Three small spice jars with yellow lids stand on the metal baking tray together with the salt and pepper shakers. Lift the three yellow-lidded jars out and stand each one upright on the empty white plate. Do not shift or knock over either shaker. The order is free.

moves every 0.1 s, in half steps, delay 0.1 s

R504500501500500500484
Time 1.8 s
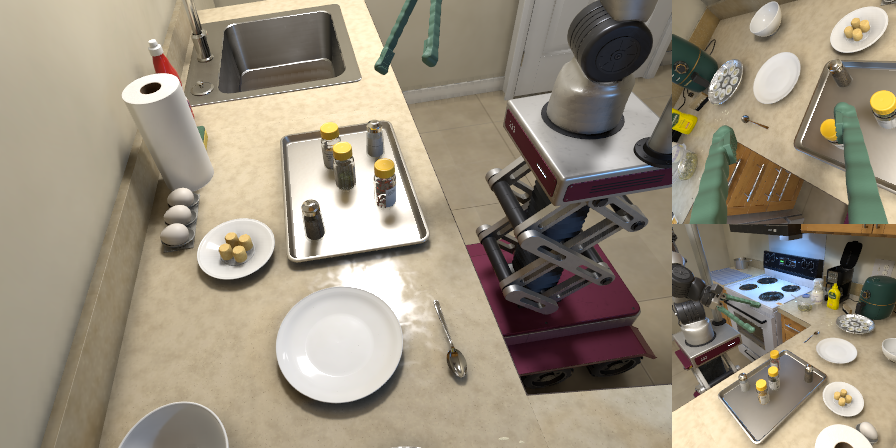C547 R518599421465559427437543565096e621516463

R502506499501498502500
R500518500503498503500
R496538499507494508500
R494560500514488517500
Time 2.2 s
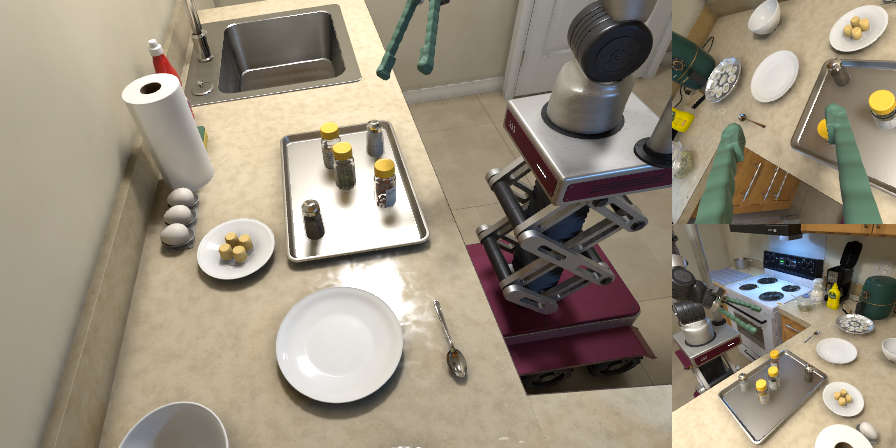C547 R517603421465560428436540565080e620516463

R496572499517484520500
R496576499520484523500
R496574499520484523500
R497574497520482523500
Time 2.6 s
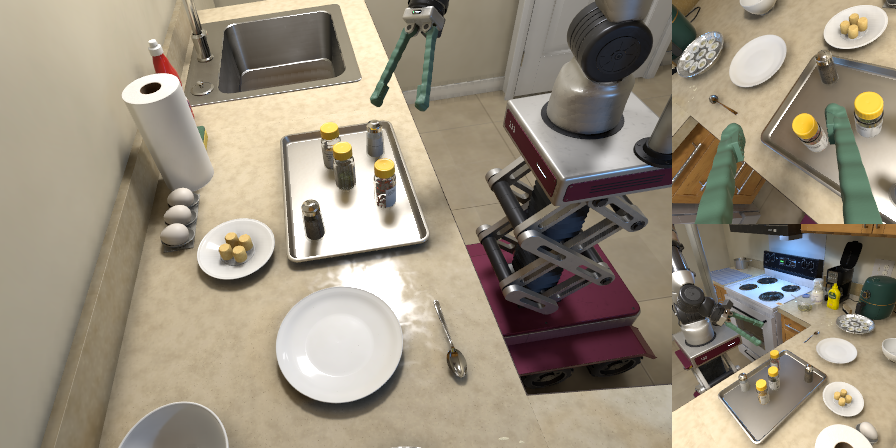C547 R515619421464564432423521561080e610517464

R497570497517484520500
R497562497514488517500
R499546496511492513500
R501530496507494508500
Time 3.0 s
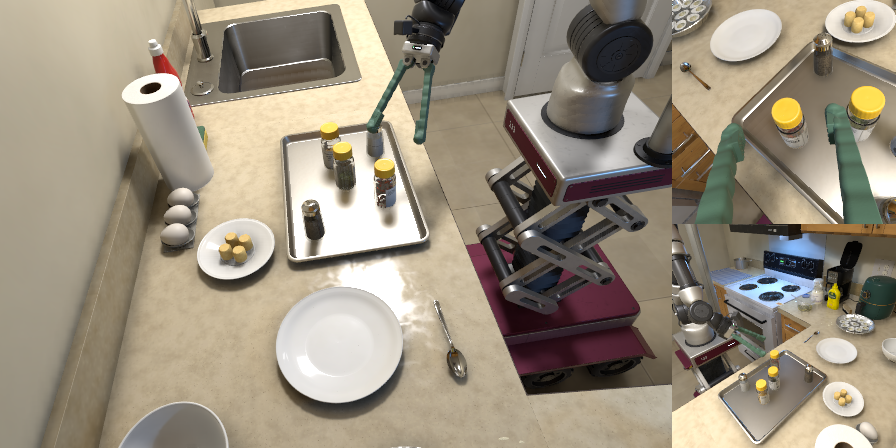C547 R514634420462566435415504553080e598520464

R501516497
R502504499503500501500
hold
hold
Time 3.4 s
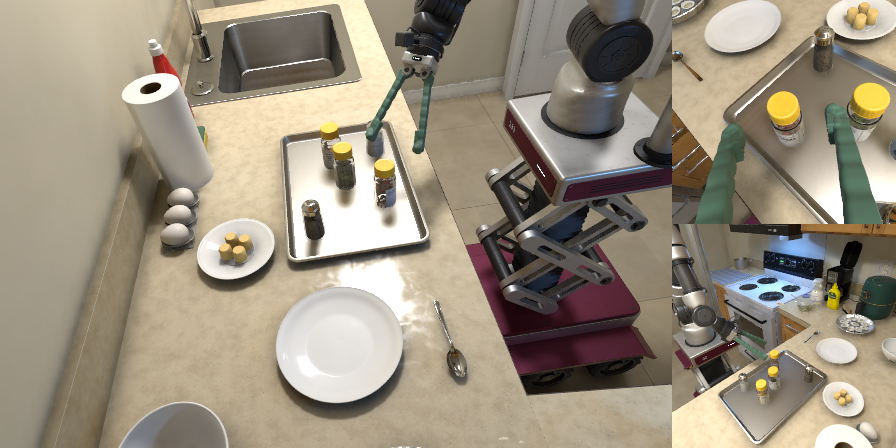C547 R513637419462567436414500552080e595521463

hold
hold
R504498501
hold
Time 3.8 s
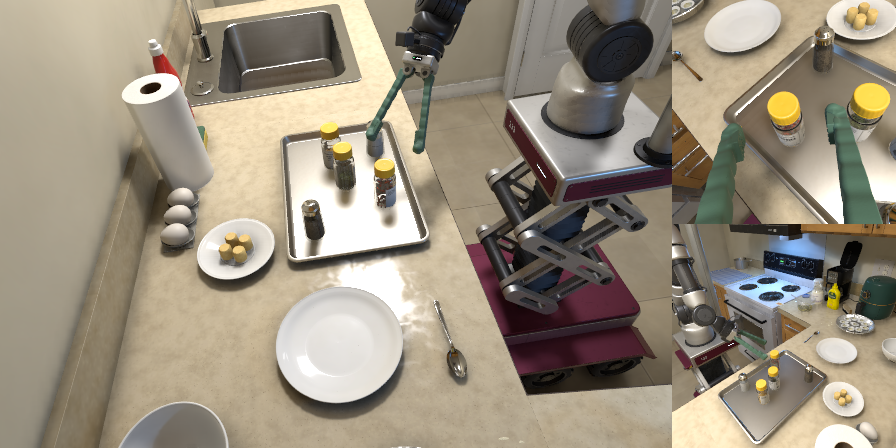C547 R513637419462567437414500552080e595521463

R504498501
hold
R504498501
hold
R502500499
R498512492
R493528483
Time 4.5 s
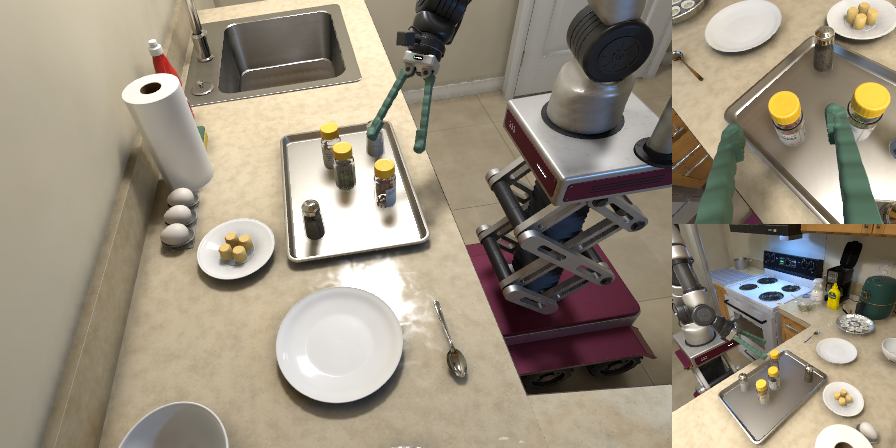C547 R514637419461567437414500552080e595521463

R485548473
R481560466
R481558466
R487548473
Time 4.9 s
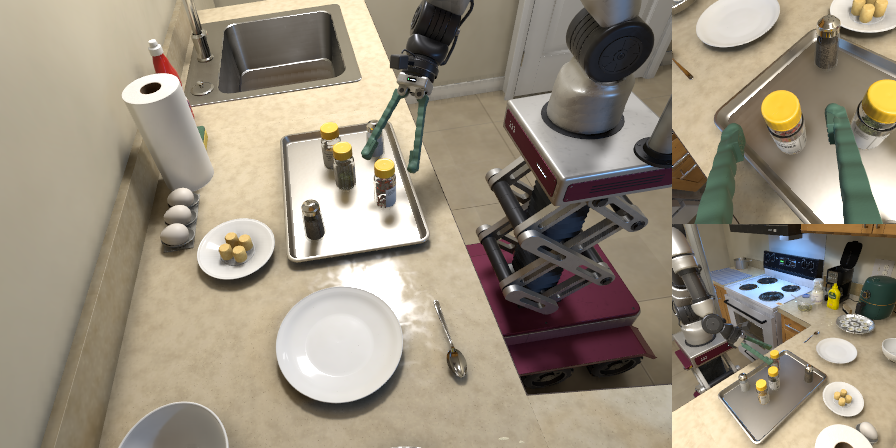C547 R510646414462567436414500552080e583526462

R492532482
R497516490
R501506496
hold
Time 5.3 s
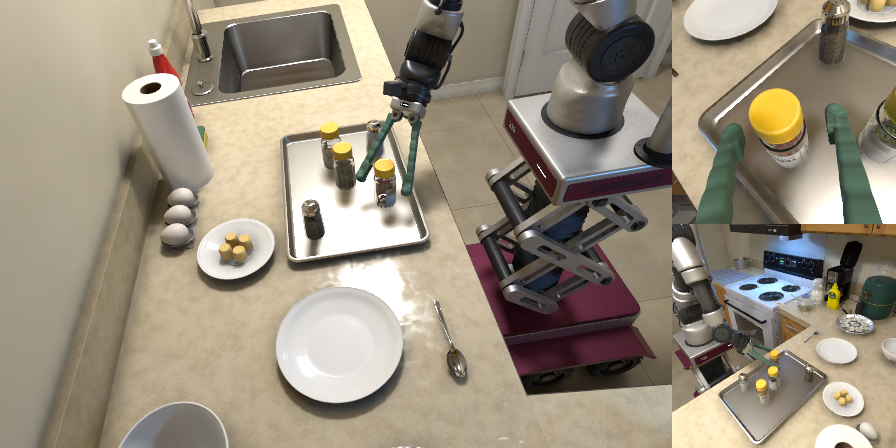C547 R507654409462567436414500552080e574531459

hold
R504500501500500500460
R504500501500500500460
R504498499500500500460
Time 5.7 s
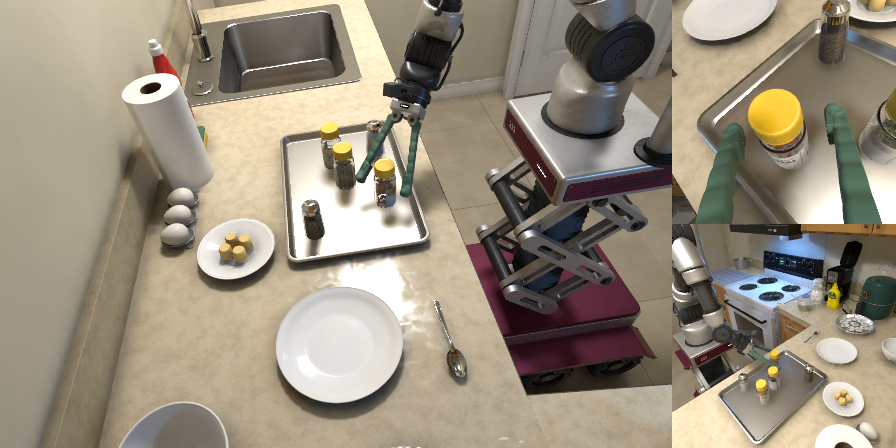C547 R507654409461567437415500552072e574531459

R504498499500500500482
hold
hold
R504496501
R504482501
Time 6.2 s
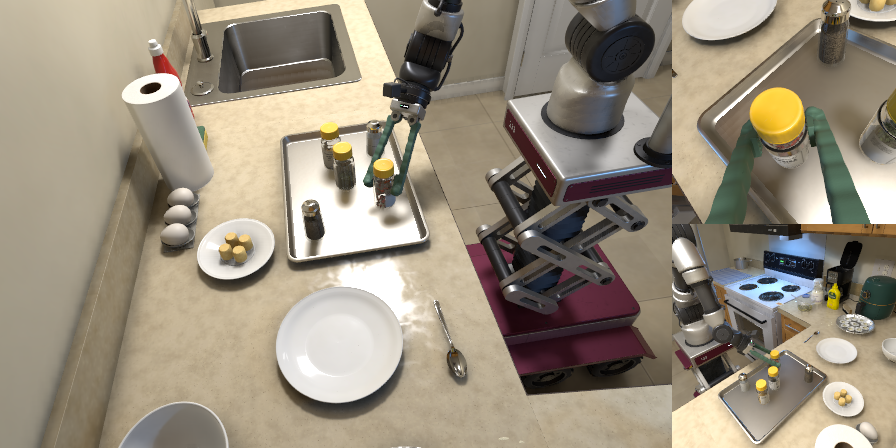C547 R507654409461567437415500552041e574531459

R504464501
R504438499
R502422499
R503430501
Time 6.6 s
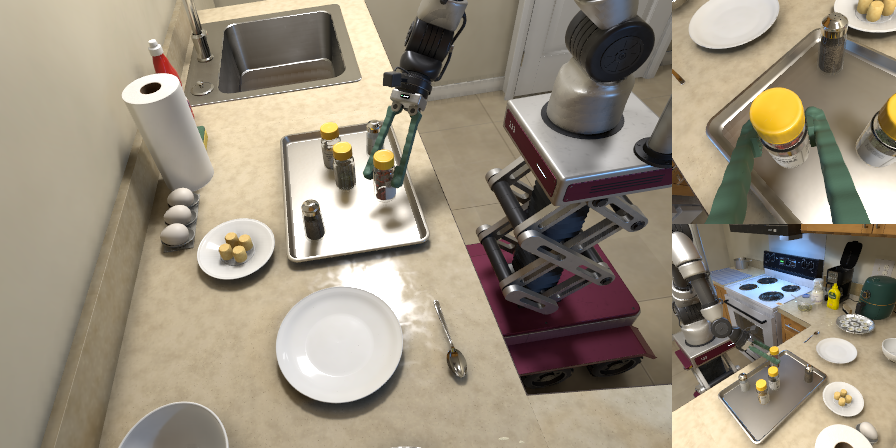C547 R507647409461567437415500552041e581527460

R503452501
R502478499
hold
hold
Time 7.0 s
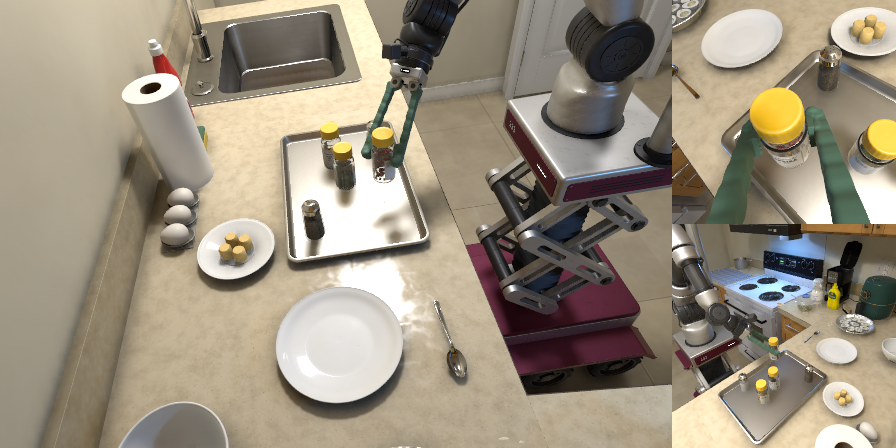C547 R507636409462567437415500552041e591523461

hold
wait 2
R506500498
hold
hold
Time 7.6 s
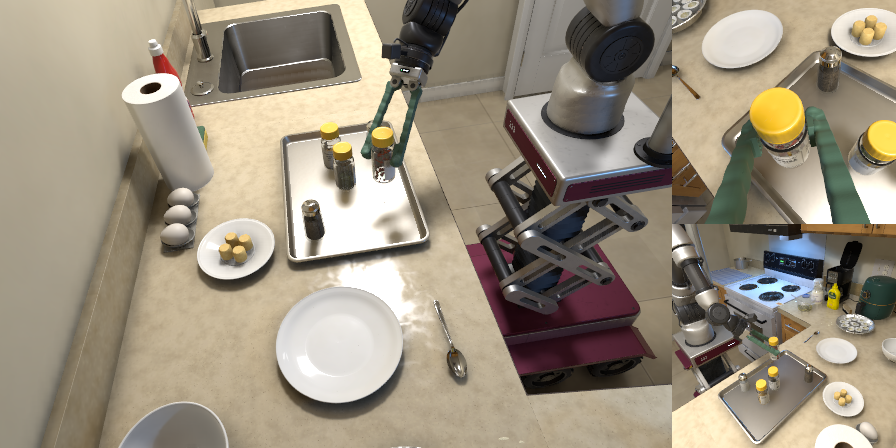C547 R507636409462567437414500552041e590523461

R504496499
R501490491
R497486478
R489484453500498500500
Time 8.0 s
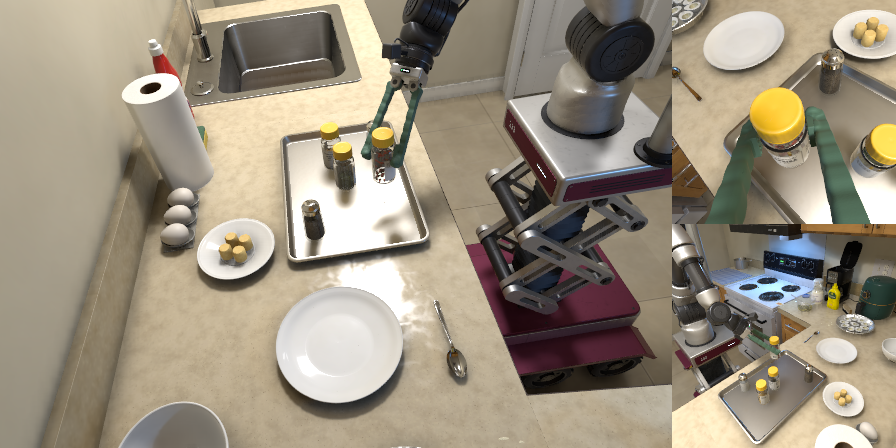C547 R507635407462567437414500552041e591523460

R482484432
R476488413499496503500
R476490405499494503500
R475494403498492501500
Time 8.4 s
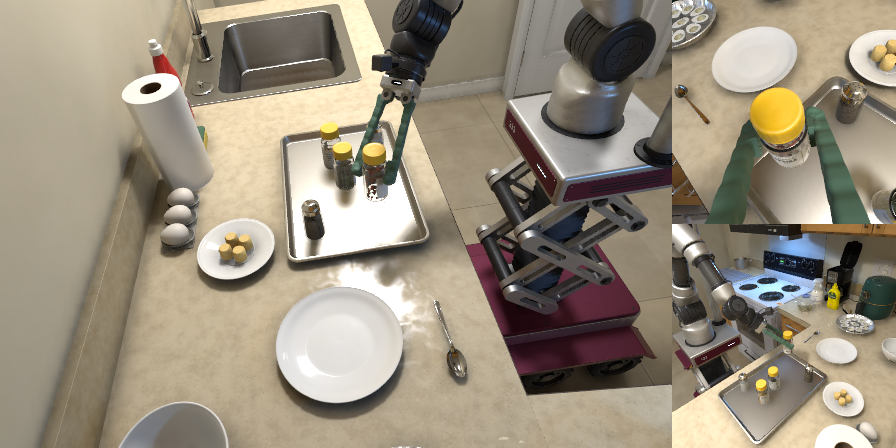C547 R501633391464567435413500549041e588524456

R476496405501492502500
R475498403499492503500
R475498401499492503500
R475498401498492501500
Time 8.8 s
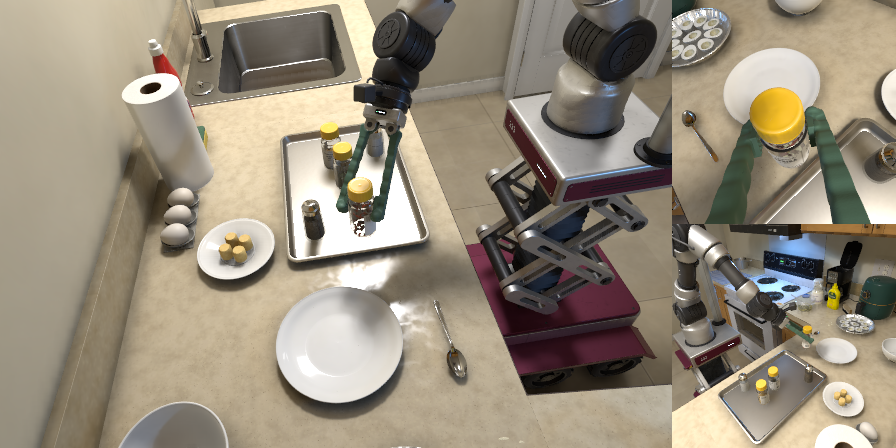C547 R495632370468567433410500543041e579529449

R475498403498492501500
R476502405499492503500
R475506403499492503500
R476514405499492503500
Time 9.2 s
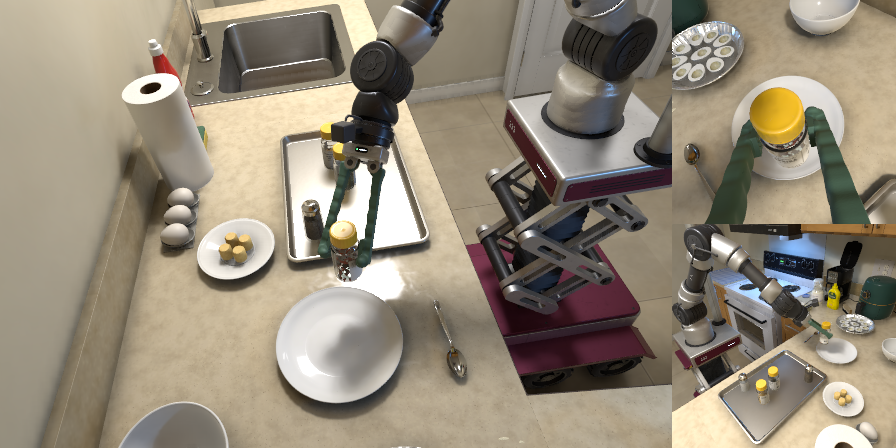C547 R488633348473567431407500537041e571537437

R475522409501492502500
R477534415499494503500
R481546422498494501500
R486550444498496501500
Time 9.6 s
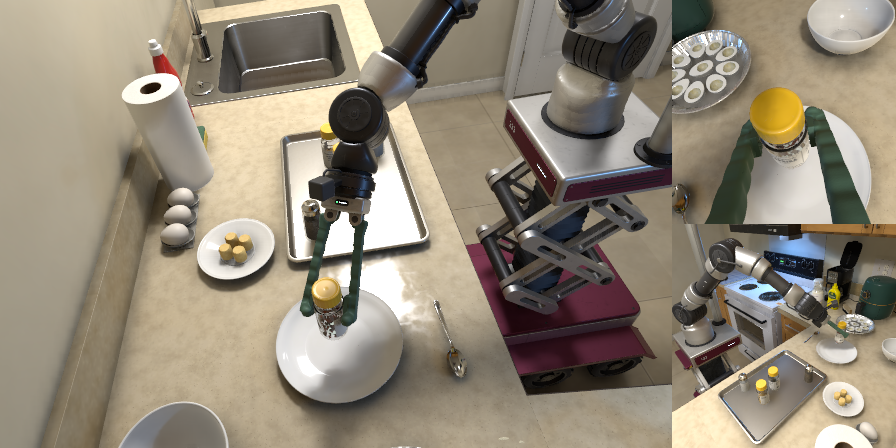C547 R482639328477567430405500531041e564549422

R492546467499498503500
R498534486
R501522497
R501510502
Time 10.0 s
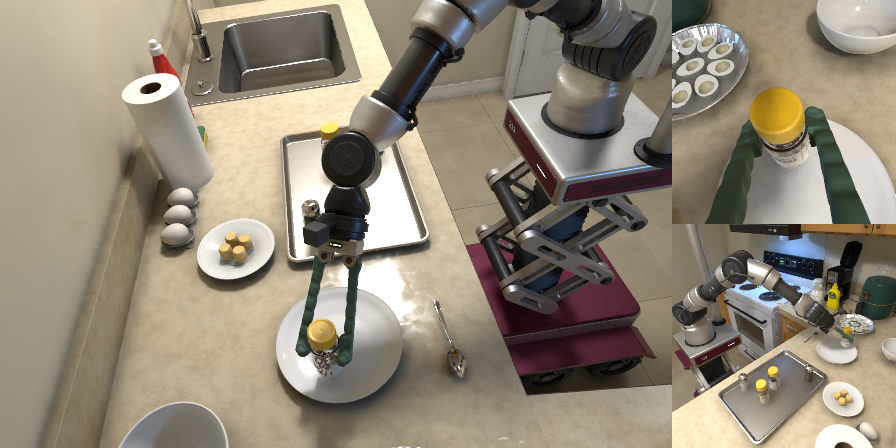C547 R480649321478567429404500530041e559559415

R503502503
hold
hold
hold
hold
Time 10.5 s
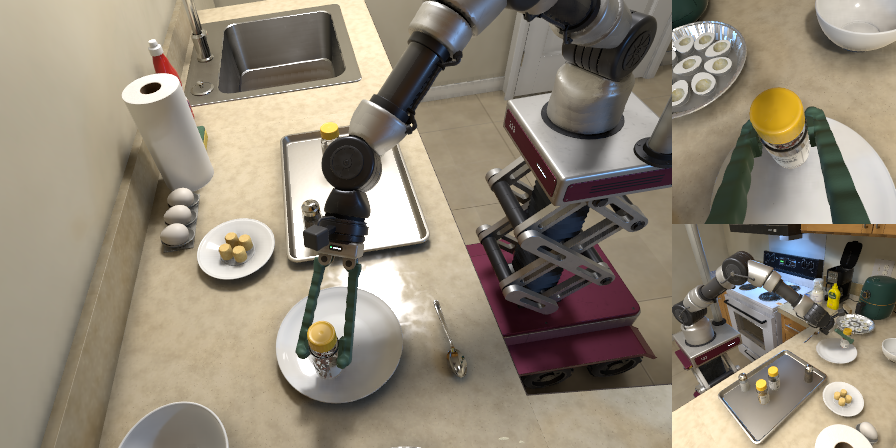C547 R480650321478567429405500530041e558560415

hold
R503496503
hold
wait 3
R505502503
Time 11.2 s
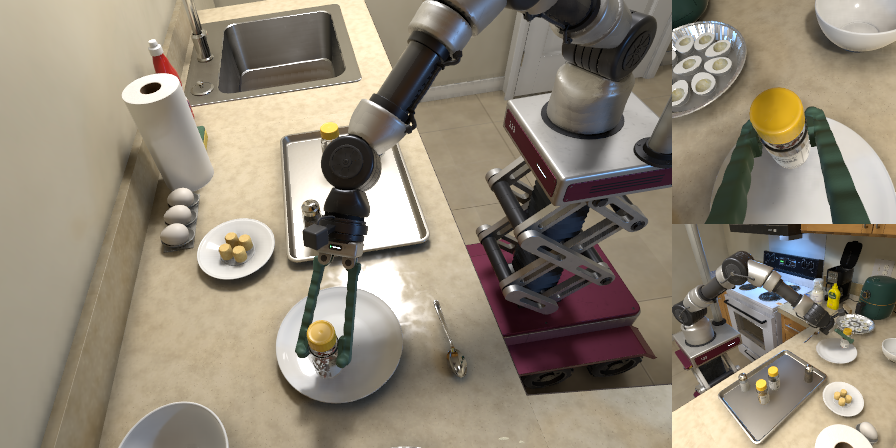C547 R480650321478567429405500530041e558560416

R506506504
R508510504
R508508504
R506508504
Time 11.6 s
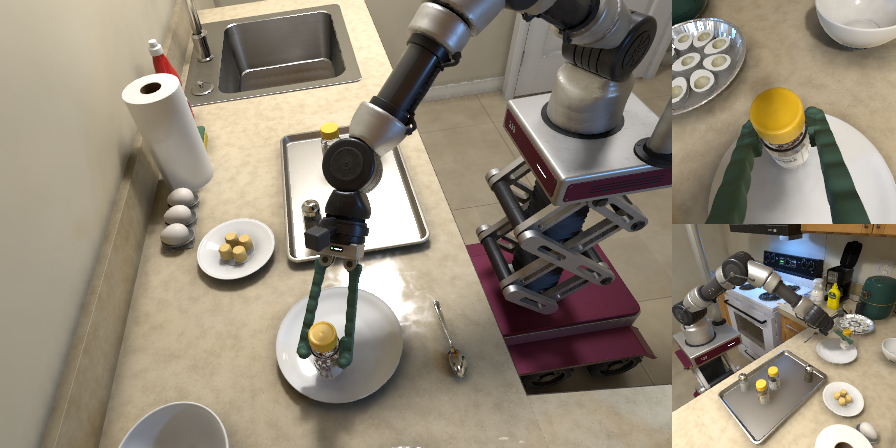C547 R480651321478567429404500530041e557560416

R504508505
R505510503
R505510503
R505510503
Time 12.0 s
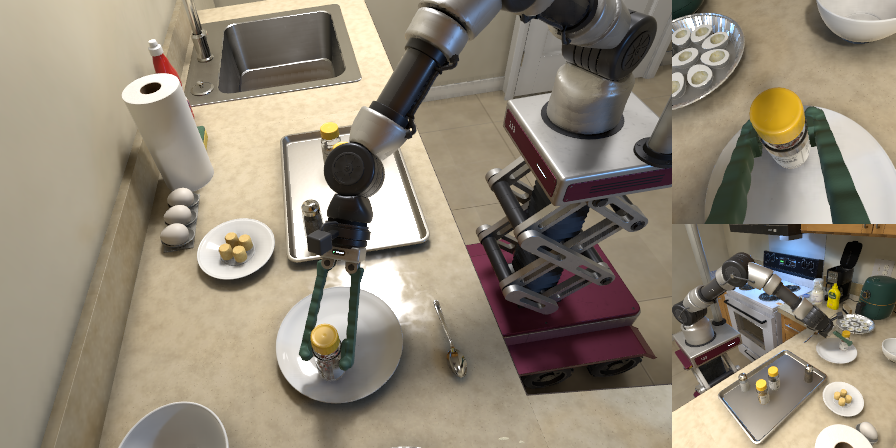C547 R481654322478567429405500530041e556561417

R505498503
hold
hold
hold
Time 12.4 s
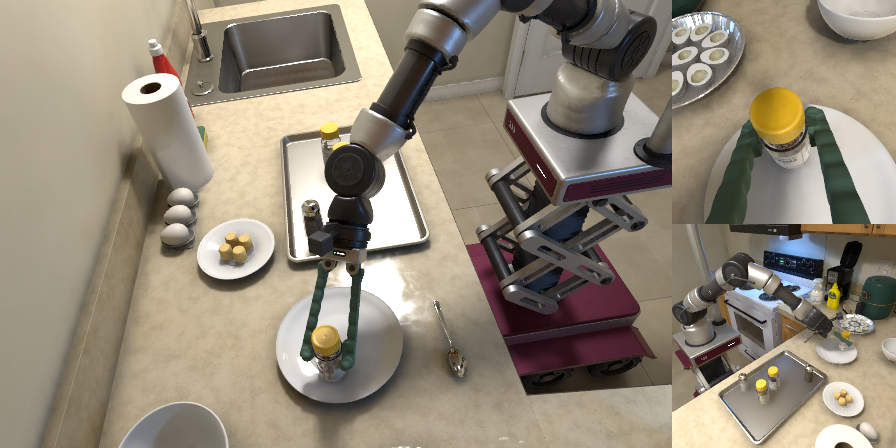C547 R481654322478567429405500530041e556561417

hold
hold
R503498501500500500516
hold
hold
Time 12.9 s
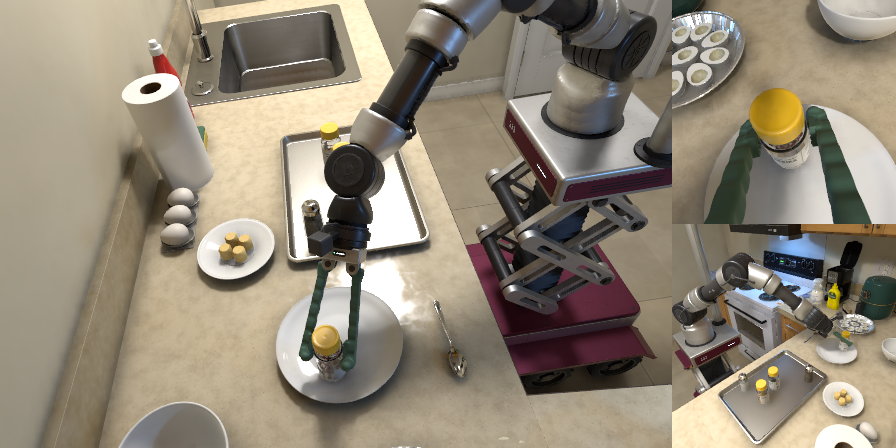C547 R481654322478567429404500530053e556561416

hold
hold
hold
R506490511
R509476522
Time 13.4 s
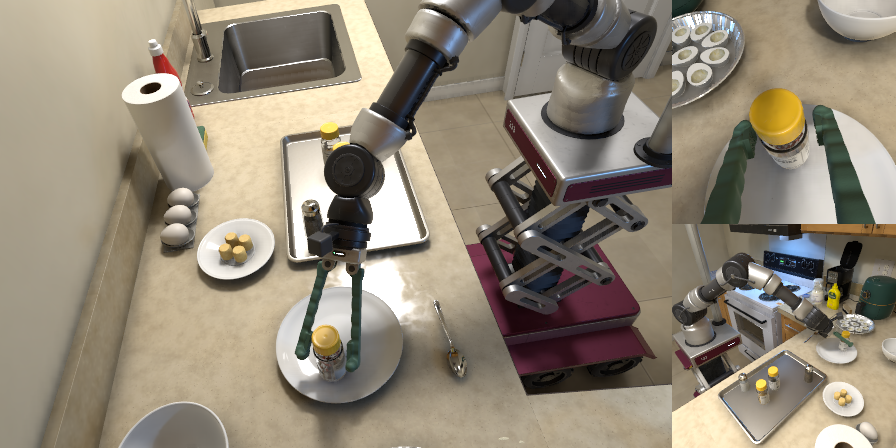C547 R481654322478567429404500530057e556561416

R512456538
R516442556498500501512
R512438576
R508444592
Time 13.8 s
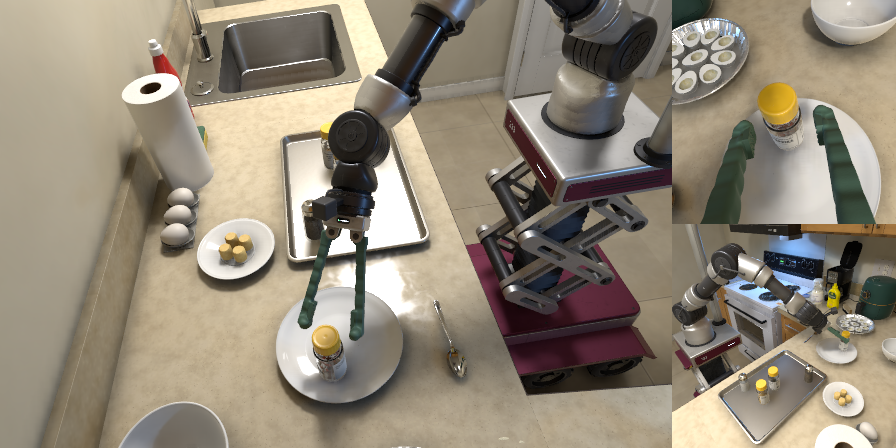C547 R483644331477567429405499530065e559553423

R508456596
R505464599
R503472602497500499500
R503476608
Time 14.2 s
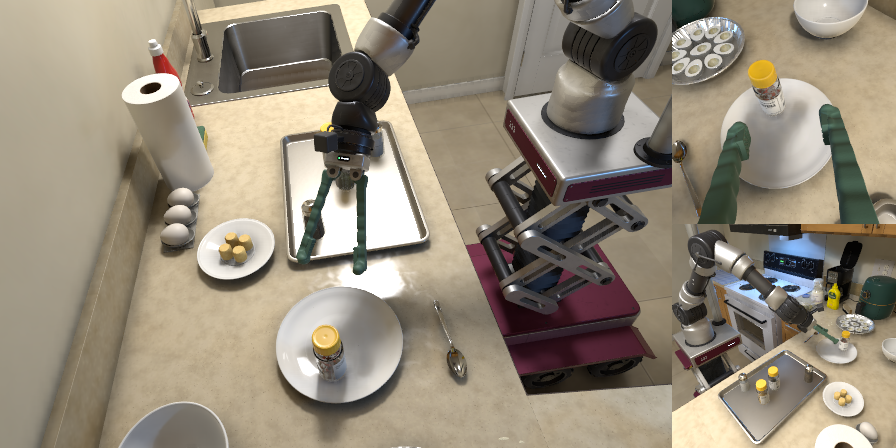C547 R484635353477566429405499530069e564542437

R503480606
R502484604
R501488607497500499500
R501490609
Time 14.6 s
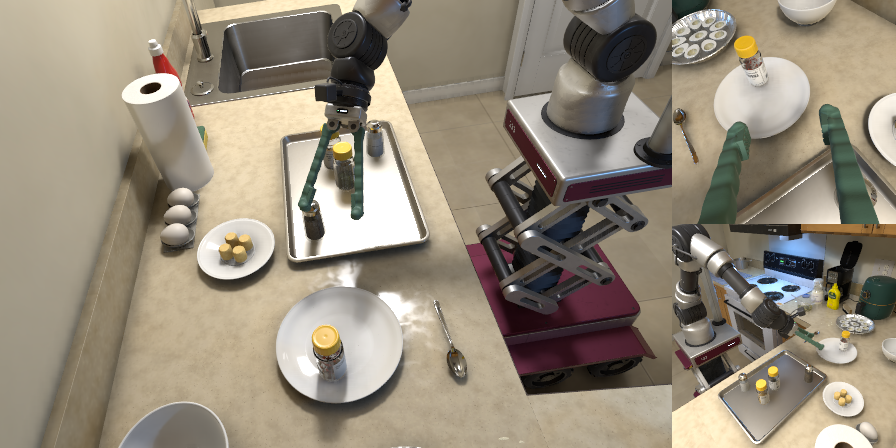C547 R484631376477565428405499531069e569535450

R501492609498498501500
R503494606498498501500
R503498606
R503500606497500499500
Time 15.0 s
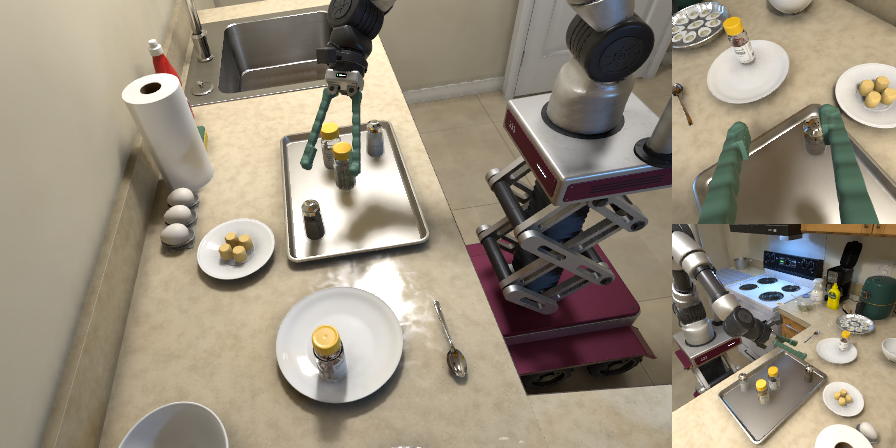C547 R484630400476564427405500531069e572532461

R503502606
R503504606
R504508604498500501500
R503510606
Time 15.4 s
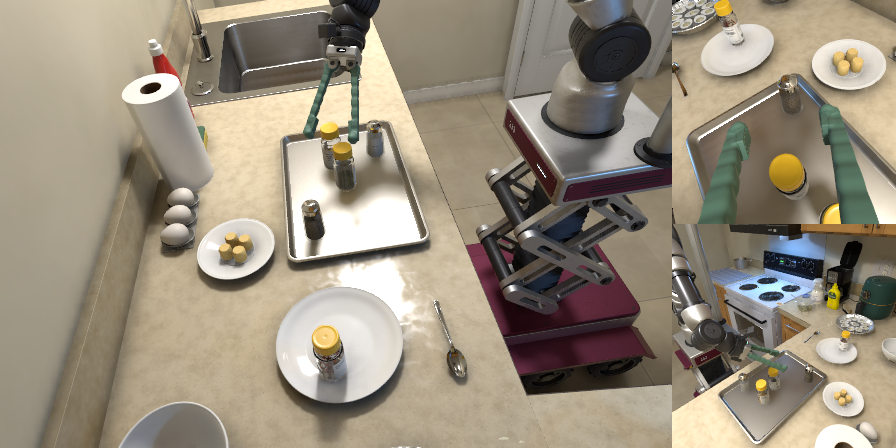C547 R485631423476563426405500531069e572532470

R503514602
R504518597
R502518584
R502518566
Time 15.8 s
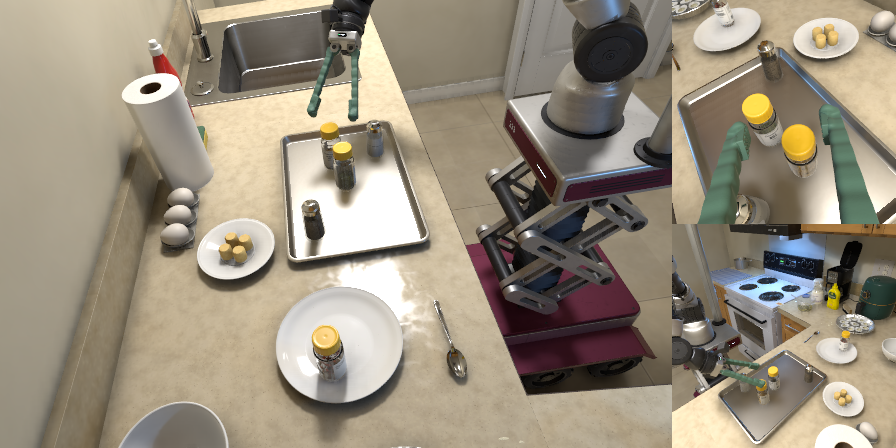C547 R485634445476563426405500531069e570535479

R503516541498500501500
R503512522
R501504510
hold
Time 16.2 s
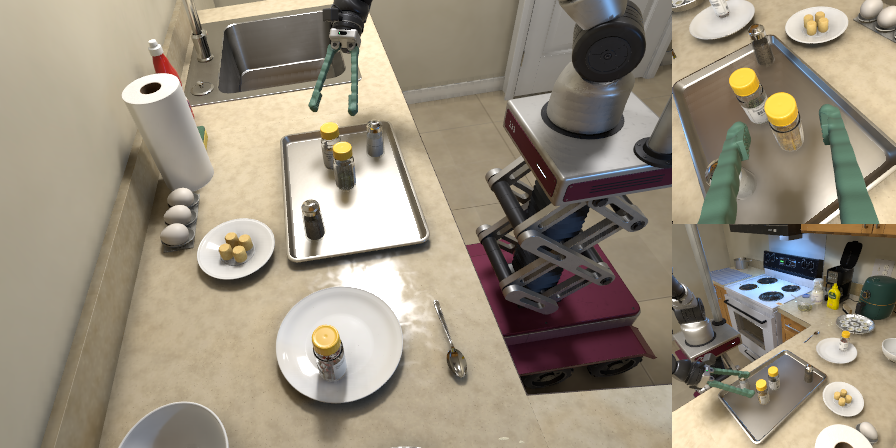C547 R485638454476562425405500531069e567538484

hold
hold
hold
R501510491
R500524481
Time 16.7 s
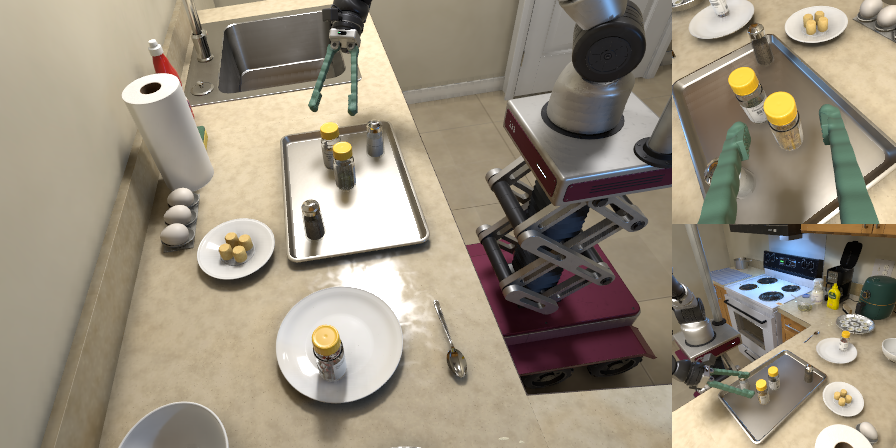C547 R485638453476562425405500531069e567538484

R496542468
R493554458
R494554460
R495544466
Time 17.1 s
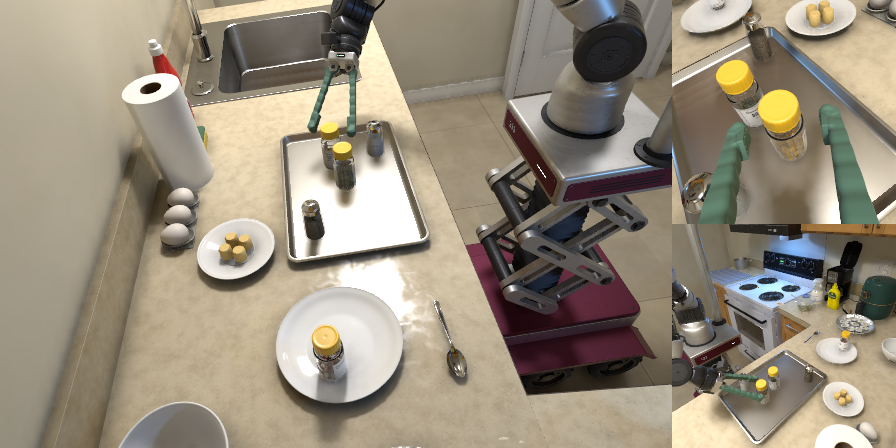C547 R483648446476562425405500531069e562542484

R497528478
R500516487
R503508495
hold
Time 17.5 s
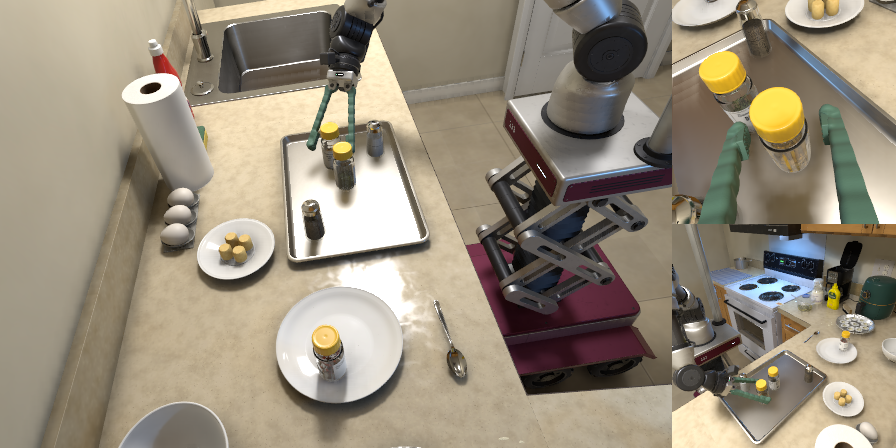C547 R482654441476562425405500531069e558546483

hold
R503496501500500500461
hold
R504498499
hold
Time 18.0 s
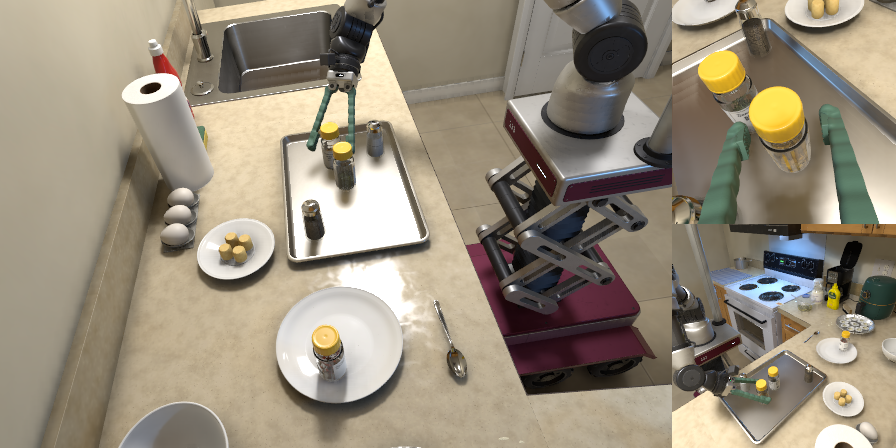C547 R482654441476562425405500531069e558546483

hold
R503498501
hold
hold
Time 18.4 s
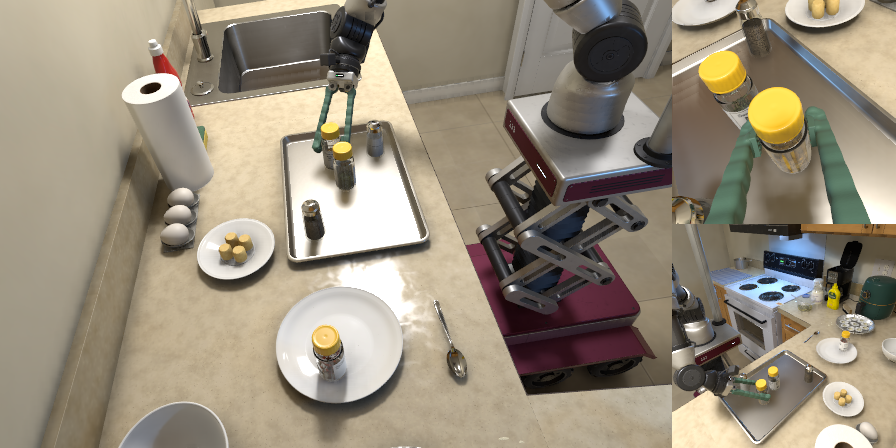C547 R482654441476562425405500531043e558546483

R504496501
R504484501
R503466501
R502440499
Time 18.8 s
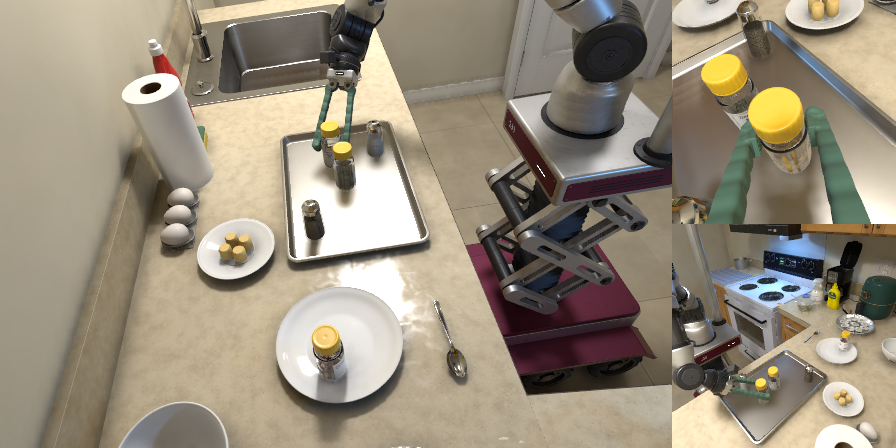C547 R482652441476562425405500531042e558545483

R502422499
R504428501
R504450501
R503474501
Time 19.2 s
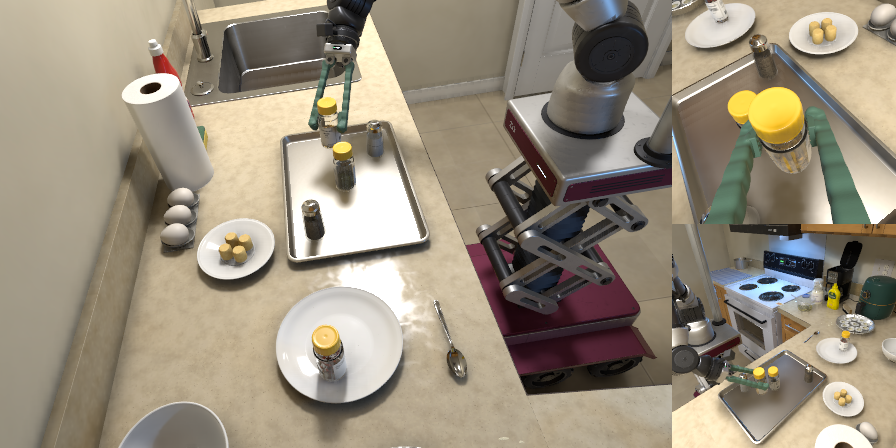C547 R482638441476562426405500531042e565538480

hold
hold
hold
R502484499
R501468497
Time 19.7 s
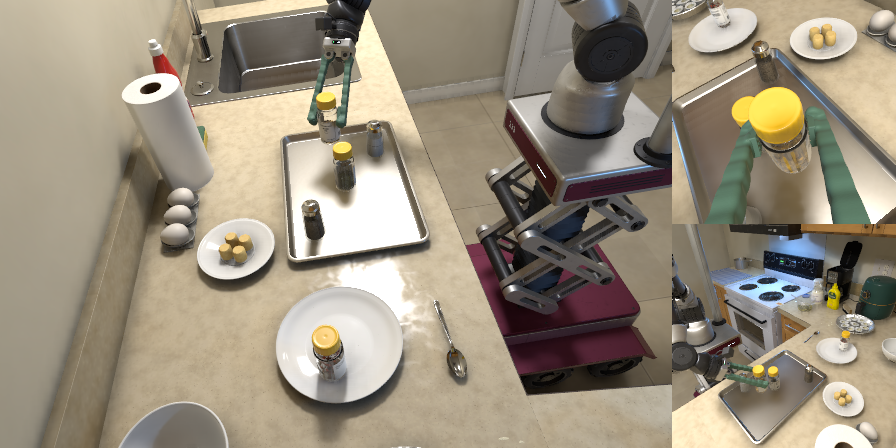C547 R482636441476562425405500531042e567537479

R501442489
R498426475
R494434447
R489456420
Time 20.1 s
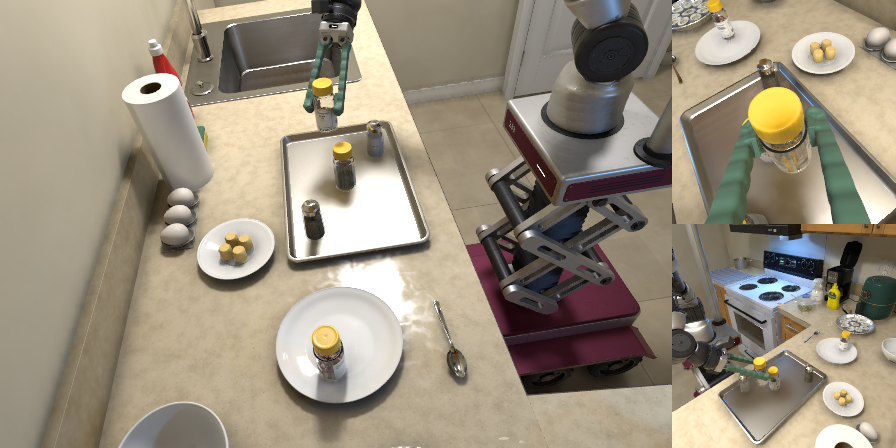C547 R481626439476562426405500531042e572533476

R483478402
R484490396
R487496395
R492498396
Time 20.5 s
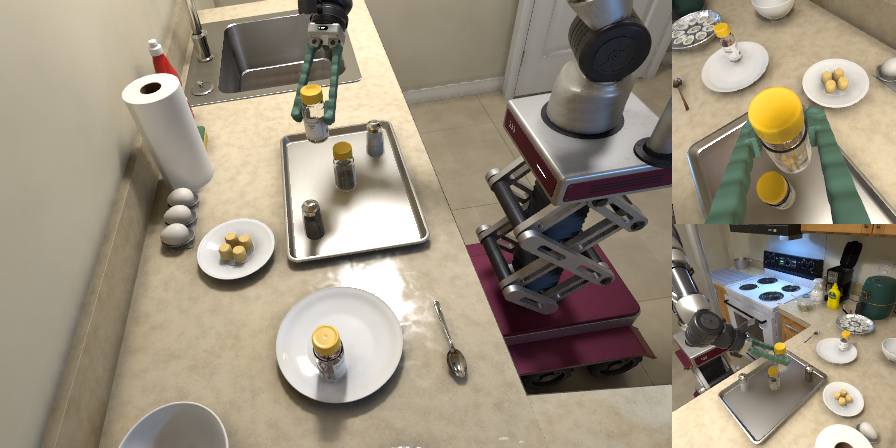C547 R477620418477562425405501530042e572532468

R497498394501500502500
R503498392
R510498394
R515496396
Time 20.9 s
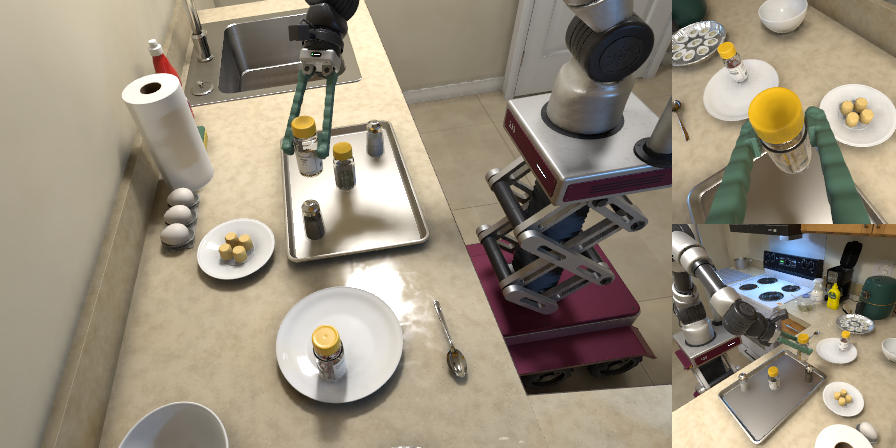C547 R475620395477563426405500530042e569534459

R520496397
R526498399
R533500399
R539504399
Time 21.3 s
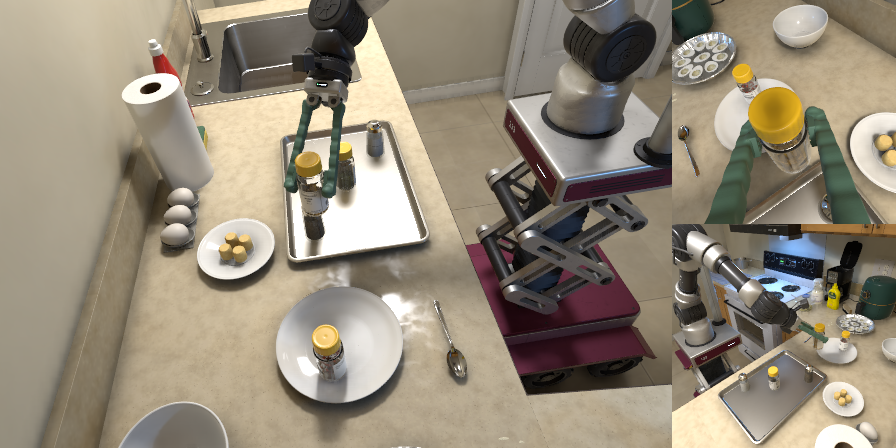C547 R478620372476563426405500530042e569535450

R540516403
R543528411
R544542414498498501500
R541554424
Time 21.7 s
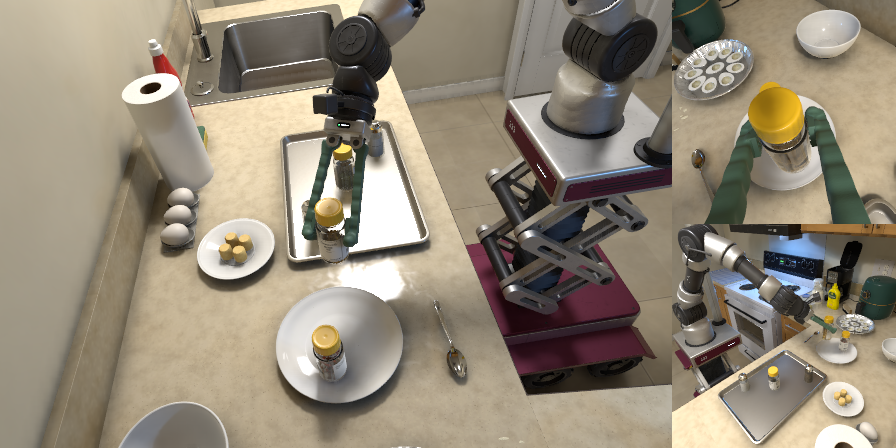C547 R486624349477563426405500530042e569537441

R536570436e451556453
R532578450e445562461
R523574467500500500500e442564477
R515562487e445560486
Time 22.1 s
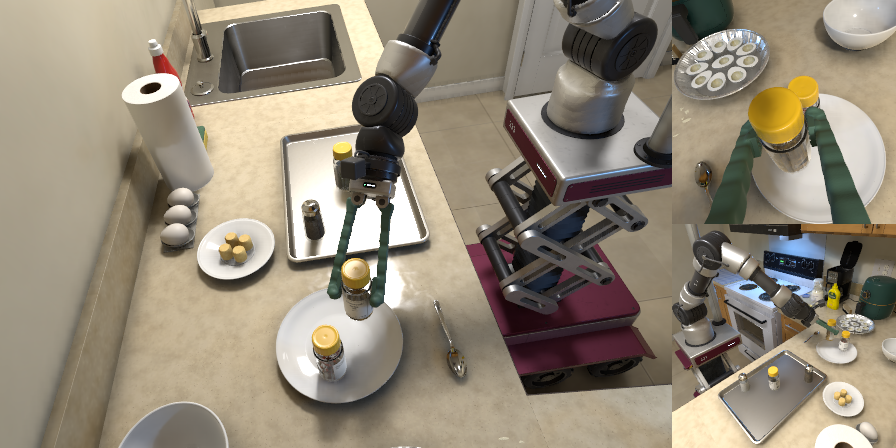C547 R493639334477562425404500529042e563544433

R510542497
R510526499
R507512502
hold
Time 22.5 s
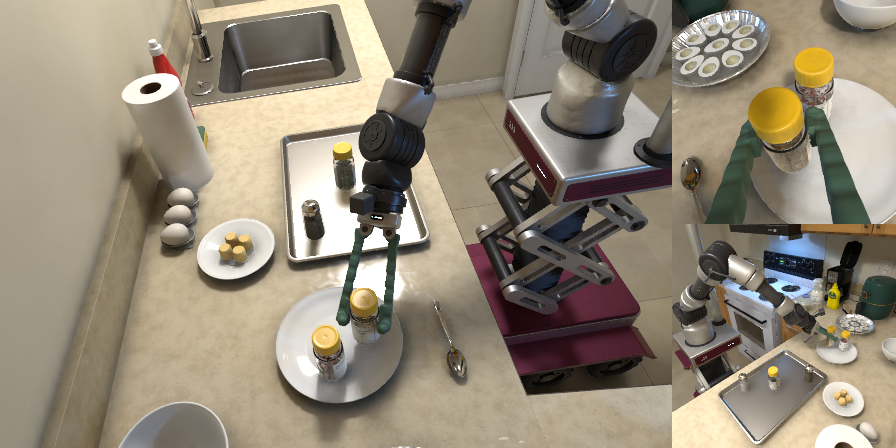C547 R494649332477563425404500529042e556551434

hold
hold
R507500502
R507504502
R507510502
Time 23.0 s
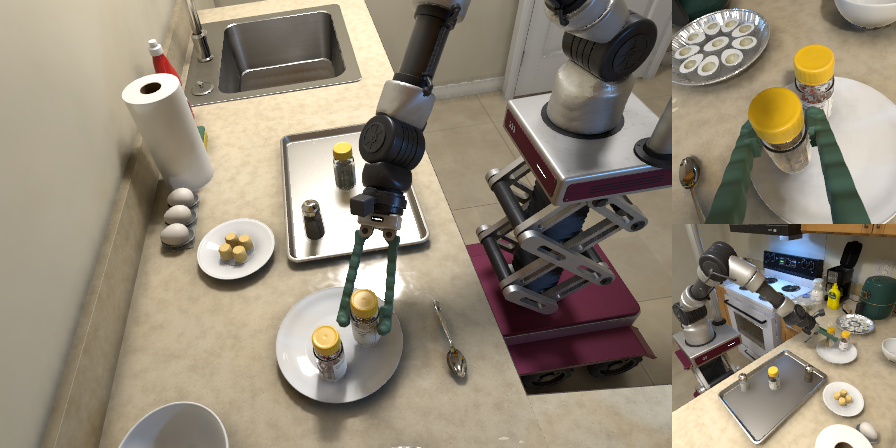C547 R494650332477563425404500529042e556551434

R507512502
R507512502
R508510504
R508510504
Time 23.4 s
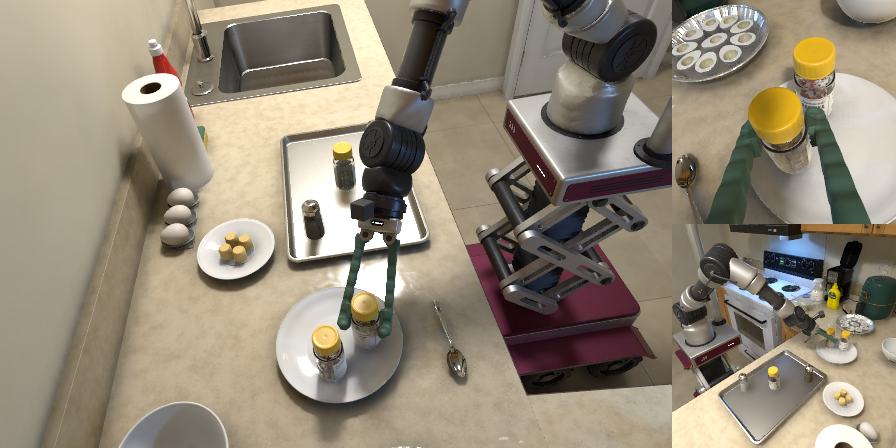C547 R494652332477563425404500529042e554552434

R507512502
R509514501
R509512501
R507500502
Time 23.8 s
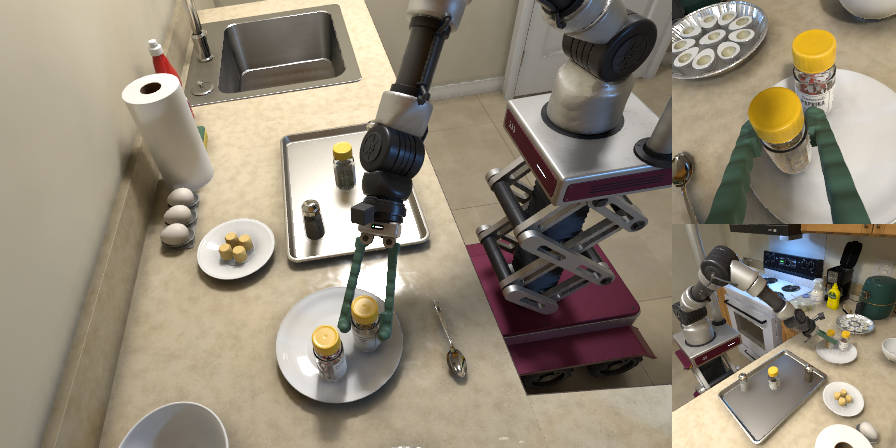C547 R494654332477562425404500529042e553554434

hold
hold
R509500503
hold
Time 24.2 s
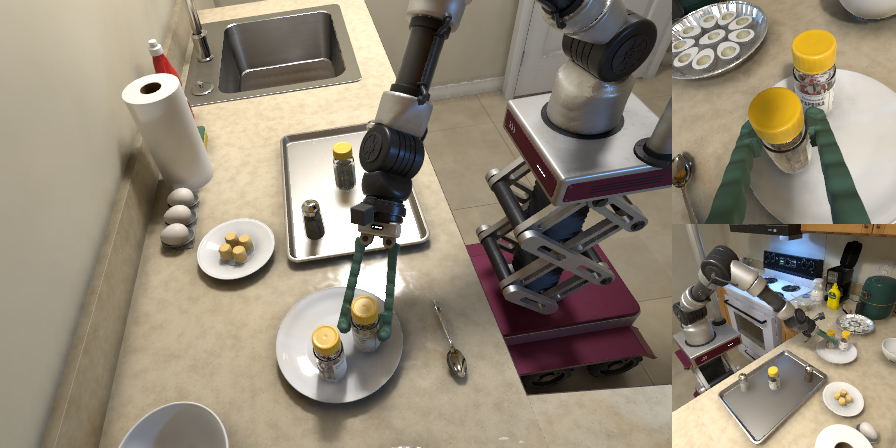C547 R494654332477563425404501529042e553554434

hold
R507500502500500500514
hold
hold
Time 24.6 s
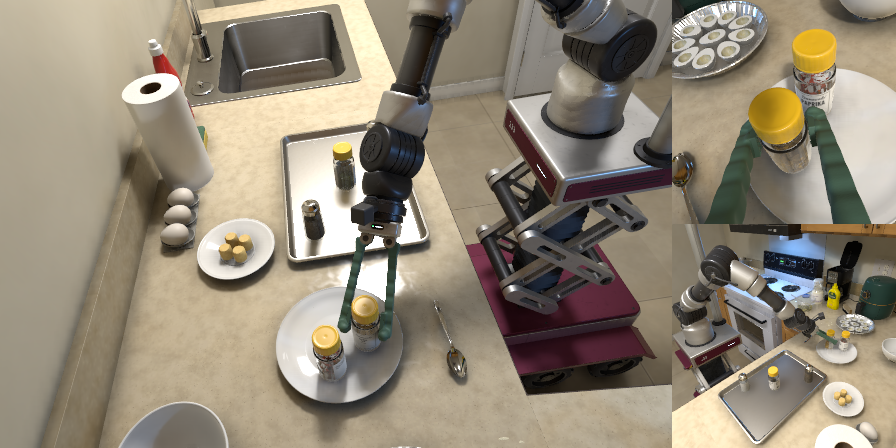C547 R494654332478563426404501529049e553554434

R508502504
hold
hold
hold
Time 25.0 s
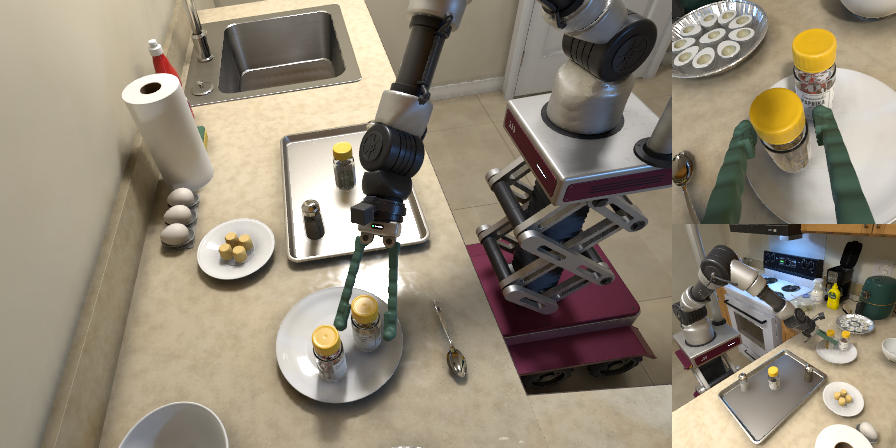C547 R495654332478563426404501529057e553553434

R509492510
R512480519
R516460537
R516442551498502501523
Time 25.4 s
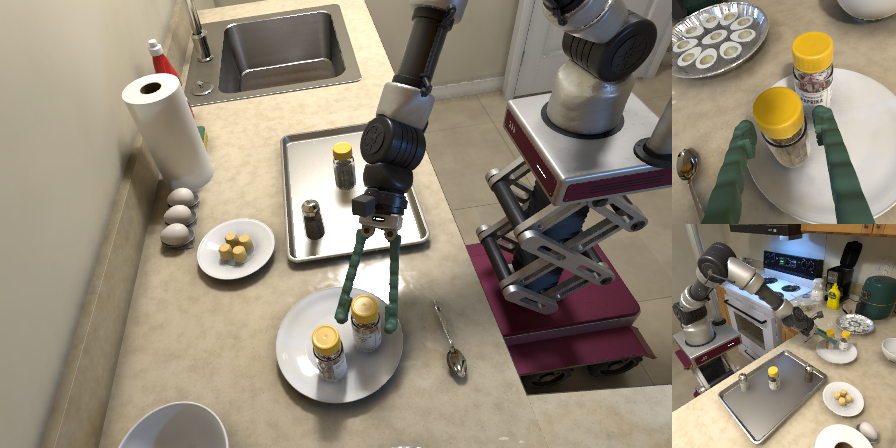C547 R495651335478563426404501529057e555551436

R514436569
R509440581498504501500
R504450591500504500500
R501460594500504500500
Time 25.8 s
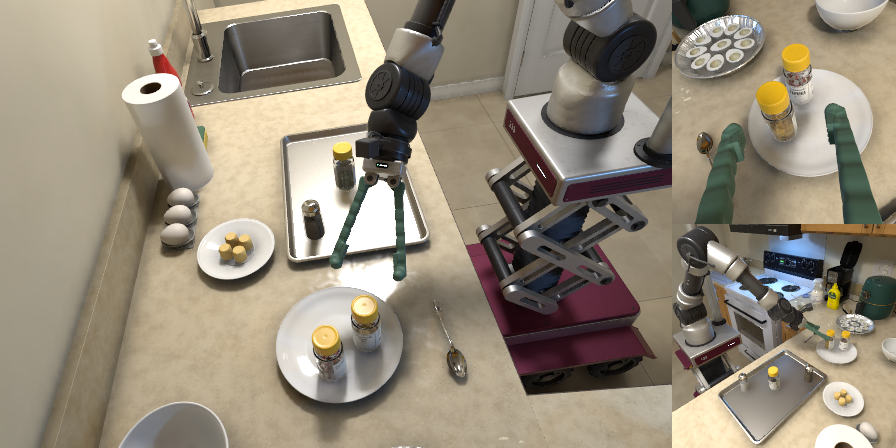C547 R497637351475562426405500532080e565539445

R499468595500504500500
R498474599500506500500
R499480603500506500500
R499484601500504500500
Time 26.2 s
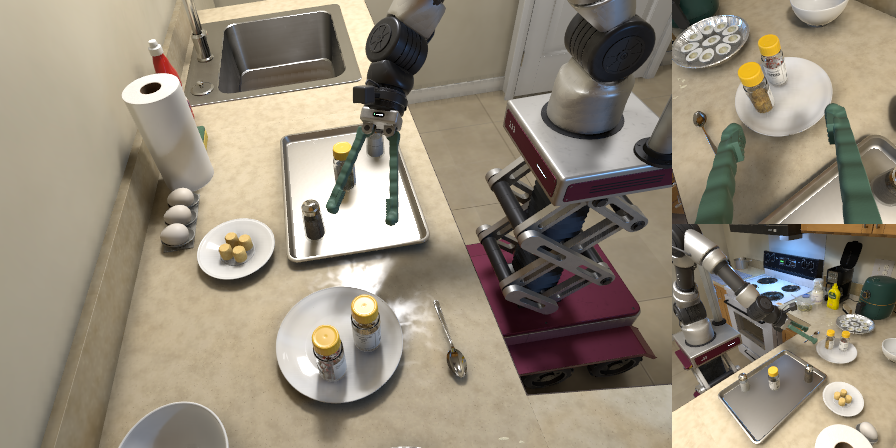C547 R496631372472563427407500536080e574531454

R497488602499504498500
R496492604501506497500
R498496604502506499500
R499500601500504500500
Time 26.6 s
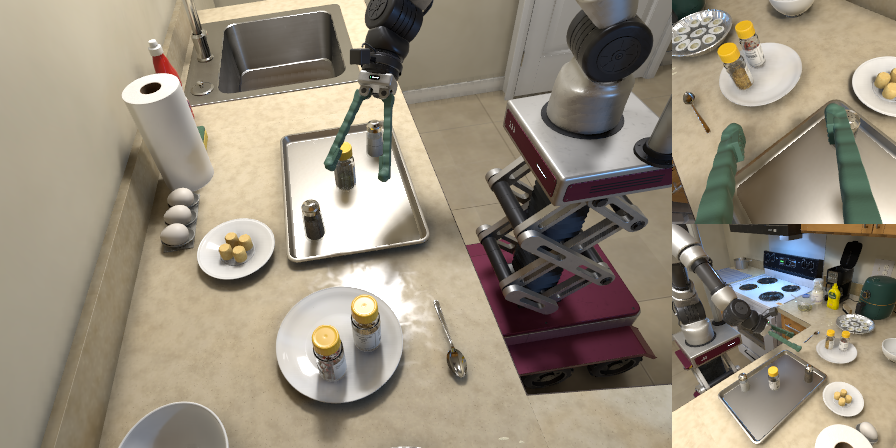C547 R495629395469563429408500540080e581527462

R497506602500504500500
R496508600502504499500
R498512599502504499500
R499518595500504500500
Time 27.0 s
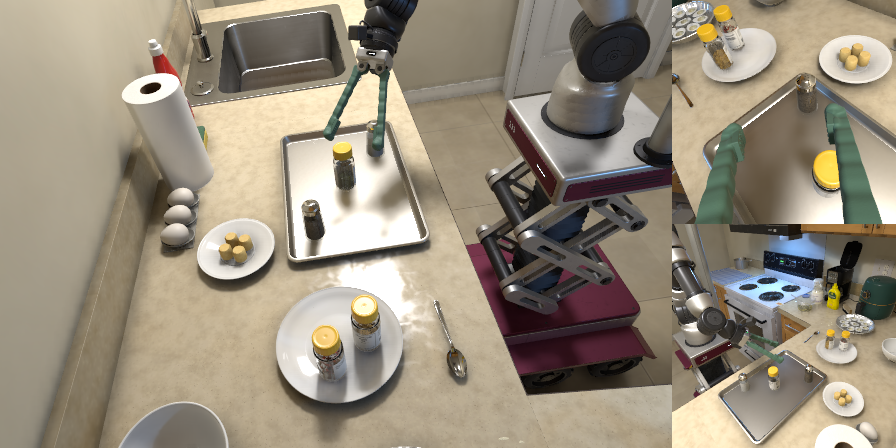C547 R494630418466564430410499543080e583526469

R500522578499504498500
R499522561
R500516538
R500512521
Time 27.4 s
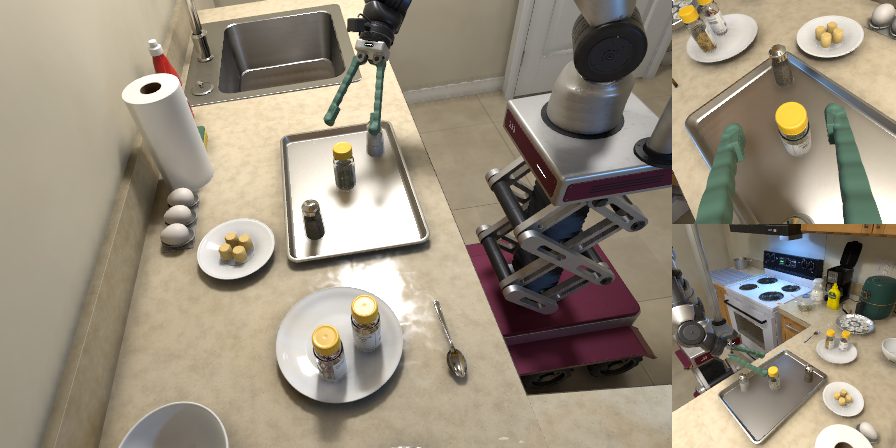C547 R494635434465564431411500545080e581528475

R503506510500502500500
hold
hold
hold
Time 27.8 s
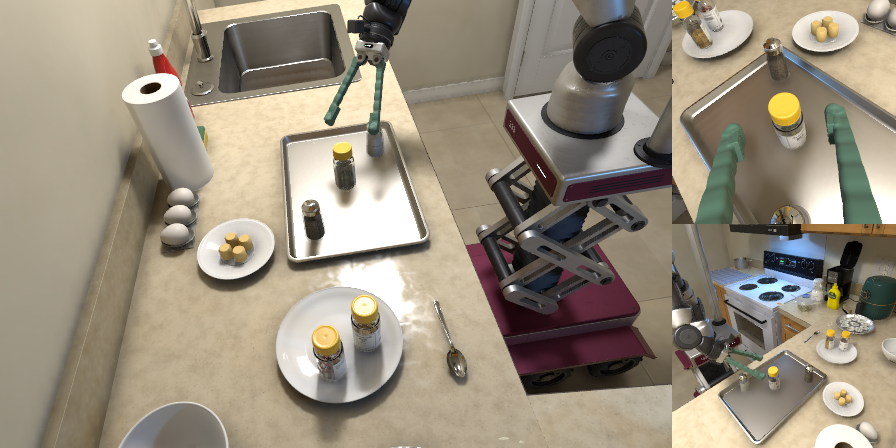C547 R494636435465563431411500546080e579529476

R502498499
hold
R501504496
R496518489
R491536478
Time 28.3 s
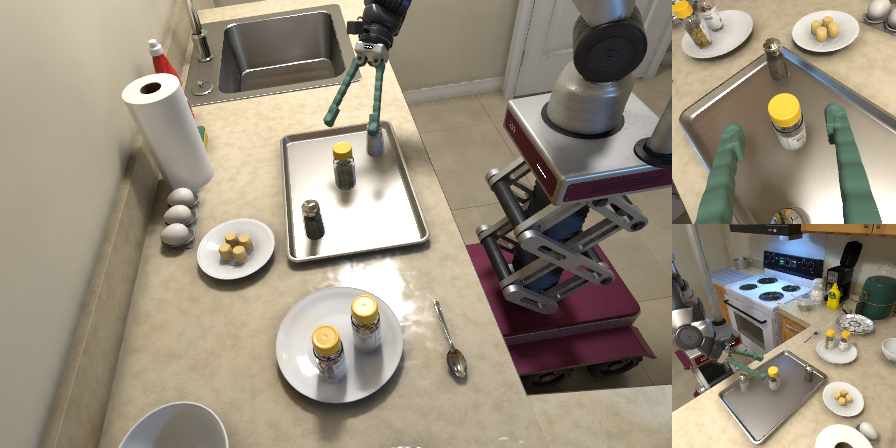C547 R493637434465564431411500546080e579529476

R485556465
R483562461501500502500
R485554465
R490540474
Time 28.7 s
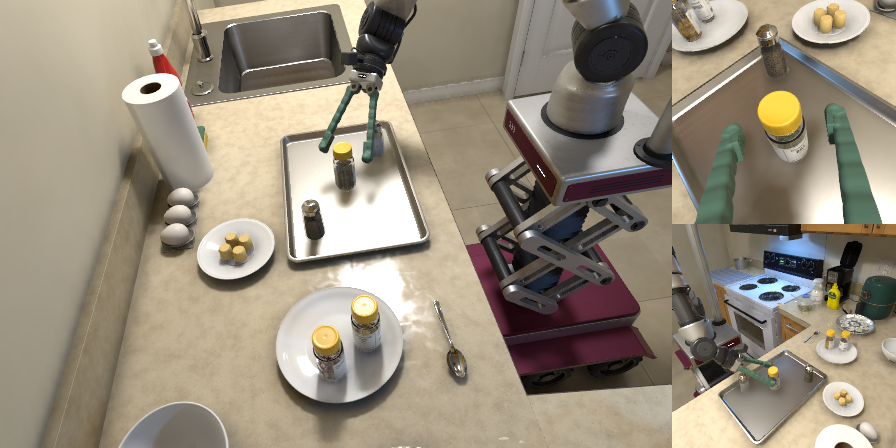C547 R489649427465564431411500545080e569535477

R495526485
R499512492
R503502497
hold
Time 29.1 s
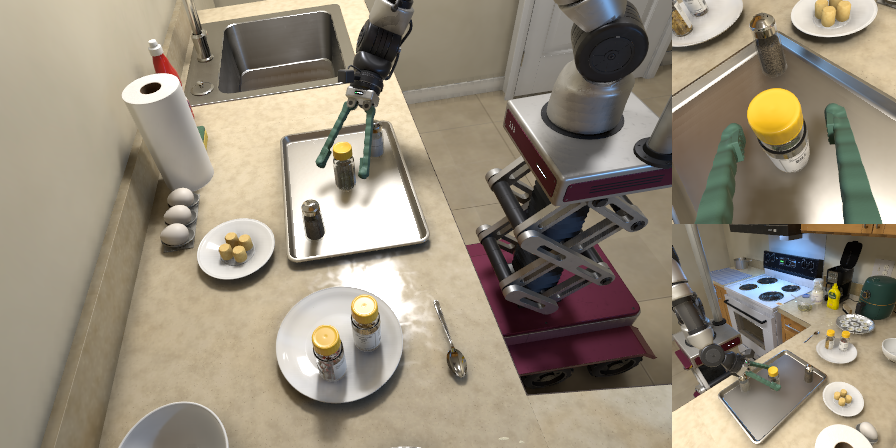C547 R487654424465563431411500546080e564539477

hold
R503498501500500500460
R503498501500500500460
R504498499500500500460
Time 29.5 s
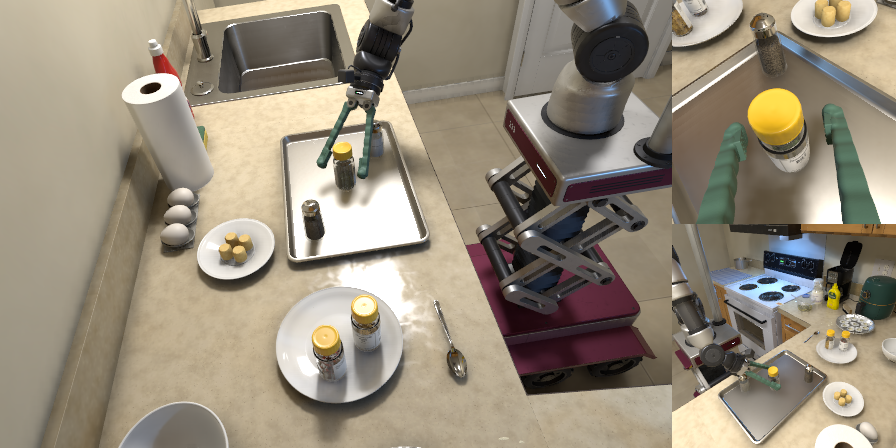C547 R487654424465564431411500546065e564539476

R504500499500500500477
hold
hold
R504492501
R504478501
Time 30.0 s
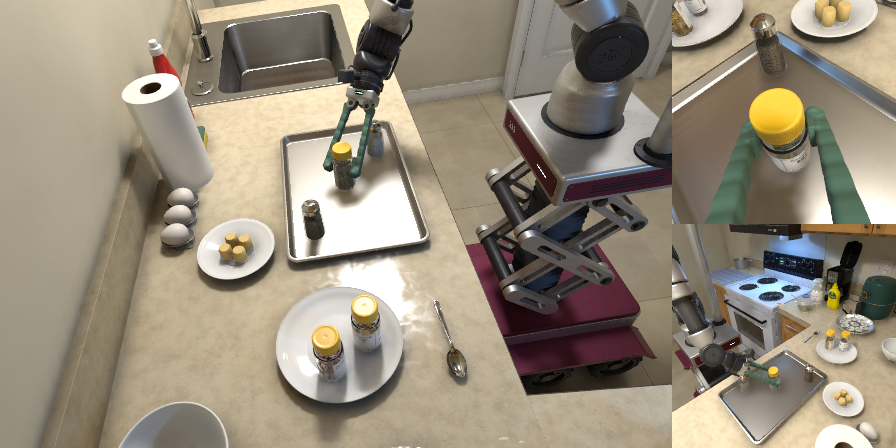C547 R487654424465564431411500546042e564539476

R504452501
R502428499
R502422499
R504438501
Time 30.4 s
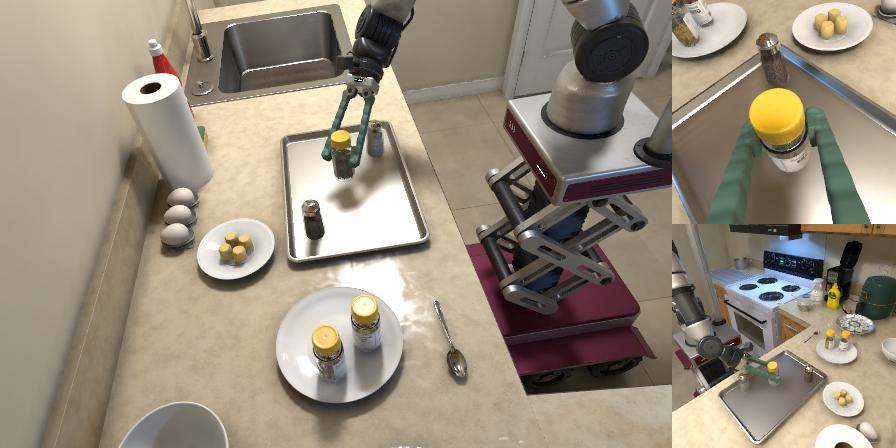C547 R487645424465564432411500546042e570534474

R504464501
R502484499
hold
hold
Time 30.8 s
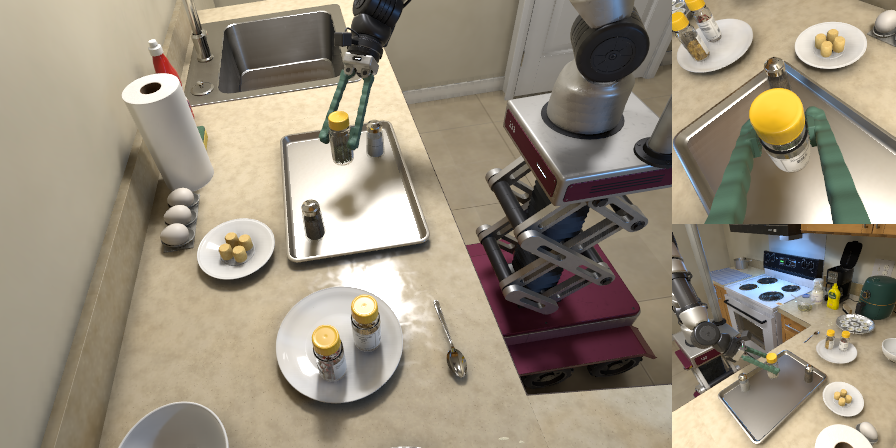C547 R487636424465564432411500546042e576530472

hold
R499490492
R491484480
R478482459
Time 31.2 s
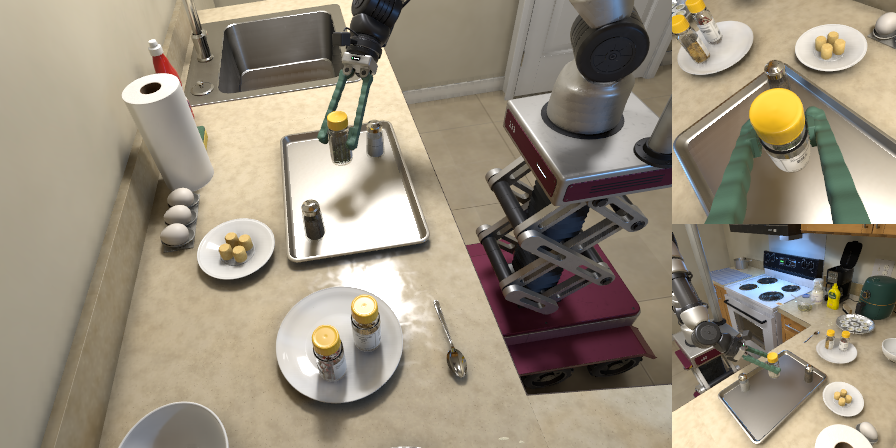C547 R486635423465564431411500546042e576530472

R465484438500498500500
R458488421500496500500
R455492413499496503500
R461492410499496503500
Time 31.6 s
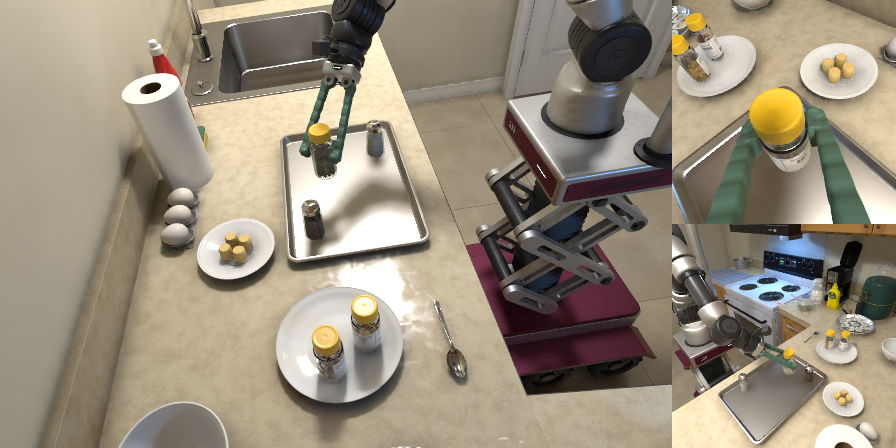C547 R478633408467564431410501543042e571533467

R464494409501496502500
R472498406501496502500
R480498404499494503500
R490498404499494503500
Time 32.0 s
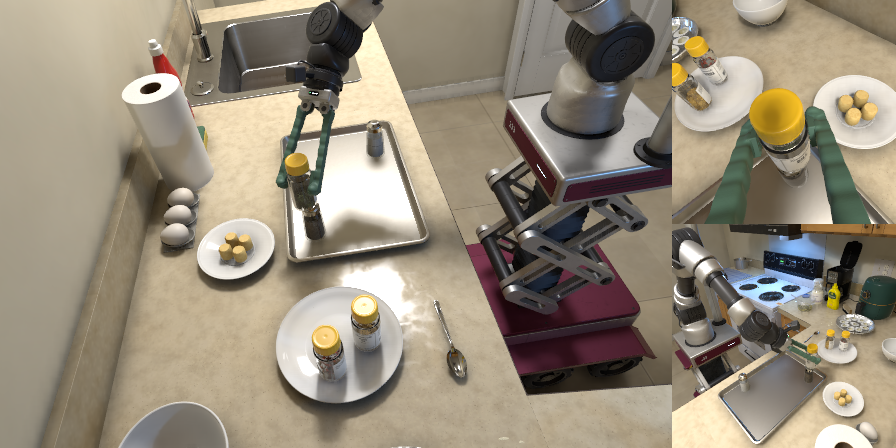C547 R470632387470564430408500539042e563538458

R498498402498494501500
R506502401498496501500
R513508401499496503500
R519514403499494503500
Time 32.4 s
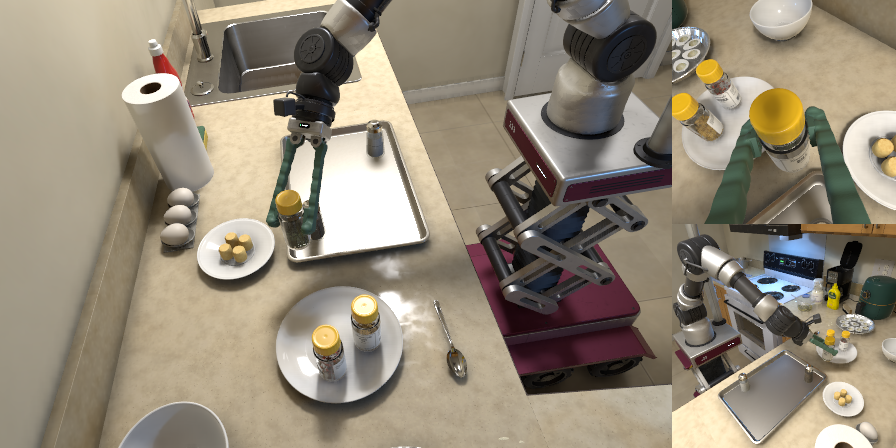C547 R469633366473564428406500535042e559544447

R525524406500494500500
R525534414500496500500
R526542423498496501500
R522546445
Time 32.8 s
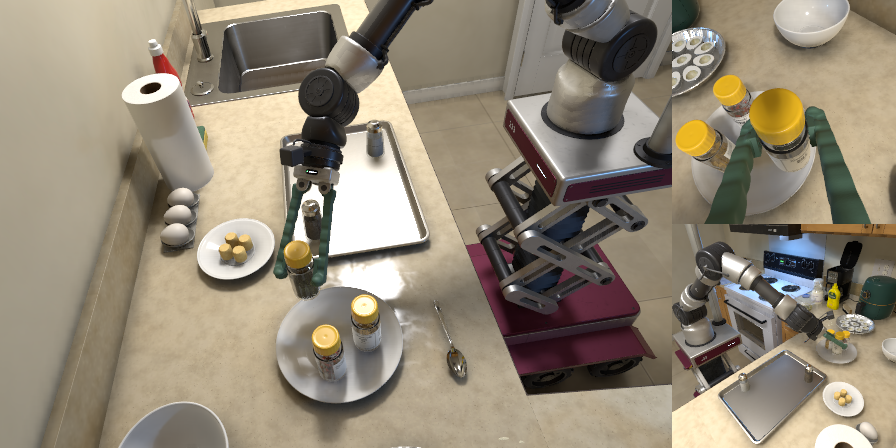C547 R473640345477564427405500531042e556550436

R514544466498498501500
R511532482
R506522494
hold
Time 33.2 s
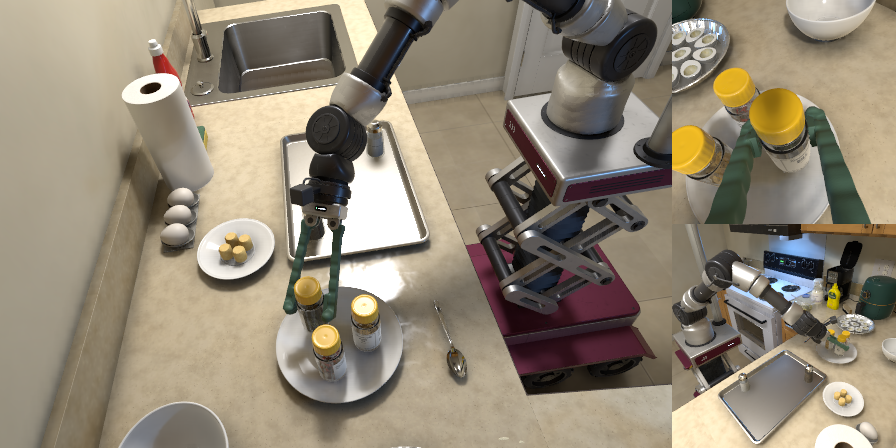C547 R475649338478564426404500529042e552557432

hold
R503498503
hold
hold
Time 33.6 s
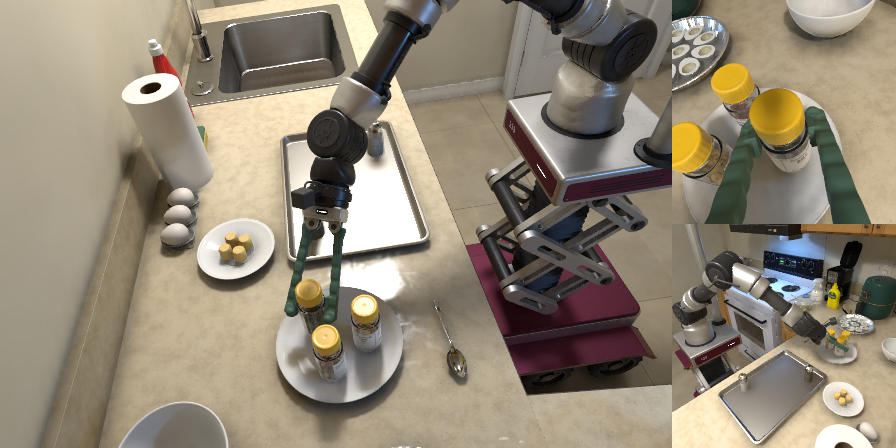C547 R475650338478564426404500529042e551557432

R505502503
R506506504
R506508504
R503508503
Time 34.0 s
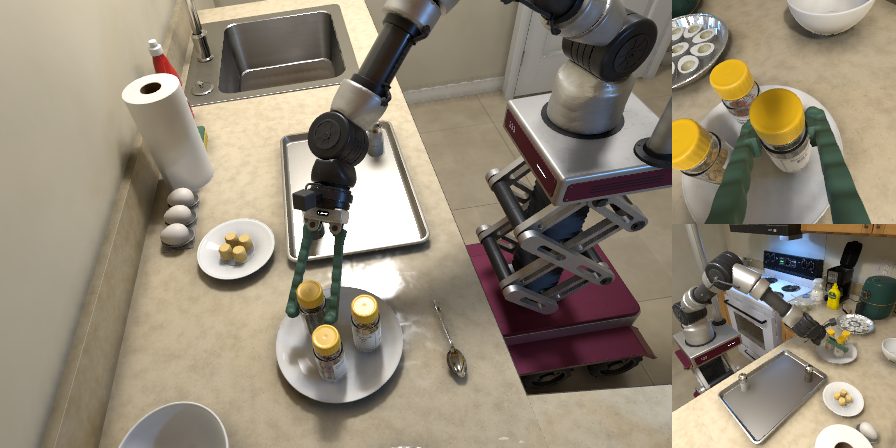C547 R475651338478564426404500529042e551558432

R505510503
R505510503
R505510503
R504508501
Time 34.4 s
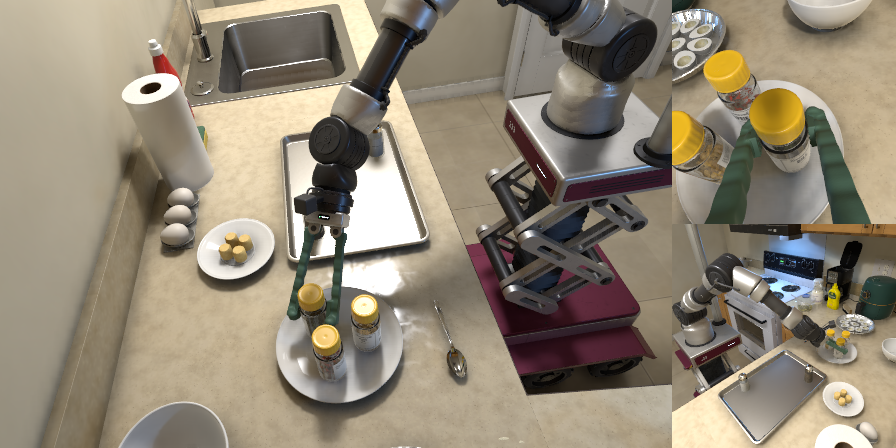C547 R475653338477564426404500529042e549559433

R505498503
hold
hold
hold
hold
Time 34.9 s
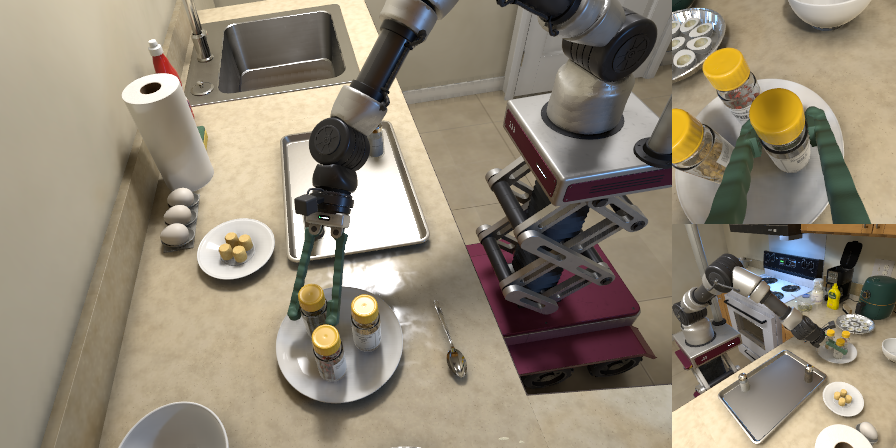C547 R475654339478564426404500529042e549559433

hold
R504498501500500500515
R504500499
hold
hold
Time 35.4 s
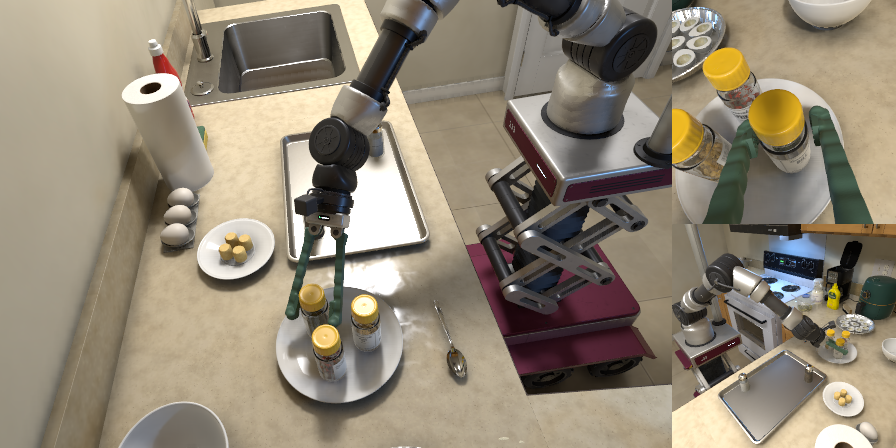C547 R475654338478564426404500529057e549559432

hold
hold
R506488511
R509474520
R513452536
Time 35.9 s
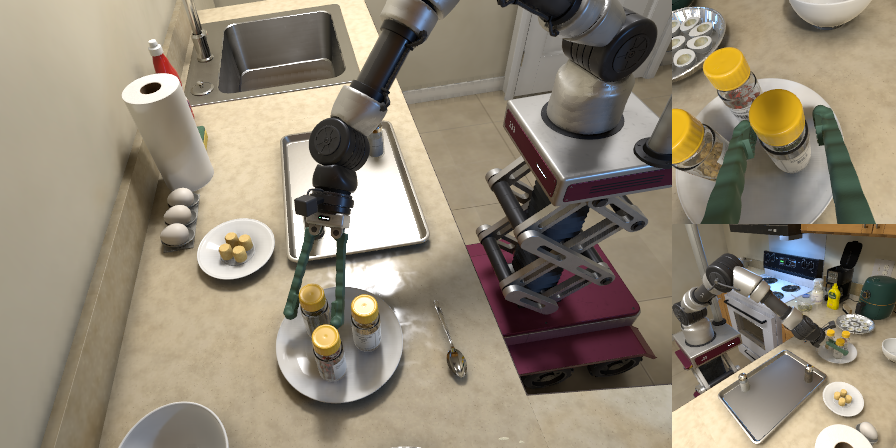C547 R475653339478564426404500529057e550559433

R518432549500500500539
R518418555
R518416551500500500500
R516426543
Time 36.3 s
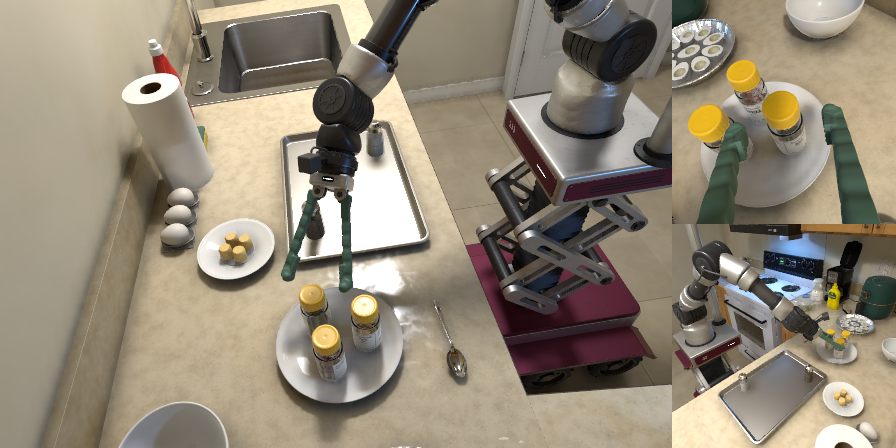C547 R478640348477564426404500530087e557548439

R513436534
R509456522
R506474511
R506488504
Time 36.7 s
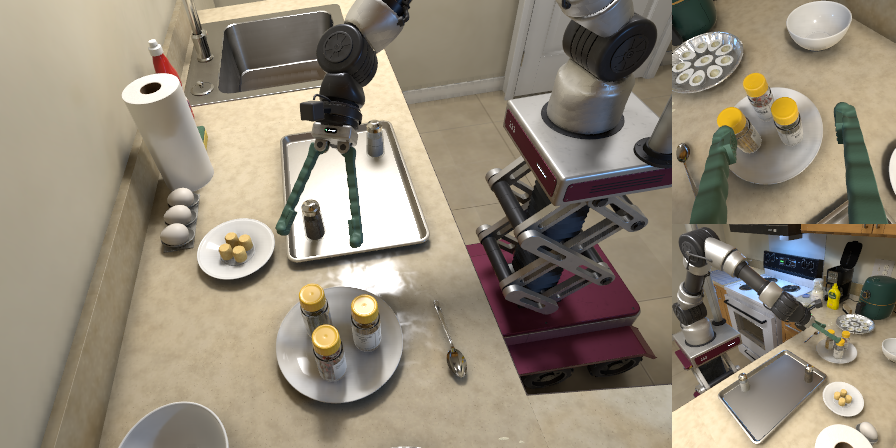C547 R480626356477564427405500530096e565539443

hold
hold
R502498499
hold
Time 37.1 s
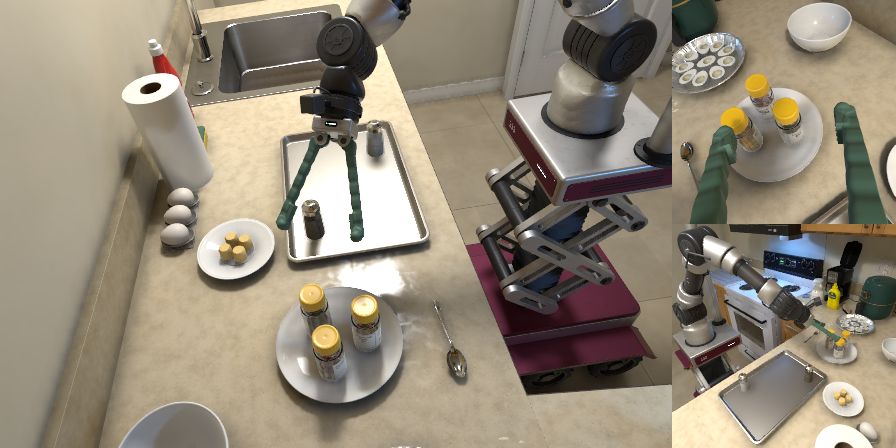C547 R481625356477564427404500530096e566538443

hold
hold
hold
hold
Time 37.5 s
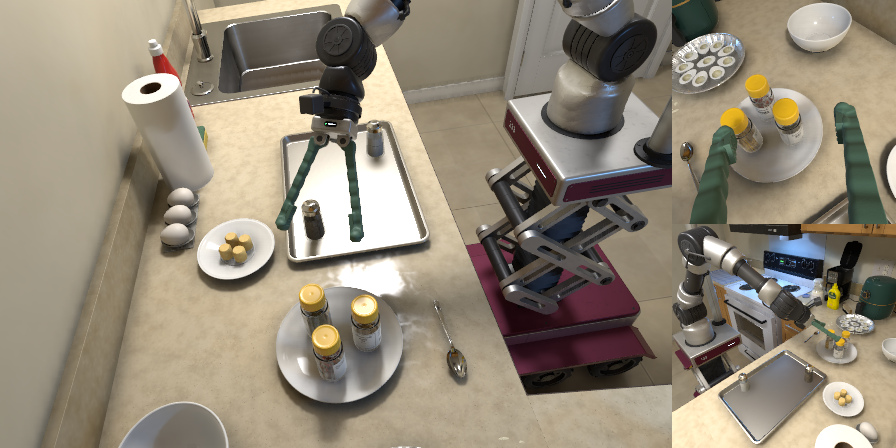C547 R481625356477564427404500529096e566538443

hold
hold
hold
hold
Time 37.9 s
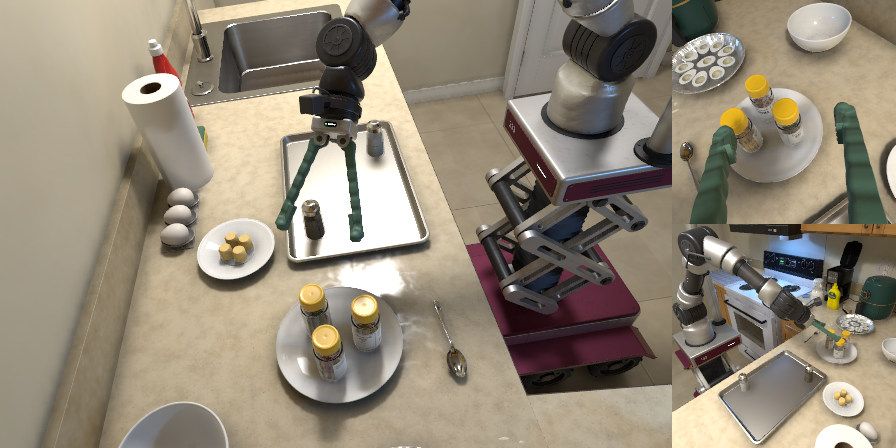C547 R481625356477564427404500530096e566538443

done
